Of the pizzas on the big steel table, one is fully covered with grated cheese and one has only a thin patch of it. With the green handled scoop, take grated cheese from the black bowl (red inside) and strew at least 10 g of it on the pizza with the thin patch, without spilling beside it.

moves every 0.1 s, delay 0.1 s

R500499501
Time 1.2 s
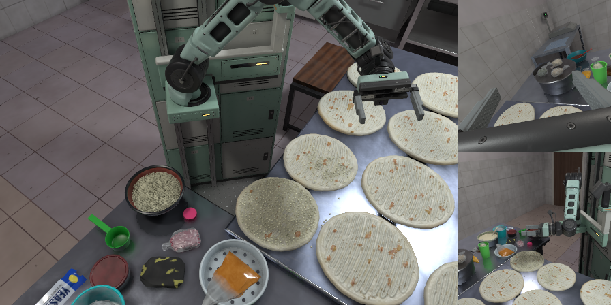C549 R592626377489507401403519512110e528577452

R500499500
R499500498
R499502495501499500500
R499504491502498501500
R499505487503496501500
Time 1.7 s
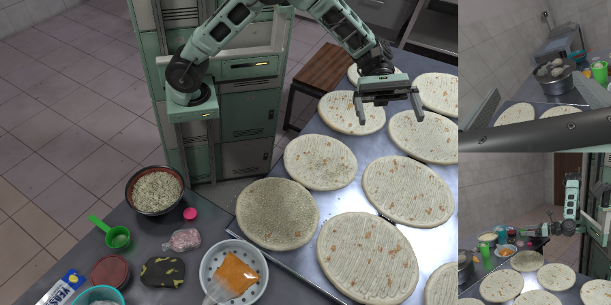C549 R592627375490508401402519511110e527577451

R499507482504496501500
R498508479506495501500
R497511476507494502500
R496512474507493502500
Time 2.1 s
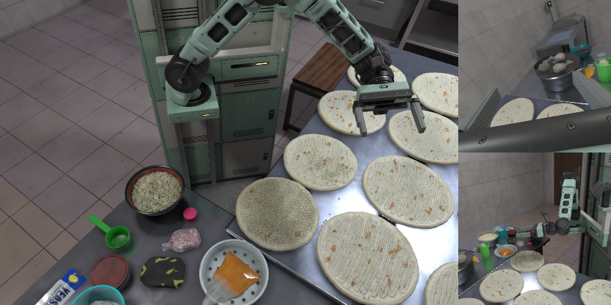C549 R592629369496514401402517507110e526576448

R494514472508492503500
R493516470509491503500
R490518470510490503500
R488520470511489502500
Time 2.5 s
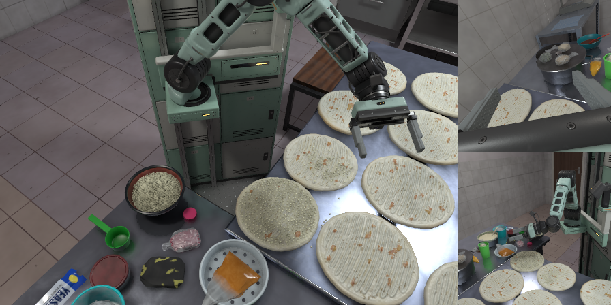C549 R589637356507526404401513496110e520574441

R486521472512489502500
R482523473514489503500
R477526474515488503500e481493487
R469528474515488503500
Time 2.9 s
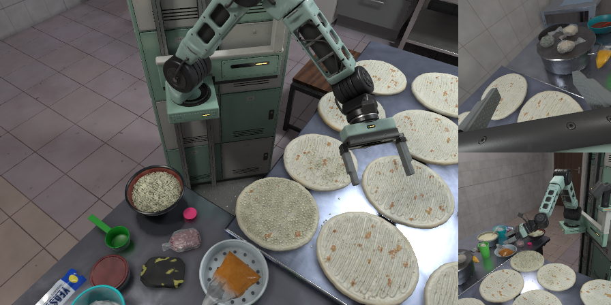C549 R583644346518541410402511486110e514572437

R460533475516489504500
R448539473517491505500
R436543473519494504500e480499479
R424546476520495504500e480501479
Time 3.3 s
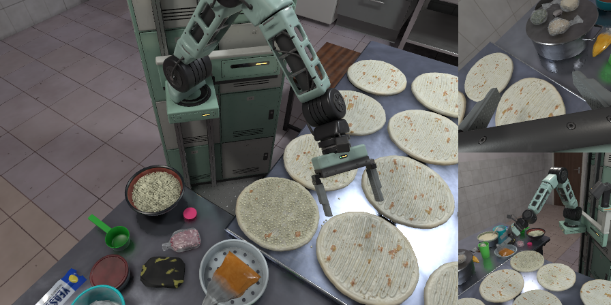C549 R563660335527562426404511474110e504570429

R414547483521496503500
R408545491522497501500
R406542501522498498500
R407537509522498496500e474504477
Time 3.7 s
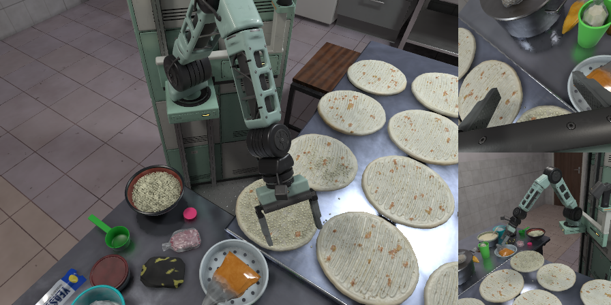C549 R533675330528579445405516474110e497570422

R408531512519496495500e472506475
R411524508514492496500e472510472
R418518502507488496500e467513470
R422514496501486497500e464516469
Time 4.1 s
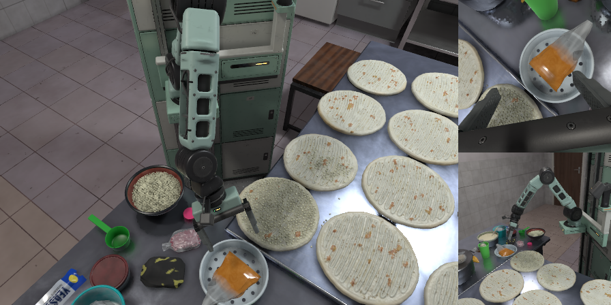C549 R495687334538587467409529470110e483574410

R424512496497485497500e462517471
R426509498494485496500e459517474
R427508503493486495500e457518477
R429506507492487495500e455518482
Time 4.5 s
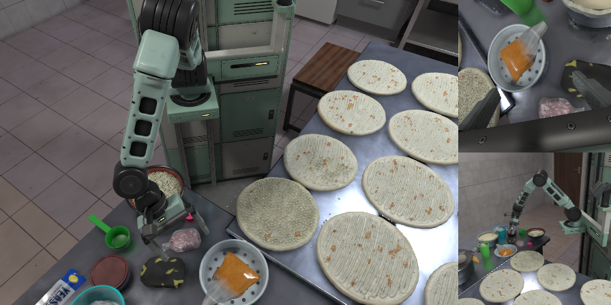C549 R466692333548582471418531451110e467580400

R431505512490488495500e454517486
R433503516489489495500e454517490
R438502518488490496500e455516493
R441501520487491496500e456516497
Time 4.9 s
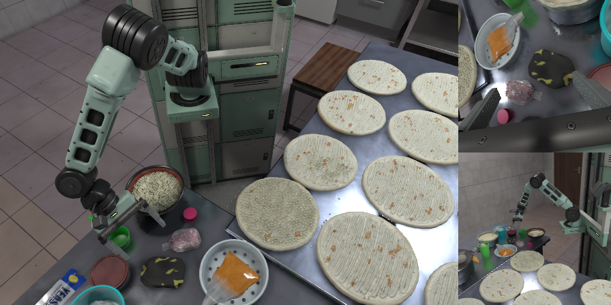C549 R443694338557576469428529437110e454585396

R446500523487492496500e458516499
R449499525487493496500e460515502
R454499525487494497500e463514504
R458499525487495498500e465513506
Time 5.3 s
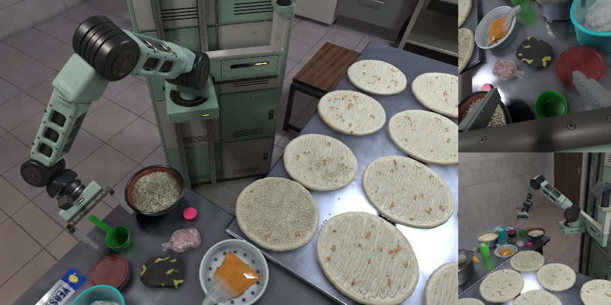C549 R420694348565566462437518425110e434593396

R463498524488496498500e468512507
R467497523489497498500e472511508
R472497521490497499500e475510508
R476498519491498499500e479509507
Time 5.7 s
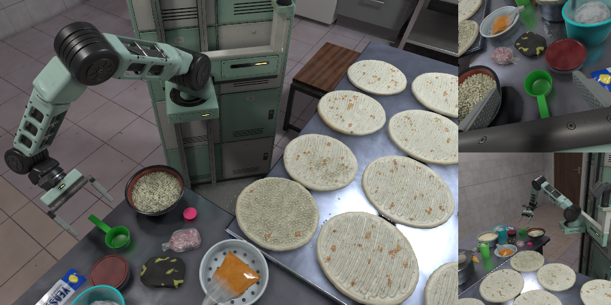C549 R407694357568558455441508420110e423597400

R481497516493498499500
R485498514494499500500
R489498511495499500500
R493498508
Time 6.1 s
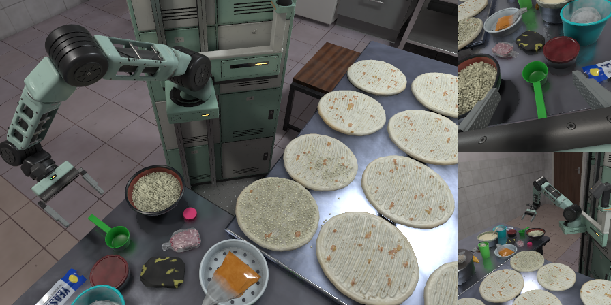C549 R400693362569554452442501418110e417599402

hold
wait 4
R501498502
hold
R501498502499500500500
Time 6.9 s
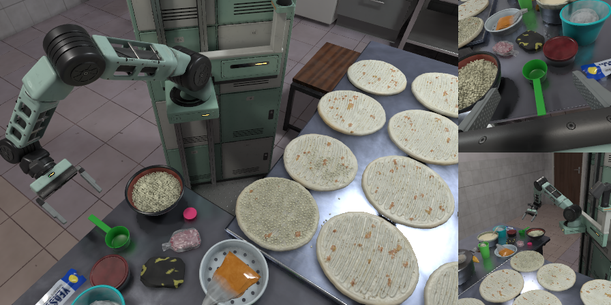C549 R399693363569553452443501418110e416599403

hold
hold
hold
R503503500500500500492
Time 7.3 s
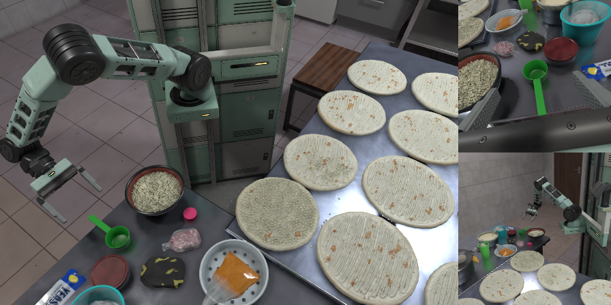C549 R399693363570553451443500418110e416599403

R504509499500500500471
R507519498
R509526497500500500460
R511531496500500500460e498521487
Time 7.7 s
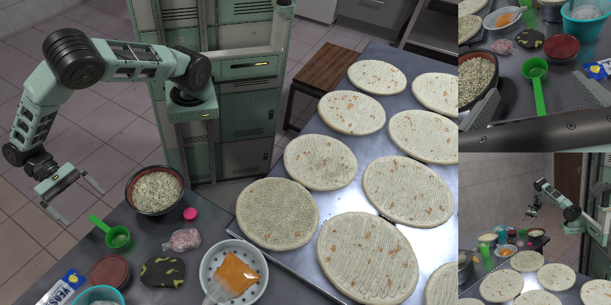C549 R401699362570553451443500418087e415603401

R511532496500500500460
R510530496500500500476
R510527496500500501471
R509524496500500501500
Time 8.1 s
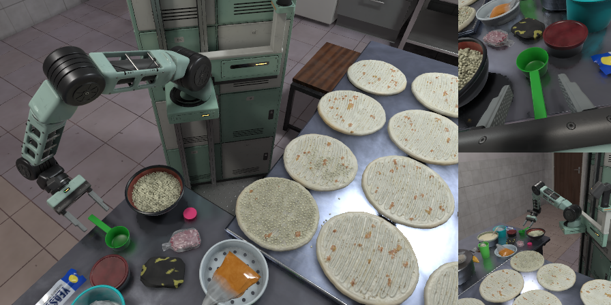C549 R405711360570553451443500418066e414611397

R508519496500500500474
R506514498500500500500
R504508499
R503504500
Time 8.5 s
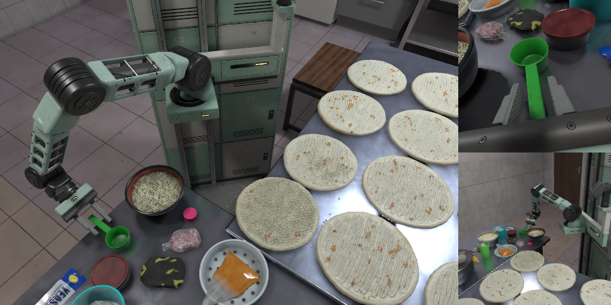C549 R407717359570553451443500418040e413615395

hold
hold
R501498500500500500460
hold
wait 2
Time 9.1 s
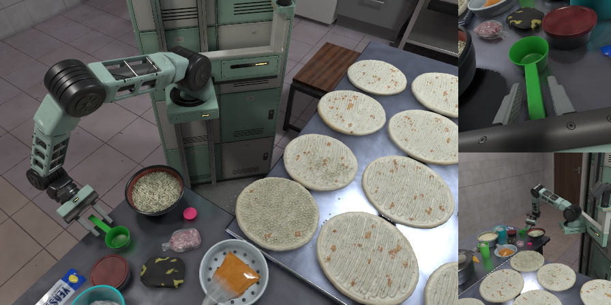C549 R408718359570553452443500418040e413615395

R500499501
hold
hold
hold
R500492502501500502500
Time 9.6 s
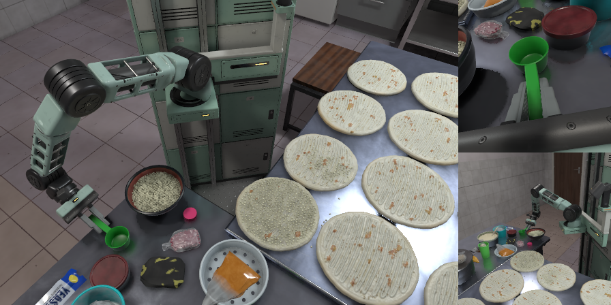C549 R407718359570553451443500418018e413616395

R499482502502499504500
R497467502504499508500
R496456502507498510500e530458505
R496446503508498512500e538452508
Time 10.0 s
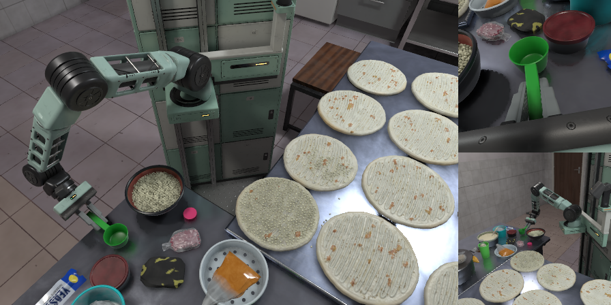C549 R406710359566559454443500418018e420605396

R496444503509498513500
R497448504508498514500
R499455506508498515500
R502466510508497516500
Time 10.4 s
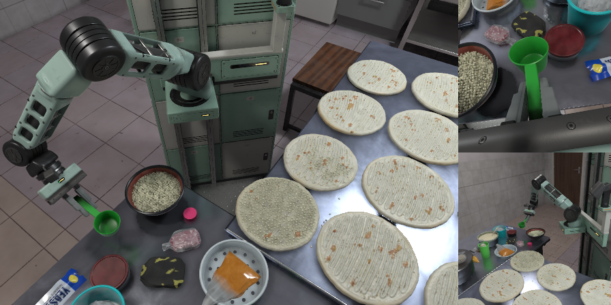C549 R405692360557573462445500416018e431591400

R504477513508497517500
R507485515509497518500
R508488515509497519500
R510489515509497519500
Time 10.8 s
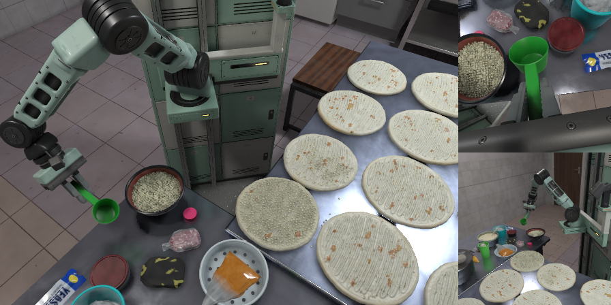C549 R406683364541587473448498414018e445580405

R510490515508497519500
R512491515508497519500
R512491515508497519500e541487514
R514492514509497519500e542490513
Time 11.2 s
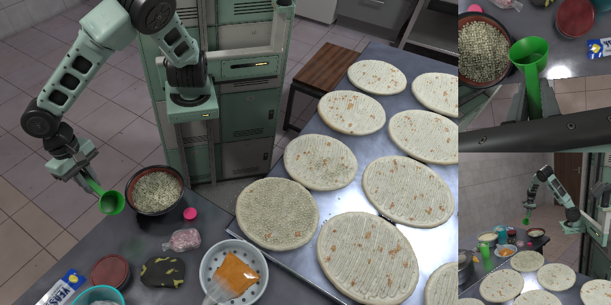C549 R410679370516598486453495412018e464571413

R514493514509497519500
R515494513509497519500
R516495513508497519500
R516496512508497519500
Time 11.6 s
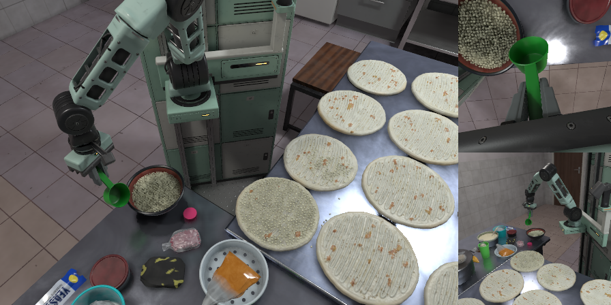C549 R416676375491600498458495409018e480569417

R517497513508497519500
R518497513509498519500
R518498513509498519500
R519499513509497519500
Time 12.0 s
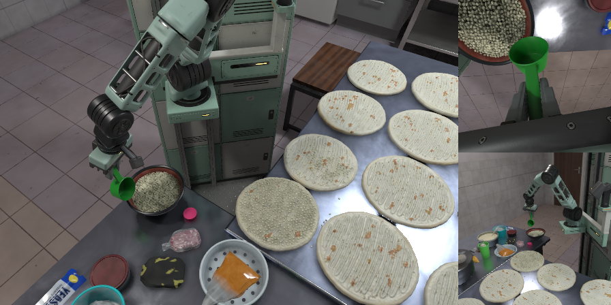C549 R422675379467594508463495407018e500573418

R519501513508497519500
R520502513508497519500
R519503513508497519500
R518504512508497518500
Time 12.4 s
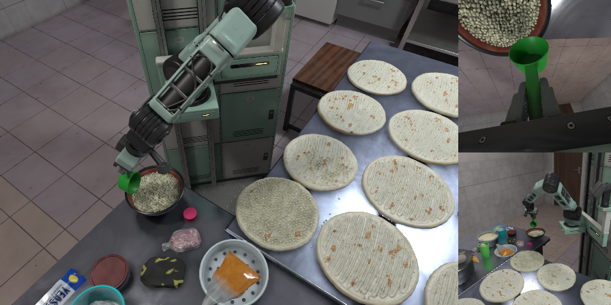C549 R428676383447583516467497406018e517583419

R517505512508498517500
R514504509506499513500
R509502507504499509500
R504501504
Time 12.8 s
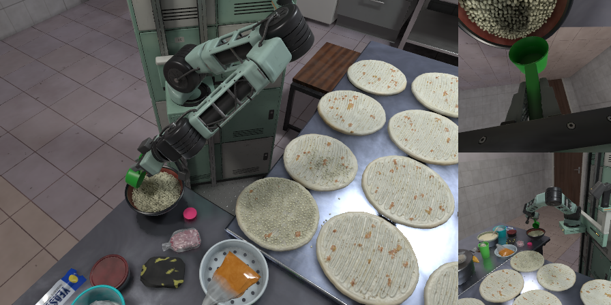C549 R435678387428566522470500404018e538601422

hold
R500500501500500500500
R500499501
hold
R501501501
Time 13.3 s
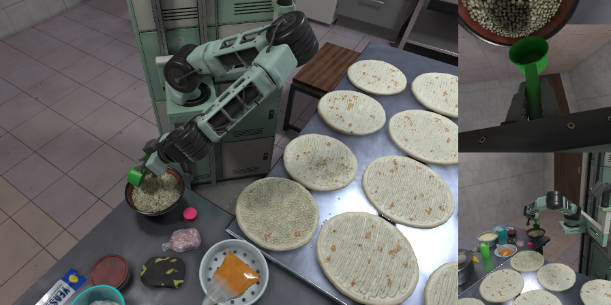C549 R436678388427564522471500404018e539602423

R501506501500500501500
R502512500501500502500
R504518499501500503500
R508520498
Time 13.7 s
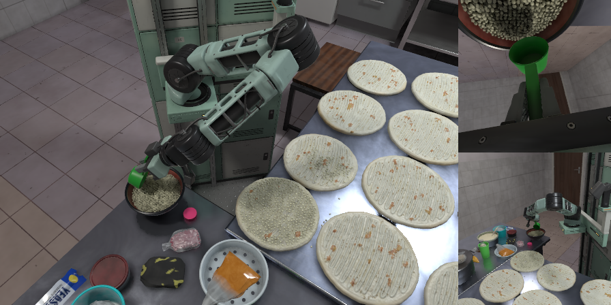C549 R437682388425562523471500404018e541607421

R512520498
R514516497
R515513496499500498500
R515511496498500495500
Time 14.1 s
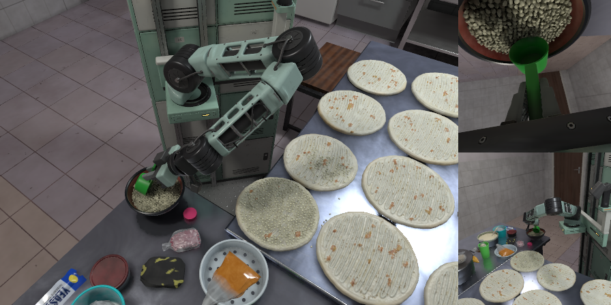C549 R441688387425562523471500404018e543611421

R513510497497500492500
R509509499497500487500
R505507500496500483500
R501504500494500480500
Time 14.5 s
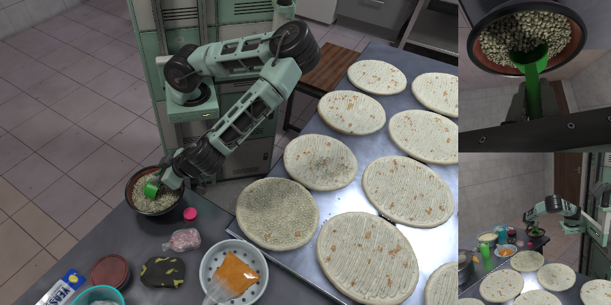C549 R445692385434573520471500404018e538603420

R498503501494500479500
R496502502493500478500
R494502502494500479500
R493502503494500479500
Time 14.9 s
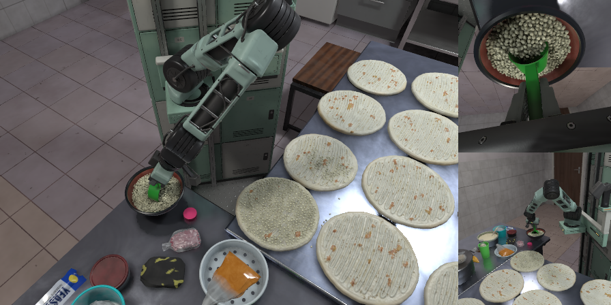C549 R444693386453587514471500404018e524589419

R492503503494500479500
R492503504493500478500
R493503503494500478500
R493503503494500478500
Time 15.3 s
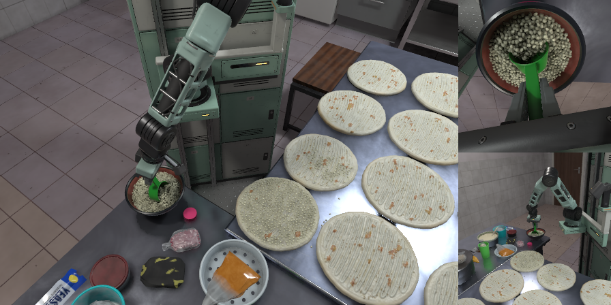C549 R441694386477597507471500404018e500574418

R492504503494500478500
R492505504494500479500
R491505503494500479500
R492506503494500480500
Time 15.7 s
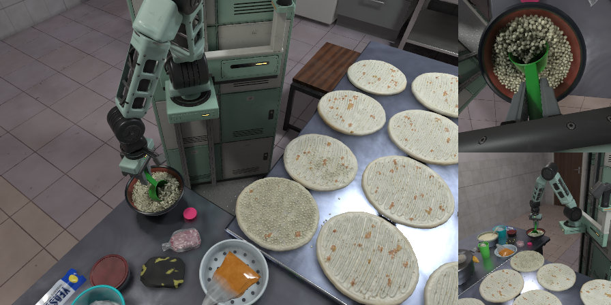C549 R438696387505600499471501404018e475567419

R492507503493500479500
R493507503494500479500
R492506503494500480500
R493505503494500480500
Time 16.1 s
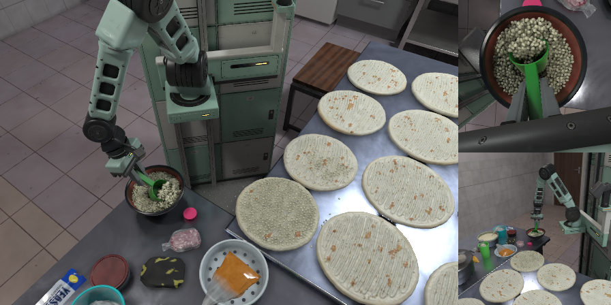C549 R435699388532594491471500404018e457570415

R493505503494500480500
R494503503494500480500
R494501503494500480500
R494496503494501480500
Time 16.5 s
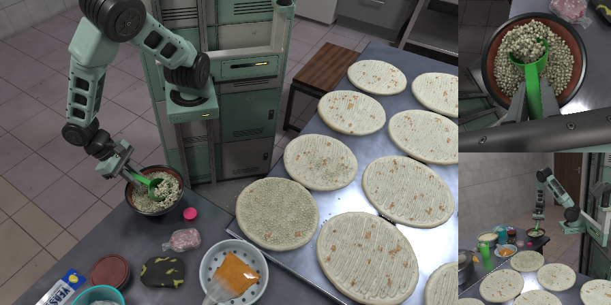C549 R432701389555582483472500404018e442577410

R494492503495500479500
R495488503495500480500
R496485502494500480500
R498485502495500483500
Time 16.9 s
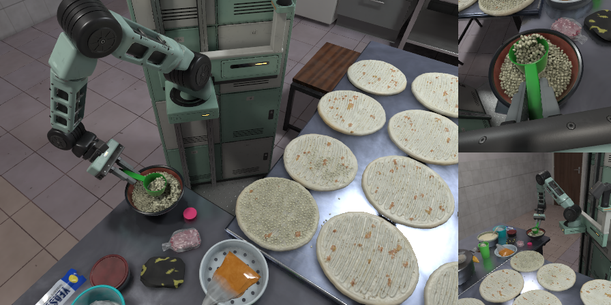C549 R430698390575563478471500404018e428585408

R499487502496500488500
R500491501498500493500
hold
hold
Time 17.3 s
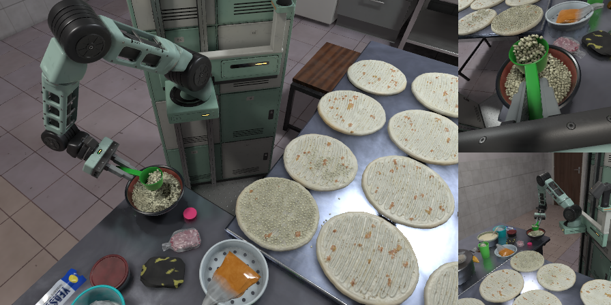C549 R429694390583550475471500404018e421589409

hold
hold
hold
hold
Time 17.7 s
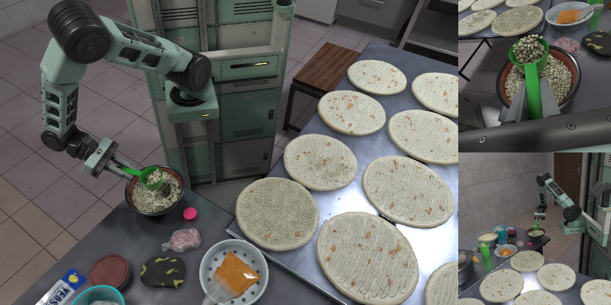C549 R429694390583550475471500404018e421589409

hold
hold
hold
hold
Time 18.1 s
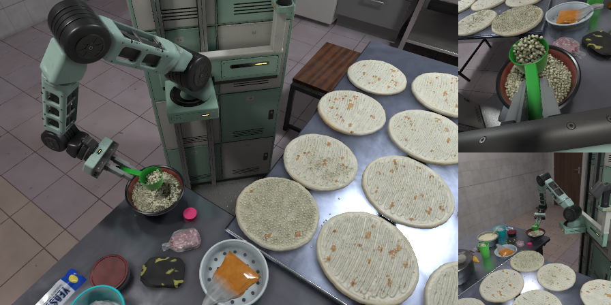C549 R429694390583550475471500404018e421589409

R508499502500498500500
R517498503500496499500
R533497504500493499500e516495493
R544497505500490499500
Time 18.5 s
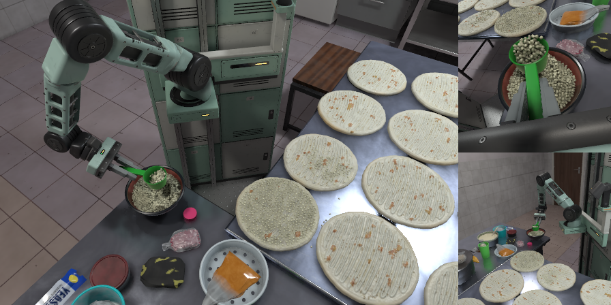C549 R435693391584549479475500403018e423588408

R554497506500488499500
R556496507499487498500
R558496507499487498500
R559496506499486499500
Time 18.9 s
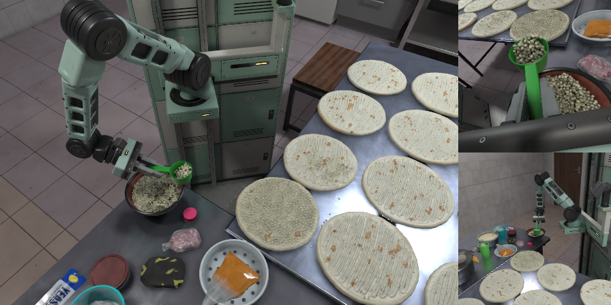C549 R453692392587548491489500401018e431585406

R559498506500487499500
R559500507500487499500
R559502507499487499500
R560503507498487499500
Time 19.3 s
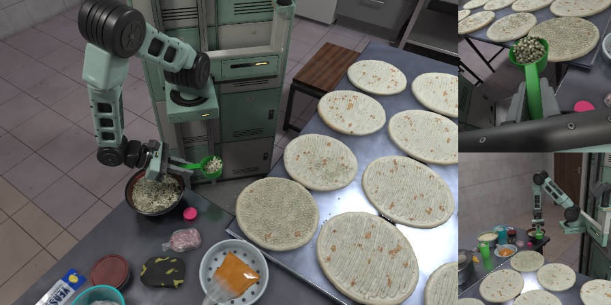C549 R475692394588547506507500400018e442583403

R559504507498488499500e534502489
R559504507499488499500
R559505507499488499500
R559504507498488499500
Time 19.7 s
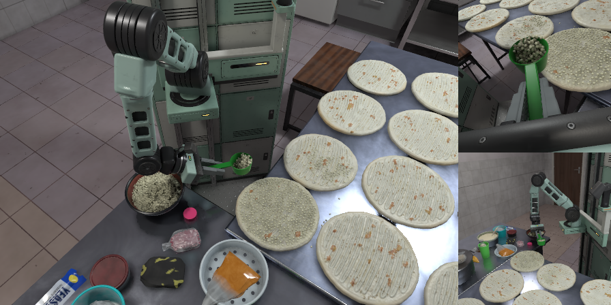C549 R501695396586546522526498403018e458583398

R560504507498488499500
R559504506498488500500
R559504506498488500500
R559504507498488499500
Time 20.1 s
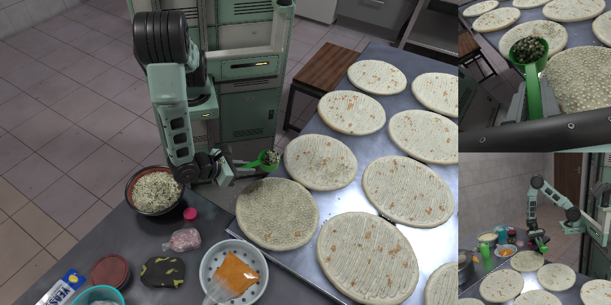C549 R524697398581547535542495409018e471586395

R559504507498489499500
R559504507499489499500
R557504507498489499500e538512498
R554504506496488498500
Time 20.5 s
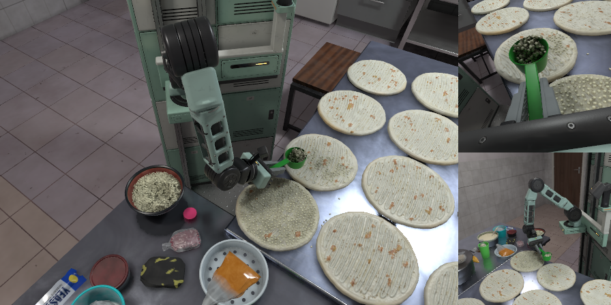C549 R544698400576547545553494416018e481589393

R550505505493488495500
R547505503490488493500
R543505502488488491500
R538504501488489491500
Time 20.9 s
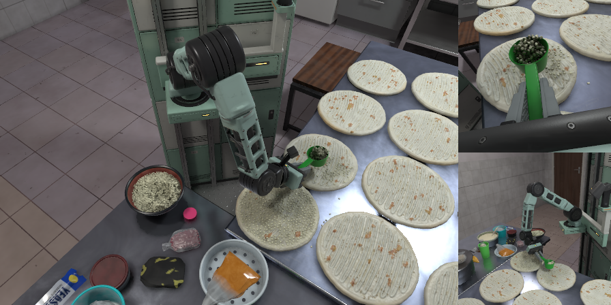C549 R563700401571547552566482427018e494594392

R529503501491492493500
R520502501494495495500
R510500501
R504500501498499499500
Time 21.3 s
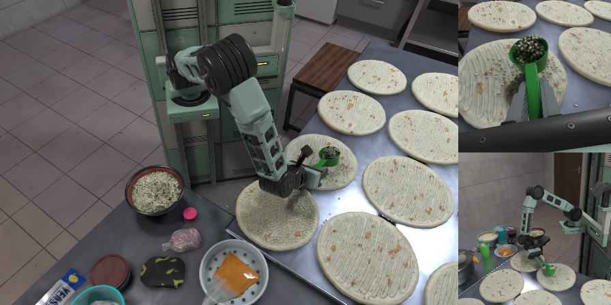C549 R573702401570547554571468437018e500598391

hold
hold
hold
hold
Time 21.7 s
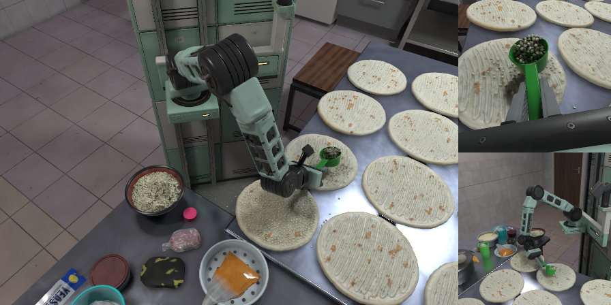C549 R574702401569547554571468437018e500598391

R499499501
hold
R499499500
hold
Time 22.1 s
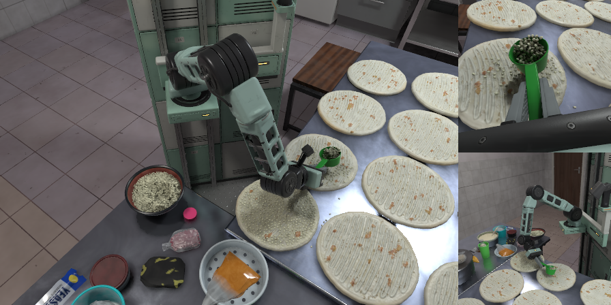C549 R574702401570547554571468437018e500598391

hold
hold
hold
hold
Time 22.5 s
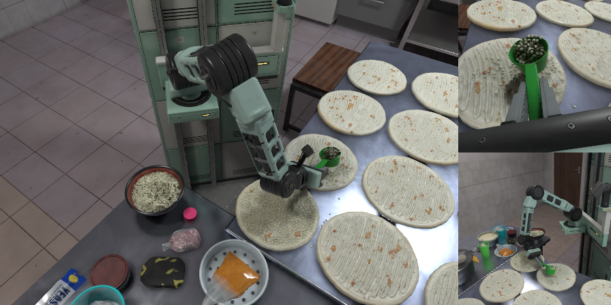C549 R574702401570547554571468437018e500598391

hold
hold
hold
hold
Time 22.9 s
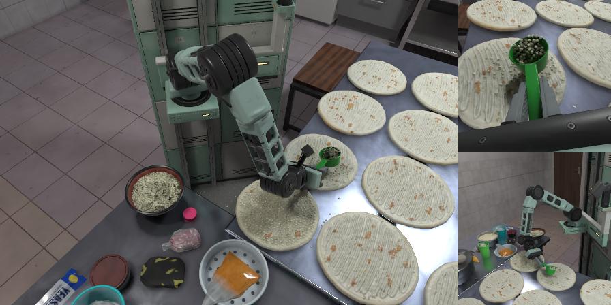C549 R574702401570547554571468437018e500598391

hold
hold
hold
hold
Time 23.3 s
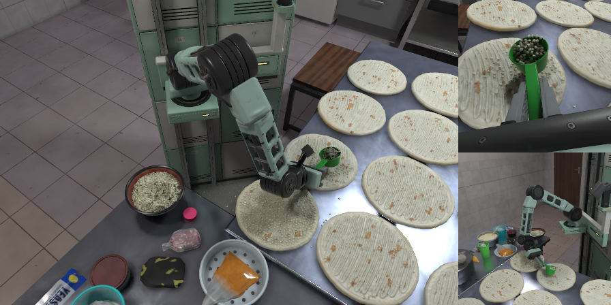C549 R574702401570547554571468437018e500598391

hold
hold
hold
hold
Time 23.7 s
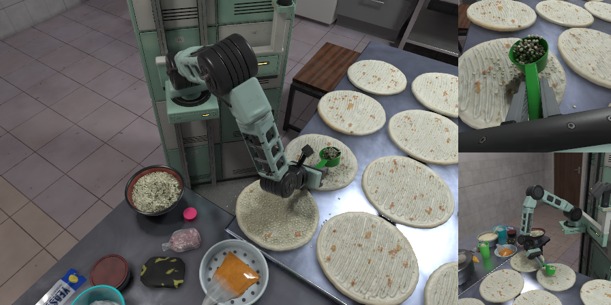C549 R574702401570547554571468437018e500598391

hold
hold
hold
hold
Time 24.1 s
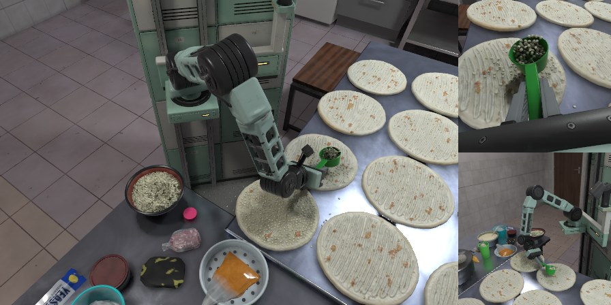C549 R574702401570547554571468437018e500598391

hold
hold
hold
hold
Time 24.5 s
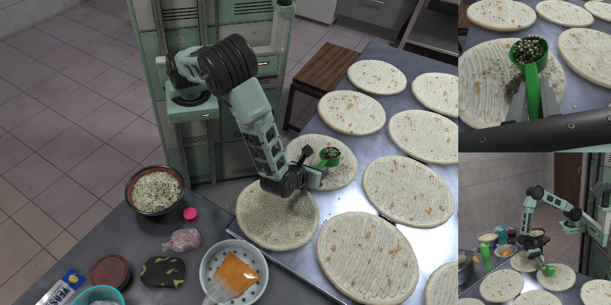C549 R574702401570547554571468437018e500598391

hold
hold
hold
hold
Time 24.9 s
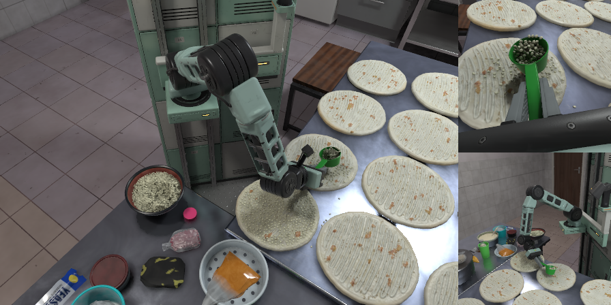C549 R574702401570547554571468437018e500598391

hold
hold
hold
hold
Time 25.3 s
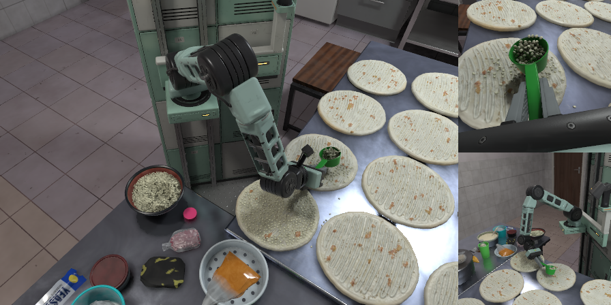C549 R574702401570547554571468437018e500598391

hold
hold
hold
hold
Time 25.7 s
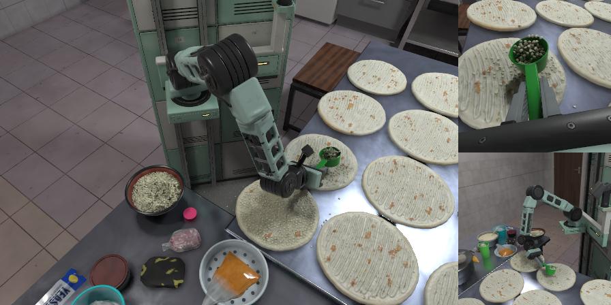C549 R574702401570547554571468437018e500598391

hold
hold
hold
hold
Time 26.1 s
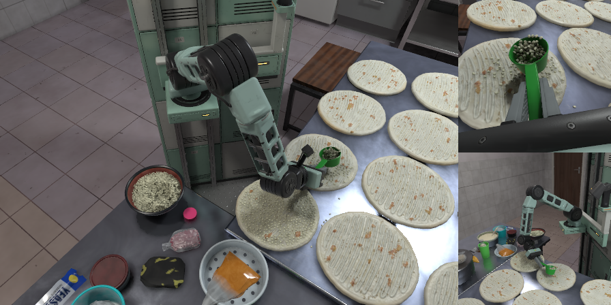C549 R574702401570547554571468437018e500598391

hold
R500499500499498498500
R501499499496496496500
R503499497492494493500
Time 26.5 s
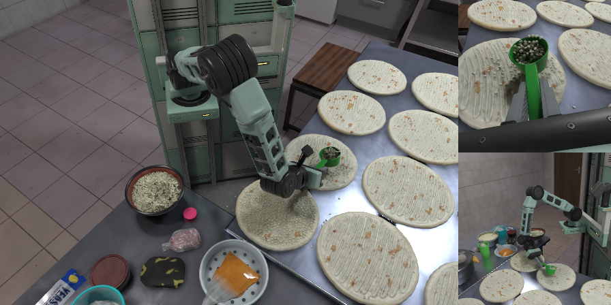C549 R574702401569547555572465440018e500599391

R505498496489492491500
R506497495487490490500
R506497495486489489500e502501500
R506496495485489488500
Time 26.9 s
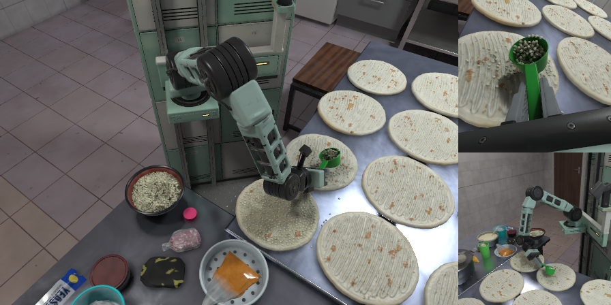C549 R575701399569547555573450453018e500600390

R505496496485489488500
R506495496485489488500
R506496496486489488500
R506495497486489488500
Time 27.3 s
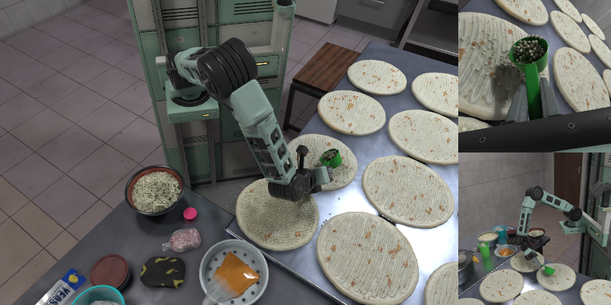C549 R577700397568548556569431476018e500600390

R505494498486489488500
R505493501485490487500
R505493503486490487500
R505492505486490486500
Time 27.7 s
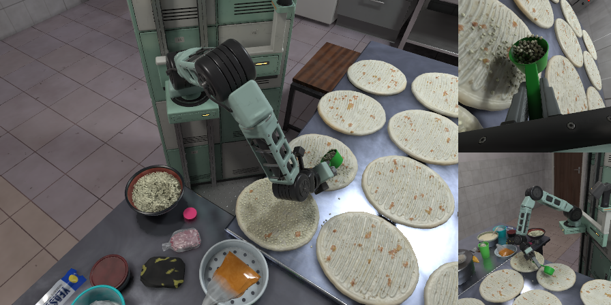C549 R580698396568548556556417502018e498600389

R505491506486490486500
R505491507487490486500
R504491508487490486500e497498500
R503492508487490486500
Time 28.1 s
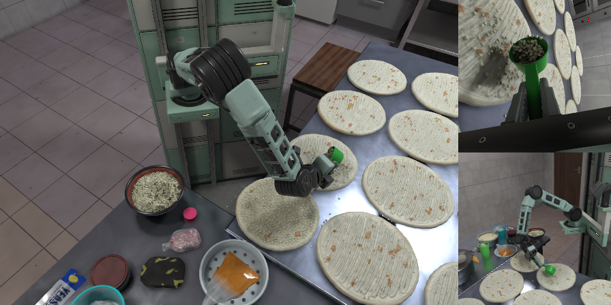C549 R582695398568546557541412522018e496600389

R502492509487491486500
R502492509486491486500
R501493509486491486500
R501492510487490485500
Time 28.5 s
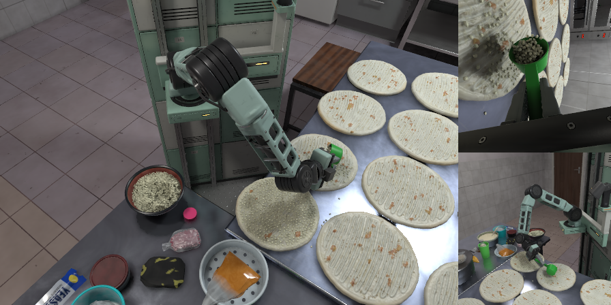C549 R583692401570544557518412545018e494599388

R500493509488491485500
R499493508489493485500
R499493508489494485500
R498493509490494485500
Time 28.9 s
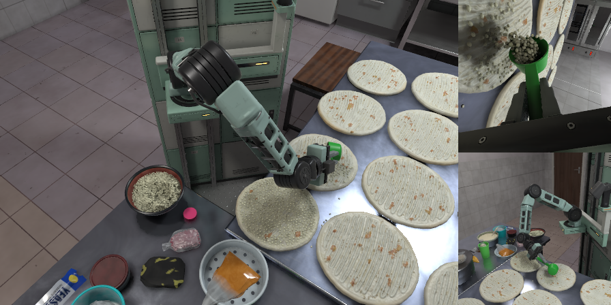C549 R582690404572539558496419559018e489601386

R498494508489494484500
R497495509490494484500
R497495508490494484500
R497496508490494484500e489509492
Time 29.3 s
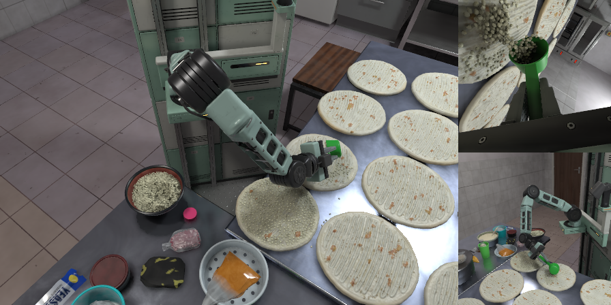C549 R582688407574533559477430568018e485603384

R497496508489495484500
R497496508490495485500
R500496508490496485500
R512496510491496486500
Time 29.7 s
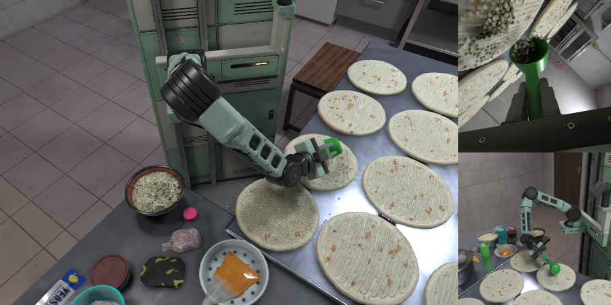C549 R581687410576526560460446574018e481607381

R522495512491498486500
R508495508491498486500
R487495503491498486500
R490496506491498486500
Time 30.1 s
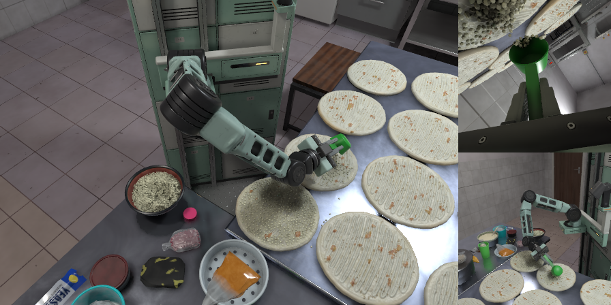C549 R583685412578518559448467579018e477614376

R509496513491498486500
R505497509492498487500e497516494
R487498500492499488500
R491498503494499491500
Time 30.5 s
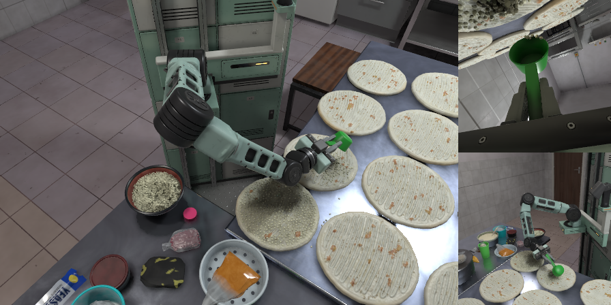C549 R584684415579512560442484580018e476620374

R509499512496499493500
R506499507
R488500493499500499500
R482499489
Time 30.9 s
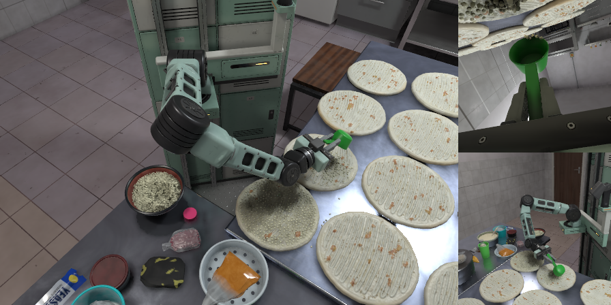C549 R583684417580508560440493580018e474624373

R490499495
hold
hold
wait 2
R500498500501501502500
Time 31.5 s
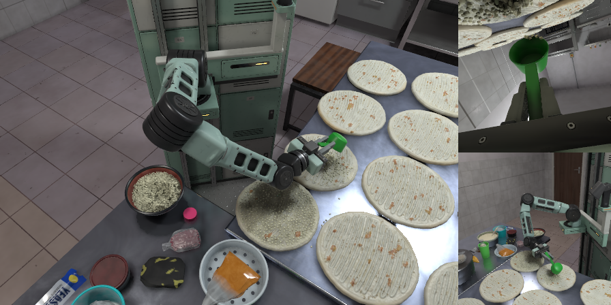C549 R579684414579509560440493580018e470622373

R498496498503502504500
R496492496507503509500
R493490494510504512500
R492488494512505515500e498470512
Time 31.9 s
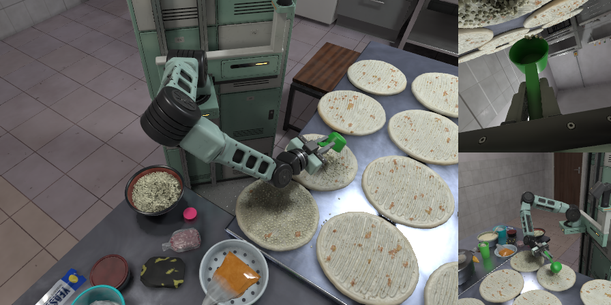C549 R578682413581512558445480581018e469616375

R492488493512506515500e498469514
R491488493513506516500e499468515
R490490492513506515500e498471515
R486492491514507514500
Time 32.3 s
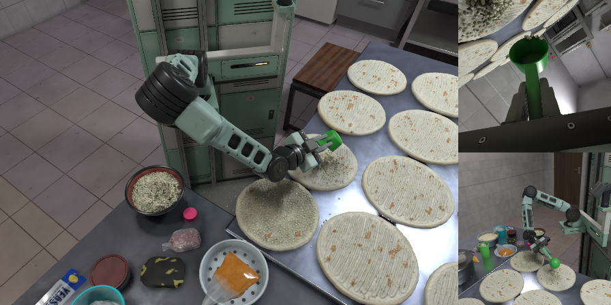C549 R574678409582519554458456579018e468605381

R482494491514508513500
R477497489515509512500
R473499489516509511500
R471501489516510510500
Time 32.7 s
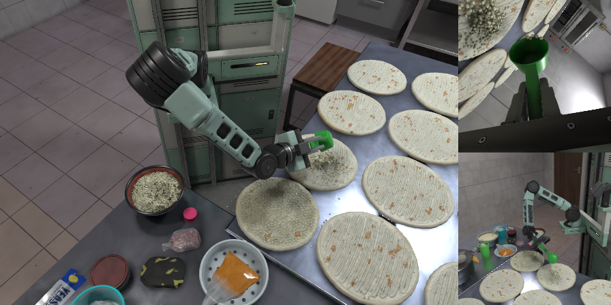C549 R567676406584522549473438573018e465599384

R469501489516511510500
R470501489515511510500
R469501489516510510500
R469501490516510510500
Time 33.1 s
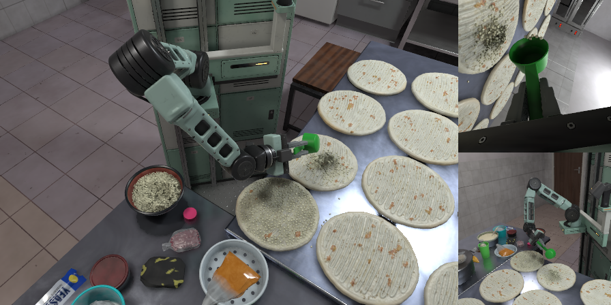C549 R554677401588523541494419559018e455593389

R469501490516510510500
R469502491515510510500
R468502491515510510500
R468502492515510510500
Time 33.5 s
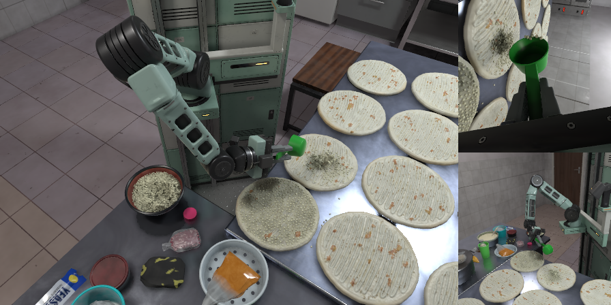C549 R542678397590527534512409540018e449588394

R468501491516510510500e493485516
R467501492516511510500e495485516
R468501493516510510500e495486516
R467502493515511510500
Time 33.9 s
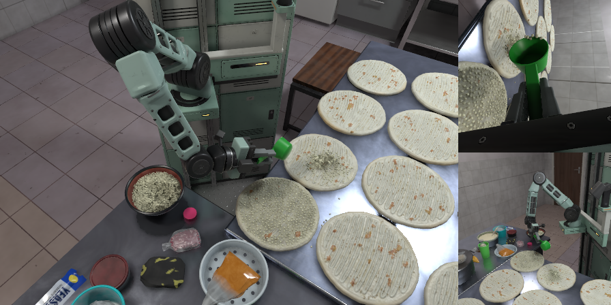C549 R531679394591531528527406520018e447584399

R467502493515510510500
R467501494515510510500
R466501494516511511500
R466501495515512511500
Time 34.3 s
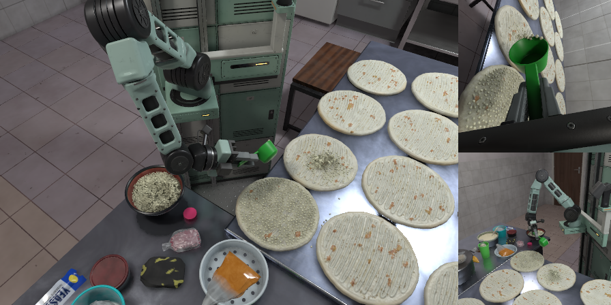C549 R518679391590538523540408496018e445580405

R465500497513513511500
R465500499510514511500
R464500500508515511500
R464499500507516512500
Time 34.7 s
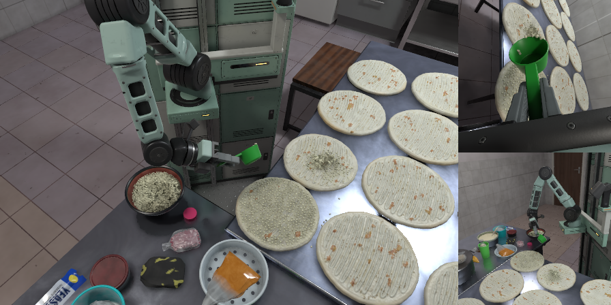C549 R504680390587547514549417473018e444574413

R464499501507516512500
R465498501506516512500
R466498502506516512500
R466497501507516513500
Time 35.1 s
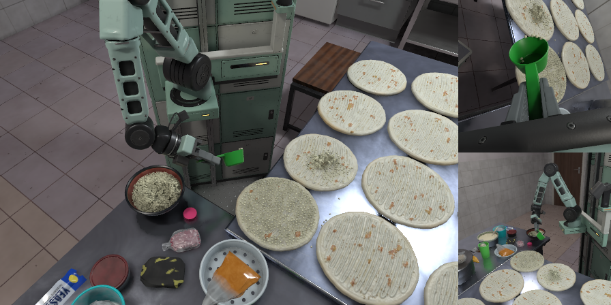C549 R488679390579561499554430452018e447566427

R467497502507516512500
R468497502507516512500
R469496503506516512500
R469495502506516513500
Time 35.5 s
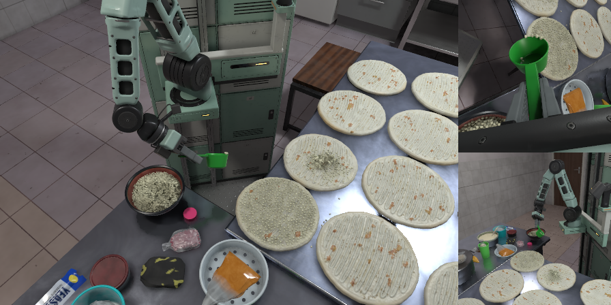C549 R477678391569572491552443437018e450562434

R470495502506516513500
R471495502507517512500
R472495502507517512500
R472495502507517512500
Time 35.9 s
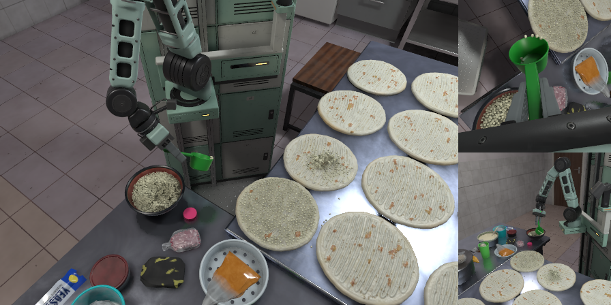C549 R465677392553583484544457421018e456558444

R473494501506516513500
R474494501506516513500
R475494501507516512500
R476494501507516512500
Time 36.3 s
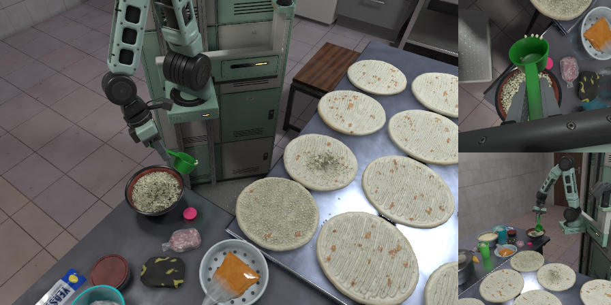C549 R455675392535592482532471410018e460556451

R477494501507517512500
R477494500506517513500
R478494499507517512500
R479494498507516512500
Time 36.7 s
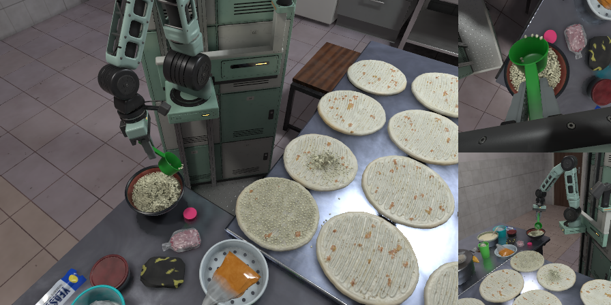C549 R444673392514598486512485402018e463556456

R480494498507516512500
R480495498506517513500
R480495498506517513500
R481495497506517513500
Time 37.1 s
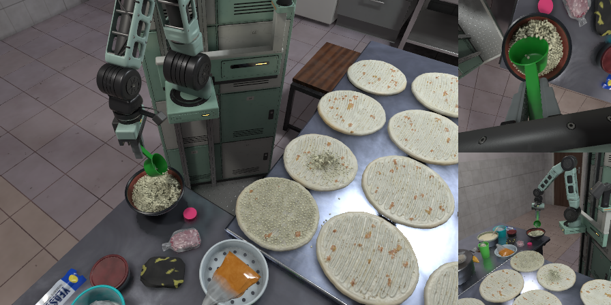C549 R437671392498600493495493400018e464556455

R482495497507516512500
R486497496507515513500
R491499497506512515500
R497502498505507518500
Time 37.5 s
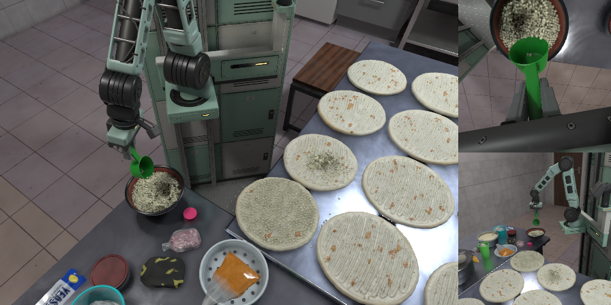C549 R431670390481598505475500403018e462557450

R502503498505503520500
R506506498506501520500
R507507498506501521500
R508509499505500521500
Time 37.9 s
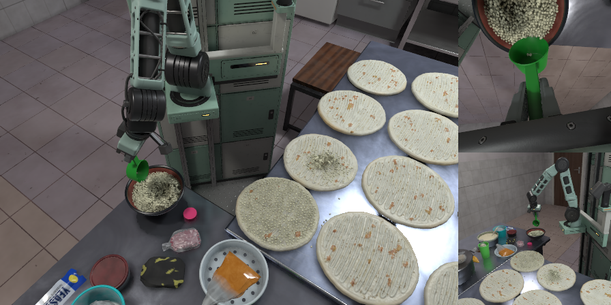C549 R432672389458590513471501404018e463558443

R508510499505500521500
R508511499506500520500
R507511499506500519500
R506509499504500515500
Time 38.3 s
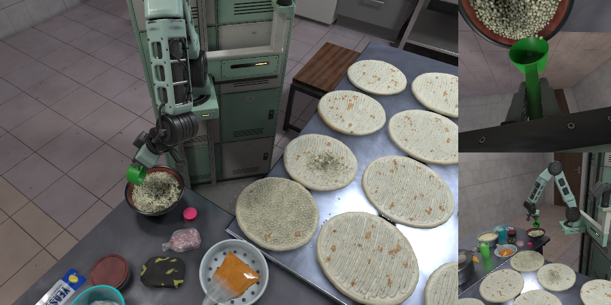C549 R435676388433571520471501404018e468564425

R504506500502500510500
hold
R501500501500500502500
R501499501
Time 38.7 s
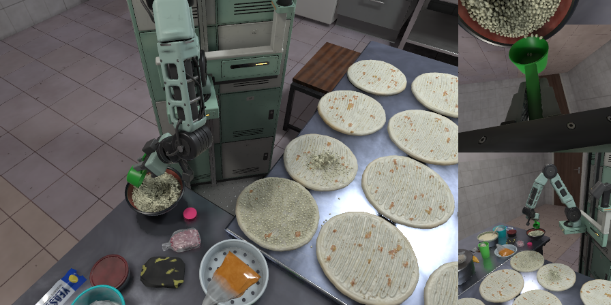C549 R436678388427564522471500404018e470567419

hold
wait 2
R500500501
R500504501
R500509501501500501500
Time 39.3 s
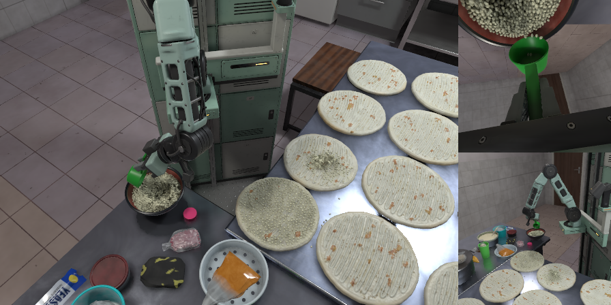C549 R436678388426564522471500404018e470567418

R502516501501500502500
R504521500501500502500e502515475
R507522499500500502500
R510520498
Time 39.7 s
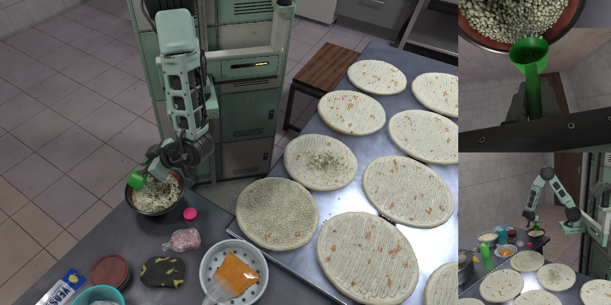C549 R436684388425562522471500404018e471571412

R513517497500500499500
R515514497499500497500
R514511497498500494500
R514508497497500491500
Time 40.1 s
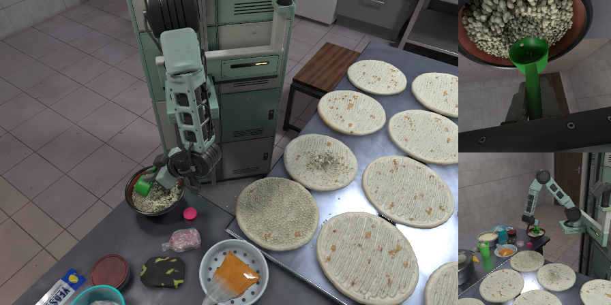C549 R440691386425563523471500404018e473576406

R510505498496500487500
R507503499495500484500
R503502501495500481500
R500501501495500479500
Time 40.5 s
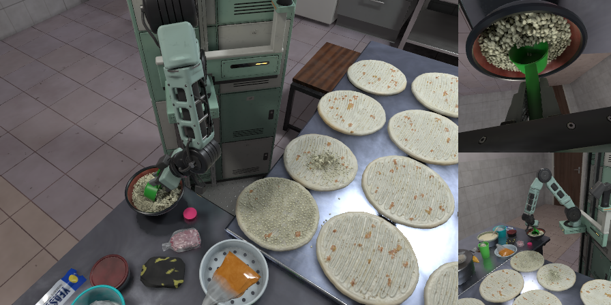C549 R445693385437576519471500404018e469571411

R498500501494500479500
R496500502494500479500
R494501503494500479500
R493502503494500479500
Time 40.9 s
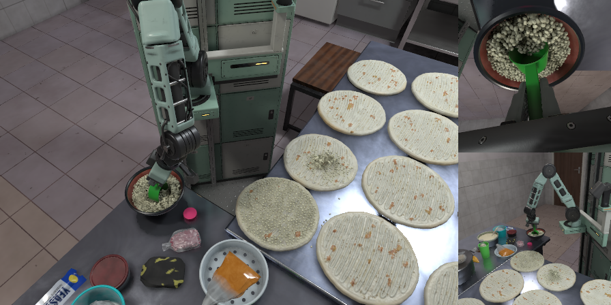C549 R444694386457589513471500404018e463567419

R493503503494500478500
R493503503494500478500
R492504503494500478500e462500518
R492504503494500479500e457503517
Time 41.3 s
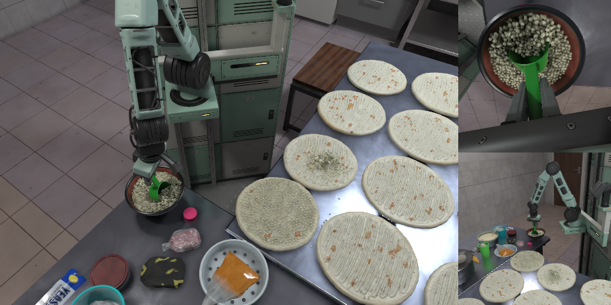C549 R440695387487599504471500404018e449564429

R492505503494500479500e452507517
R492505503494500479500e448511518
R492507503494500479500e442517520
R493507503494500479500e439522523
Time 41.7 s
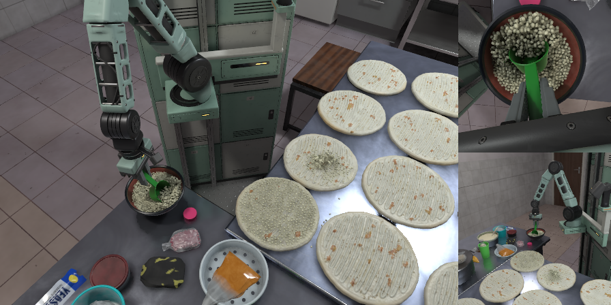C549 R438697387511599497471501404018e436566434

R493507503494500479500e438526525
R493506503494500480500e440530528
R492505503493500480500
R493504503494500480500
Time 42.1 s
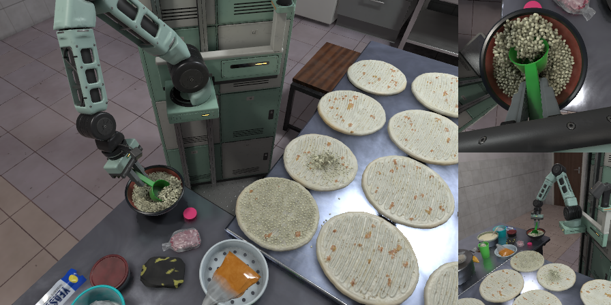C549 R435700388537592489471501404018e413575443

R493501503494500479500
R494499503494500479500
R494495503494500479500
R494491503494500480500
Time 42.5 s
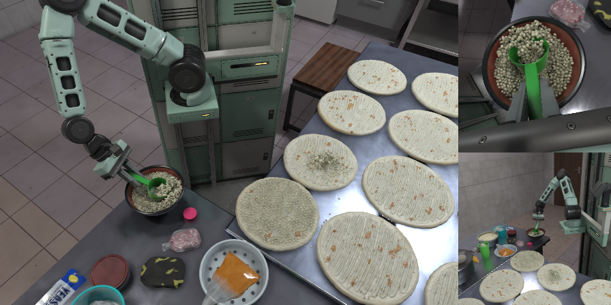C549 R432700389563575481471500404018e391594458

R495486503494500480500
R495484503495500482500e485524517
R497486502496500485500e492514507
R499489501497500490500e497505501
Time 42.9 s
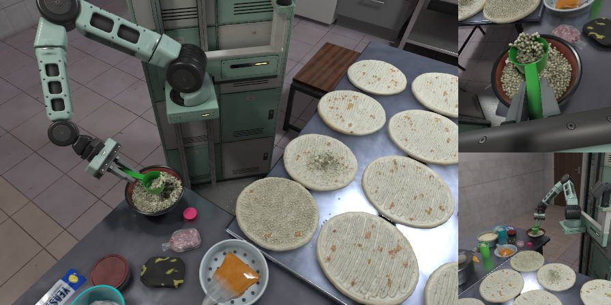C549 R429696390578558476471500404018e385603465

hold
hold
hold
R500499500
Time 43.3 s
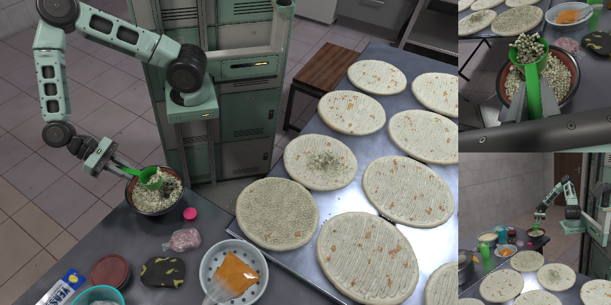C549 R429694390583550475471500404018e384604465

hold
hold
hold
hold
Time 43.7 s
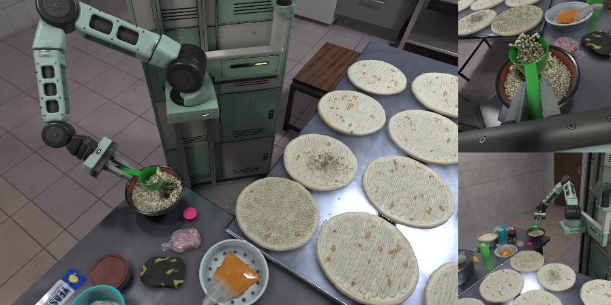C549 R429694390583550475471500404018e384604465

hold
hold
hold
R509499502500498499500e502496493
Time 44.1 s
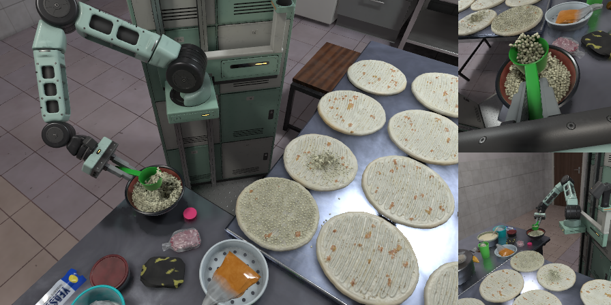C549 R429694390583550475471500404018e384604465

R518499503500496499500e505491486
R533498504500493499500
R544497505500490499500
R553496505500488499500
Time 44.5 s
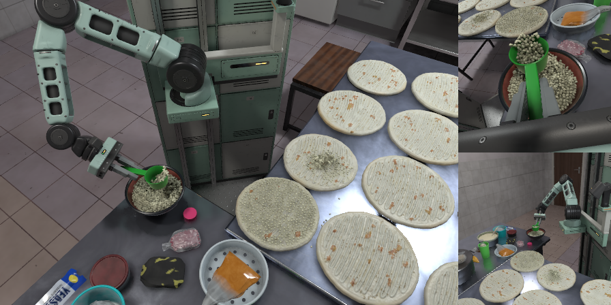C549 R435694391584549479476500403018e386602461

R557496506500487499500
R559497507500487499500e504502471
R559497507499487498500e503505469
R559498506499487498500e504508465
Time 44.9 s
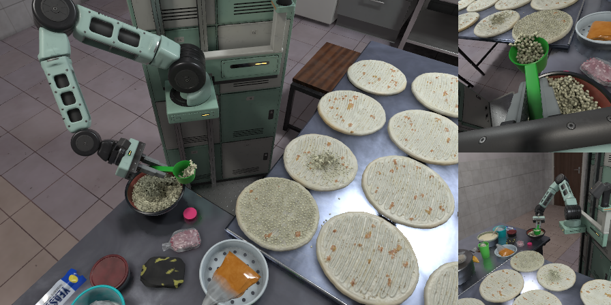C549 R455693392587548493492500400018e387601451

R558499506499487499500e506508461
R559502506499487499500
R560503507499487499500
R559504507499488499500
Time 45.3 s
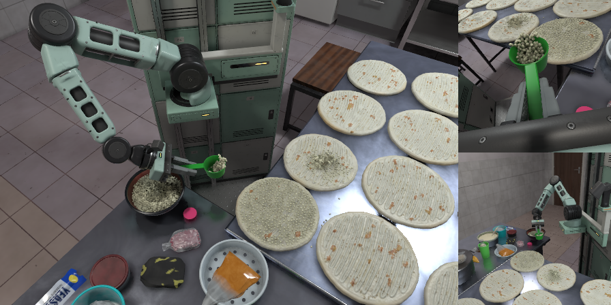C549 R481693394588547510512499401018e390605431

R559504507498488500500
R559505507498488500500
R560505507498488499500
R560504506498488499500e534518448
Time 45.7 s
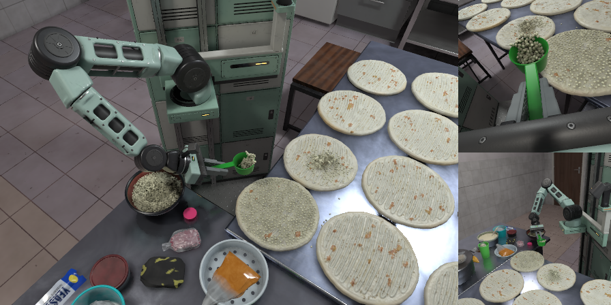C549 R501695396586547522526497403018e397609415

R559504506498488499500
R559504506498488500500
R560504508499488499500
R559504507499489499500
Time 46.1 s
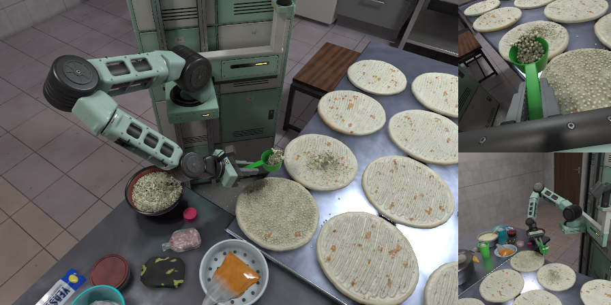C549 R523697398581546535541495409018e412615395

R558504507498489499500
R557504506497489499500
R555504506496488498500
R551505505493488495500
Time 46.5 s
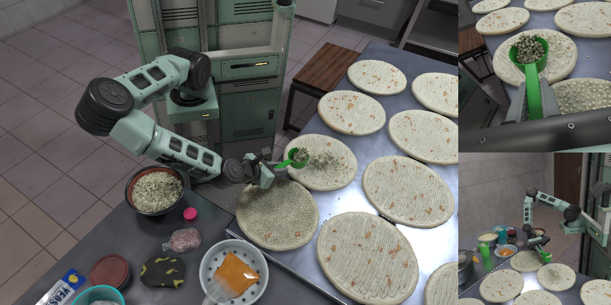C549 R549699400575547547557492418018e440620378

R546505504490488493500e542518484
R543505502488489492500
R539504502489489492500
R530503501491491493500
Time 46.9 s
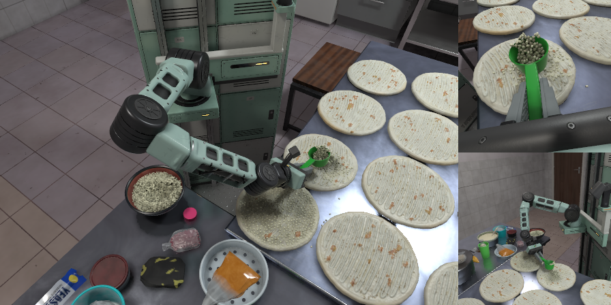C549 R566701401571547553568477430018e456626373

R519502501494494495500
R509500501
R504499502498499499500
hold
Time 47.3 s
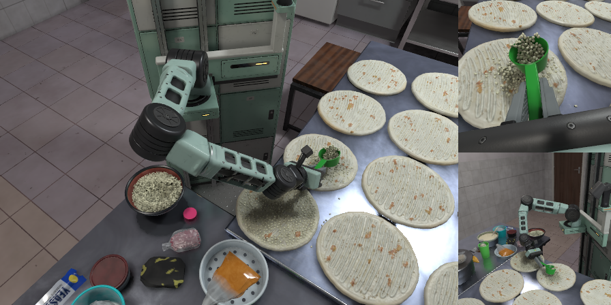C549 R573702401569547555571469437018e461629372

hold
hold
hold
hold
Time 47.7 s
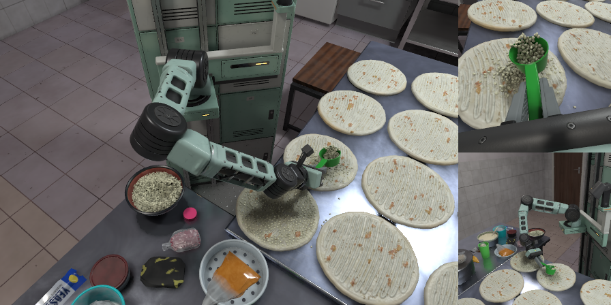C549 R573702401569548554571468438018e461628372

hold
hold
hold
hold
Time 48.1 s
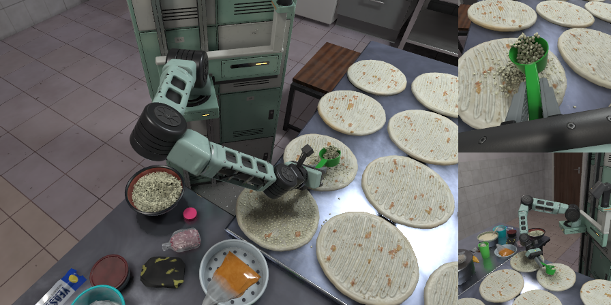C549 R573702401569547554571468438018e461628372

Re503495501
Re509487503
Re516478506
R500500501e519476507
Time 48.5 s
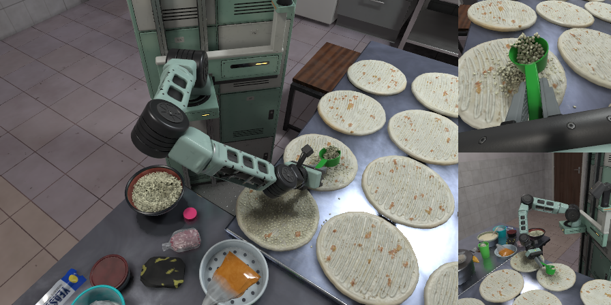C549 R573702401569547554571468438018e464624373

Re522474509
Re524474510
Re526474512
Re528475513
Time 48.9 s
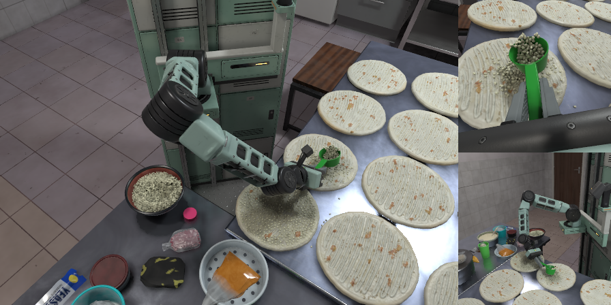C549 R573702401569547554571468437018e470616375

Re530476515
Re532477516
Re534478518
Re535480519
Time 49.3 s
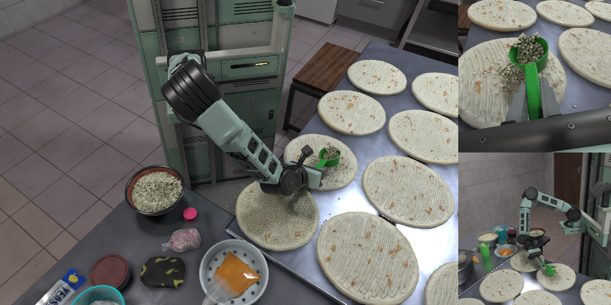C549 R573702401569547554571468437018e481607381

Re527487515
hold
hold
hold
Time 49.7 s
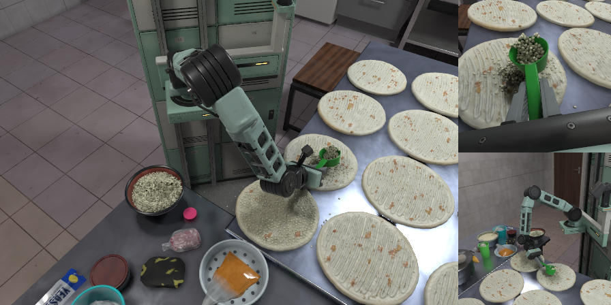C549 R573702401569547554571468437018e491601386

hold
R501499500498499498500
R502499500496497496500
R503498499492494494500
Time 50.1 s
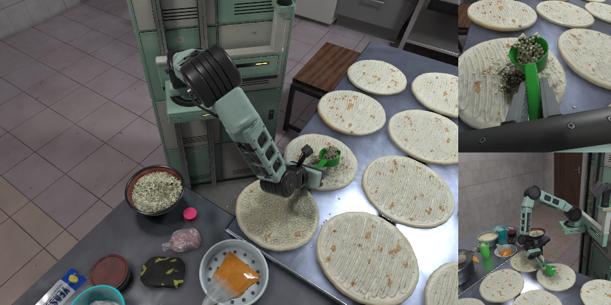C549 R574702401570547554571465439018e491602386

R504497498489491491500
R505496498487490489500
R505496499486489488500
R505495499486489488500
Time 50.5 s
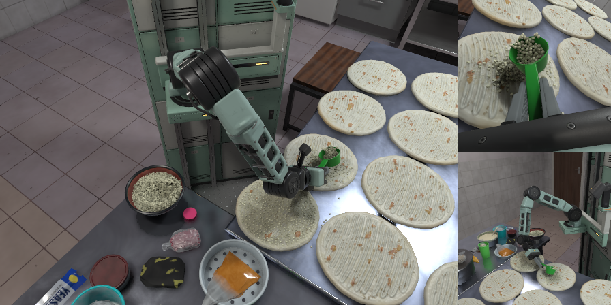C549 R575701400569547555572449453018e491602385

R505495499485489488500
R505495500485489488500
R505494501485489488500
R505494501486489488500
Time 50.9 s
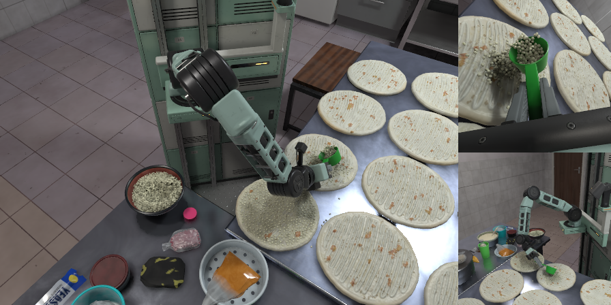C549 R577700399568548556568431476018e490603385

R505493501486489488500
R505493502486490488500
R505491504486490487500
R505491506486490486500
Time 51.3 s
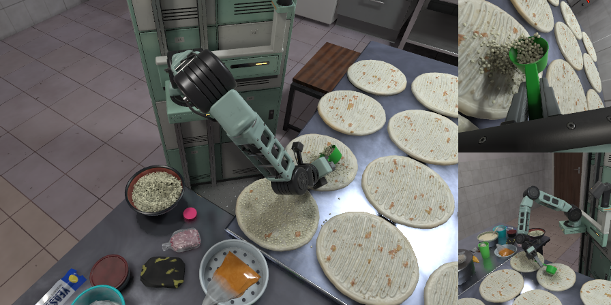C549 R579697399568548556558419499018e488603384

R505491507486490486500
R505491507487491486500e495500499
R504491508487490486500e495501499
R503492508486490486500
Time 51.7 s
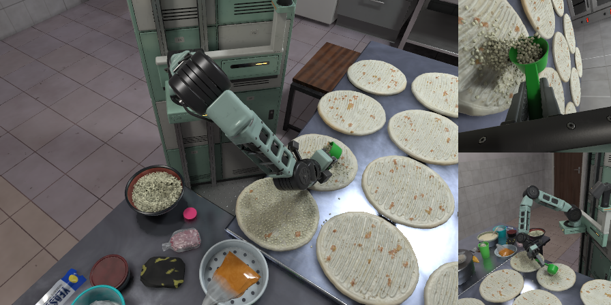C549 R581694402569546556541411522018e486604383

R502493508486490486500
R502492509487490486500
R502492509487491486500
R501493509487491486500
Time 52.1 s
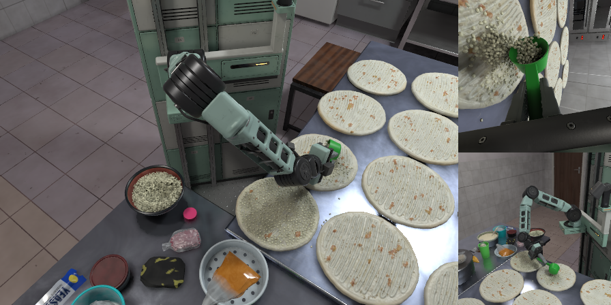C549 R582691405569543558520412542018e483605382

R500493509487492485500
R499493509489493485500
R498493509489494484500
R498494508490494484500
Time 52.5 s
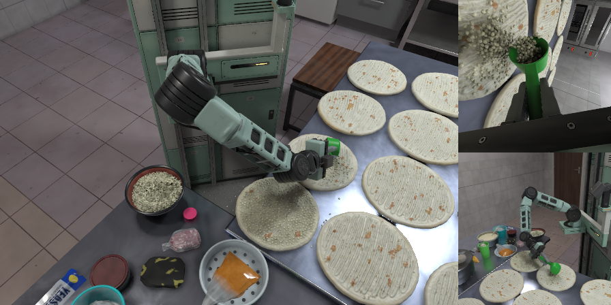C549 R582689408572539558496420559018e476609379

R498494508490494484500
R498494508490494485500
R497495509489494485500
R497496509489494484500
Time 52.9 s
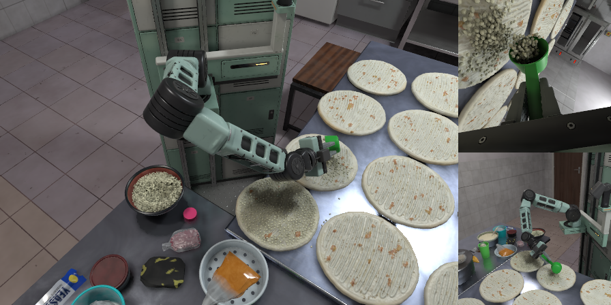C549 R581687411574533559478430568018e471615376

R497496508490494484500
R497496508490495485500
R500496508490496485500
R512496510491497485500
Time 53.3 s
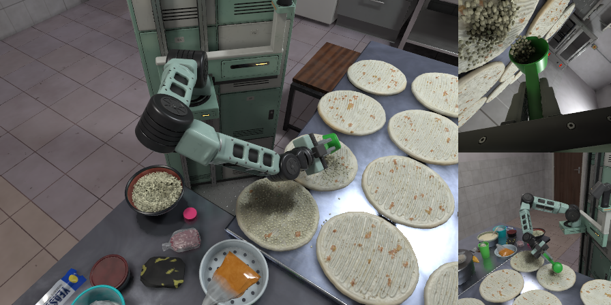C549 R580686413576526560460447574018e465623373

R522496511491498486500
R508495508491498486500e497522495
R487495504491498486500e480516498
R491496506491498486500e482522497
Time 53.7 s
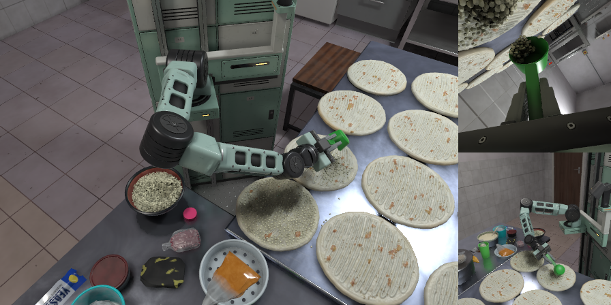C549 R584684416578519560449465578018e465633371

R509496513491498487500
R505497509492498487500
R488498500492499488500
R492499502494499490500
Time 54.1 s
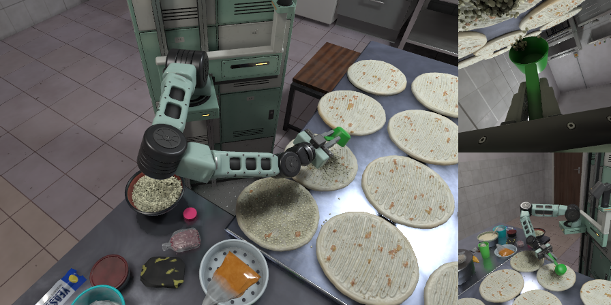C549 R582683418580511559442486580018e458645370

R509498512496499493500
R505499507498499497500
R488499493
R482499489
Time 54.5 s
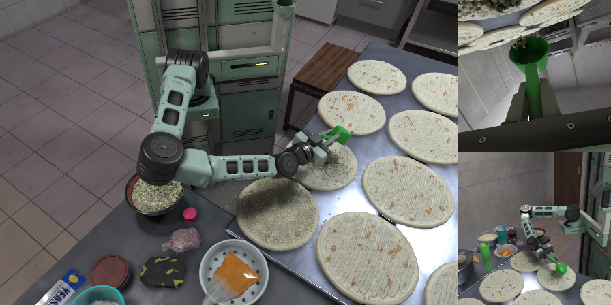C549 R581683419580509560441493580018e456648370

hold
R498500501
R500500501
hold
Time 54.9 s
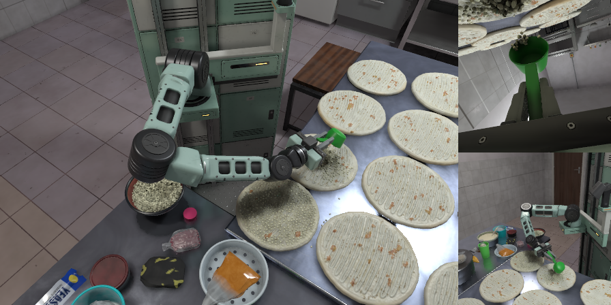C549 R579683418580509560440493580018e454647370

hold
hold
hold
hold
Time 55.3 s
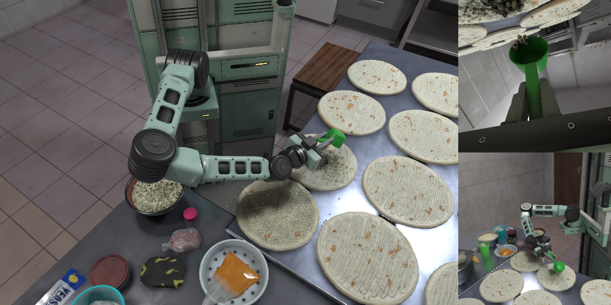C549 R579683418580509560441493580018e454647370

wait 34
R500498500501500502500
R499496498503501504500
R498493496507503509500
R498492494510504512500
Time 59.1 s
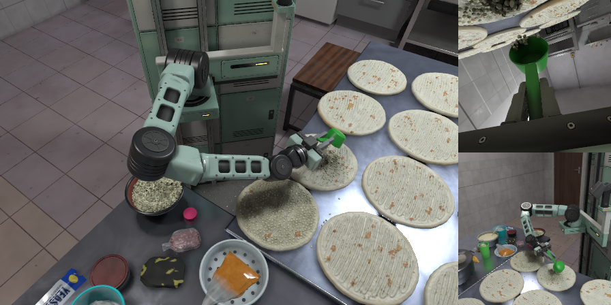C549 R578682417580510559442486580018e454644370

R497490493512504515500
R497491492513504516500
R496491492513505516500
R496492492513505516500e503462508
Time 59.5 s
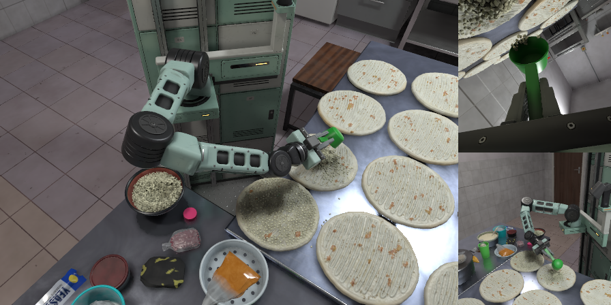C549 R577679414581516557451464579018e454634371

R494493491513505515500e503464509
R493495491514506515500
R491499490514508514500
R490500491514508513500
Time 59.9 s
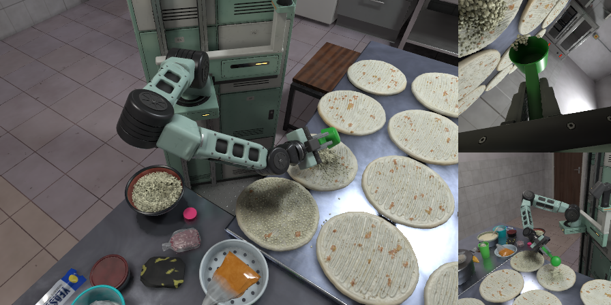C549 R575677410581522554466442574018e455621375

R489501490514509512500
R489501490515509512500
R488501491515509513500
R487502492515508513500
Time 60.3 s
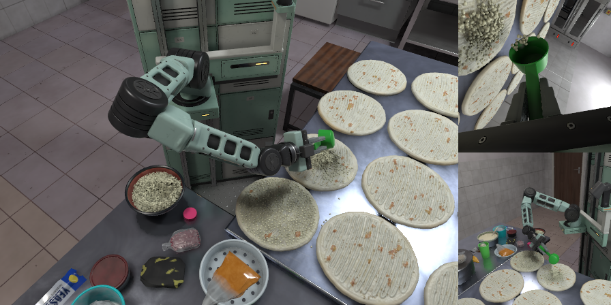C549 R571677406583525549486424563018e452615377

R487502492514509512500
R487502491514509512500
R487502492515509512500
R487502493515508513500
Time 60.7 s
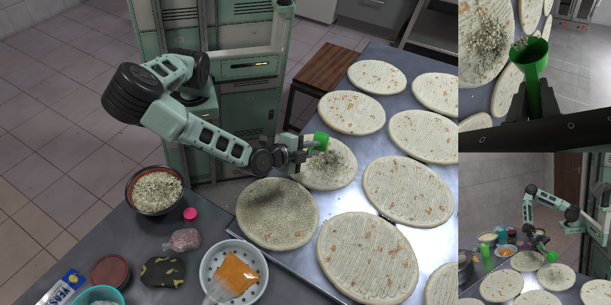C549 R565678403584530545506412548018e450608381

R486503493515509513500
R485502493514509512500
R481502492514510511500e498480513
R475502490515510510500e494481514
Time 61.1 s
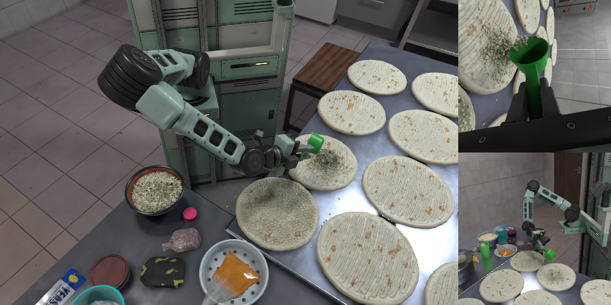C549 R559680399584535540527407524018e449599386

R465503487515512509500
R457504484514513507500
R450504483513515506500
R448503483514515505500
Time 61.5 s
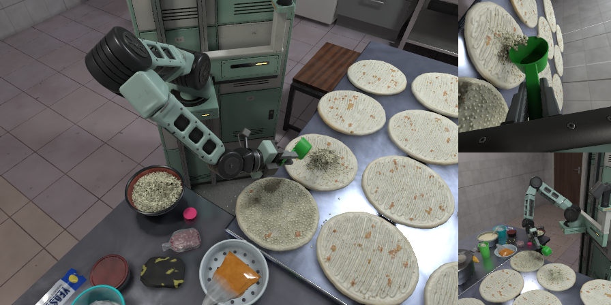C549 R545681394587537534538407504018e444595391

R447503484514515505500
R447503483514515504500
R448503485513515504500
R449503485514516505500
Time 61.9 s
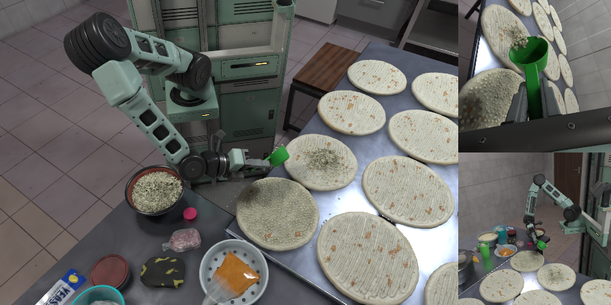C549 R525682388590536523541411478018e433591399

R449502486514516505500
R449501486514515505500
R448501486514515505500
R449501487514515505500
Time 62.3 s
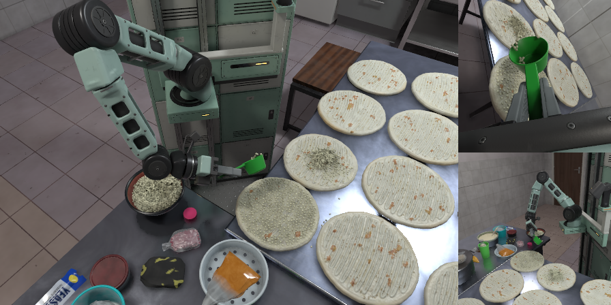C549 R502683382591539509539422451018e425585410

R449501488513516505500
R449501488513516504500
R450501488513516503500
R448503487514516502500
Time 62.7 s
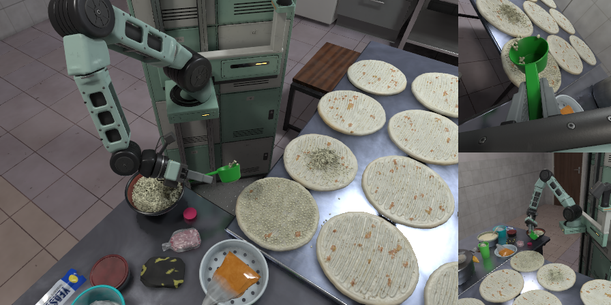C549 R482684377590543497530434431018e421582416

R447505488513516500500
R447506488512516499500
R447506488512517498500
R447506488512518498500
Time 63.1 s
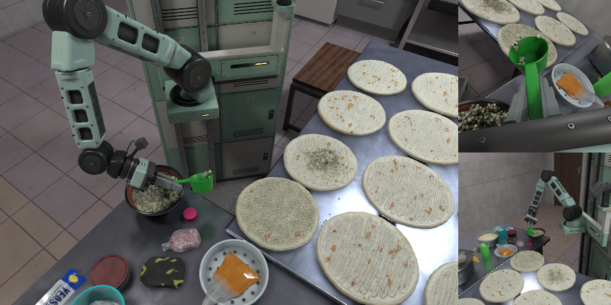C549 R461686372589544485512447416018e416584420

R447506488512518498500
R448506488512518498500
R450505489512517498500
R450505489512518498500
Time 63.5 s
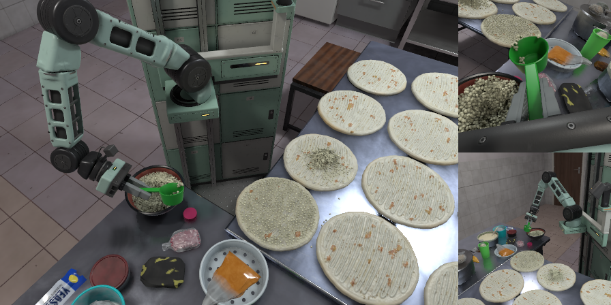C549 R443688368586545474492460409018e411587421

R451503489512517499500
R451503489512517499500
R451503488512518498500
R452503488512518498500
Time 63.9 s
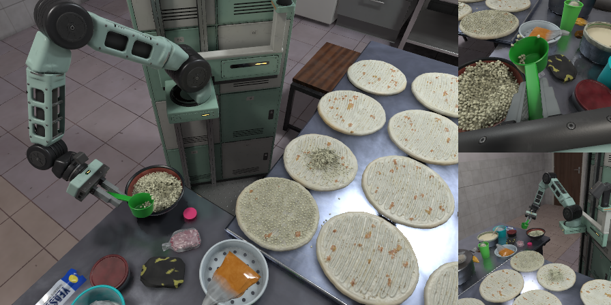C549 R422690364578548461468478408018e406591423

R456505489512517498500
R463510490511515498500
R474523493509512498500
R486535496507509498500
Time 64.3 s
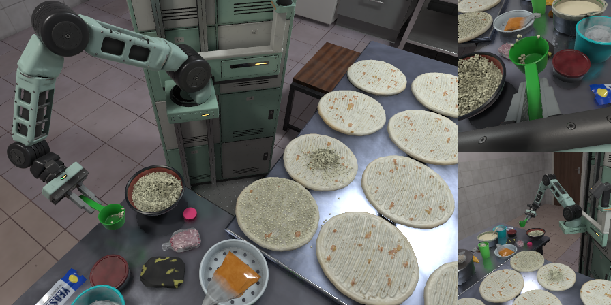C549 R407695360571552453449492414018e403595421

R497544499506506498500
R502546500504505498500
R504540500502503498500
R503532501
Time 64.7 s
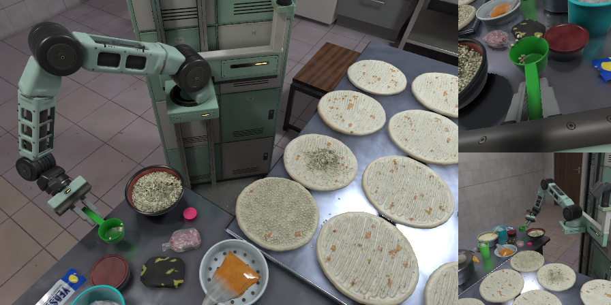C549 R406712359570553452443499418018e397607417

R501520501501500500500
R501512501
hold
hold
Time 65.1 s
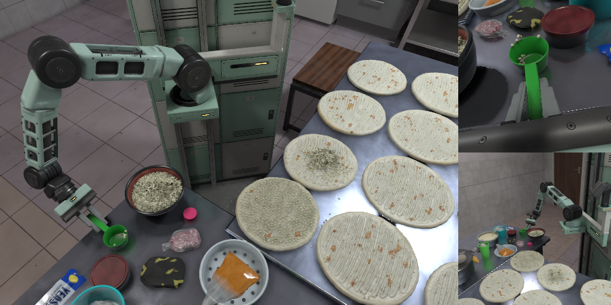C549 R406718359570553452443500418018e395612416

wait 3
R501499501
hold
R502499501
hold
hold
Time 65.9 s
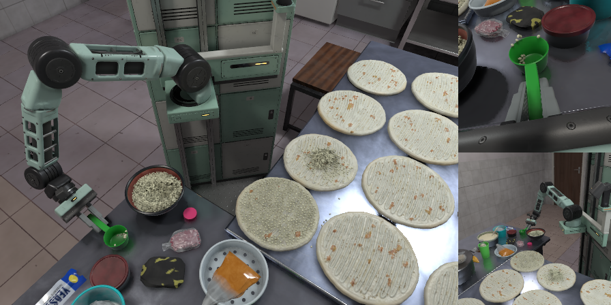C549 R406718359570553452443500418018e395612416

hold
R500499501500500500523
hold
hold
hold
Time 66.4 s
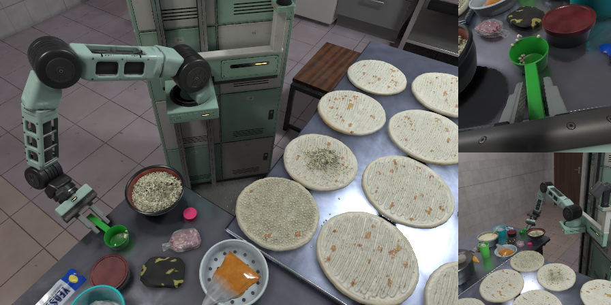C549 R406718359570553452443500418041e395612416

R501498501500500500503
R499494502
R497489503500500500511
R493480506
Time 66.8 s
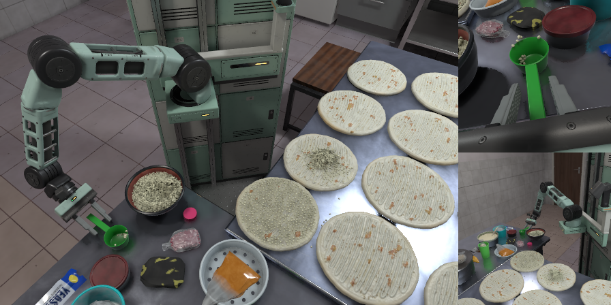C549 R406717360570553452443501418054e395611416

R492472510499500500515
R493463514
R496459517500500500515
R499457519
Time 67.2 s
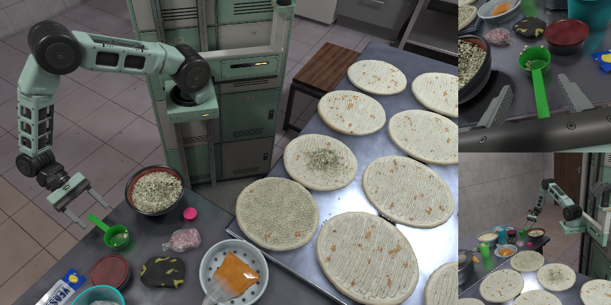C549 R403706364570553452443500418083e397604420

R501459519500500500506
R501467516
R502477511
R501488506
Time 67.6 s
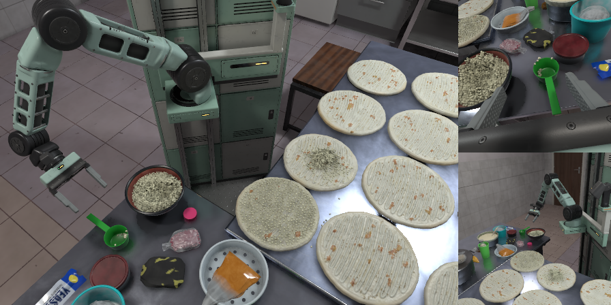C549 R403691370570553451443500418091e403591427

hold
hold
hold
hold
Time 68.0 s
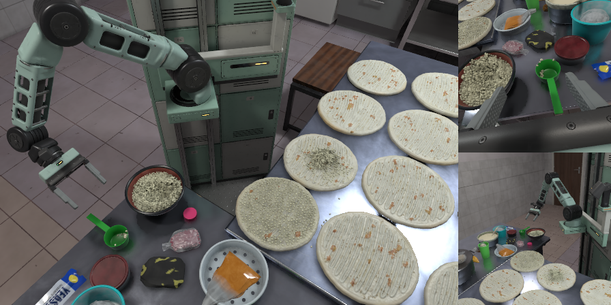C549 R403690371570553452443500418091e404590427

hold
hold
hold
hold
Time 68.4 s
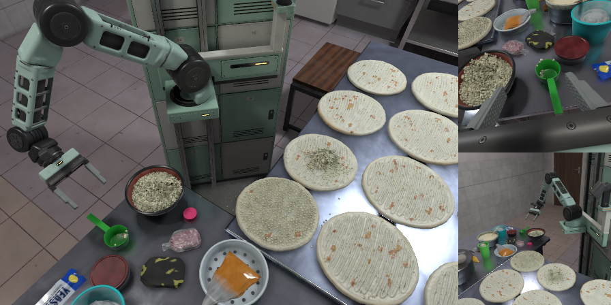C549 R403690371570553452443500418091e404590427

hold
hold
hold
hold
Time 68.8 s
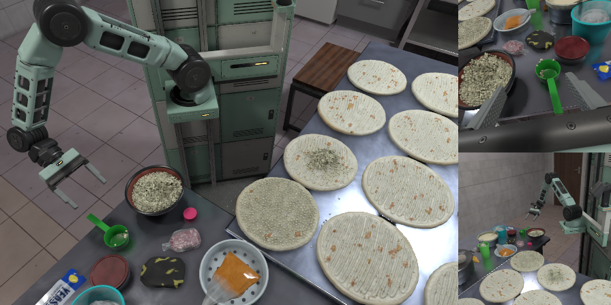C549 R403690371570553452443500418091e404590427

done
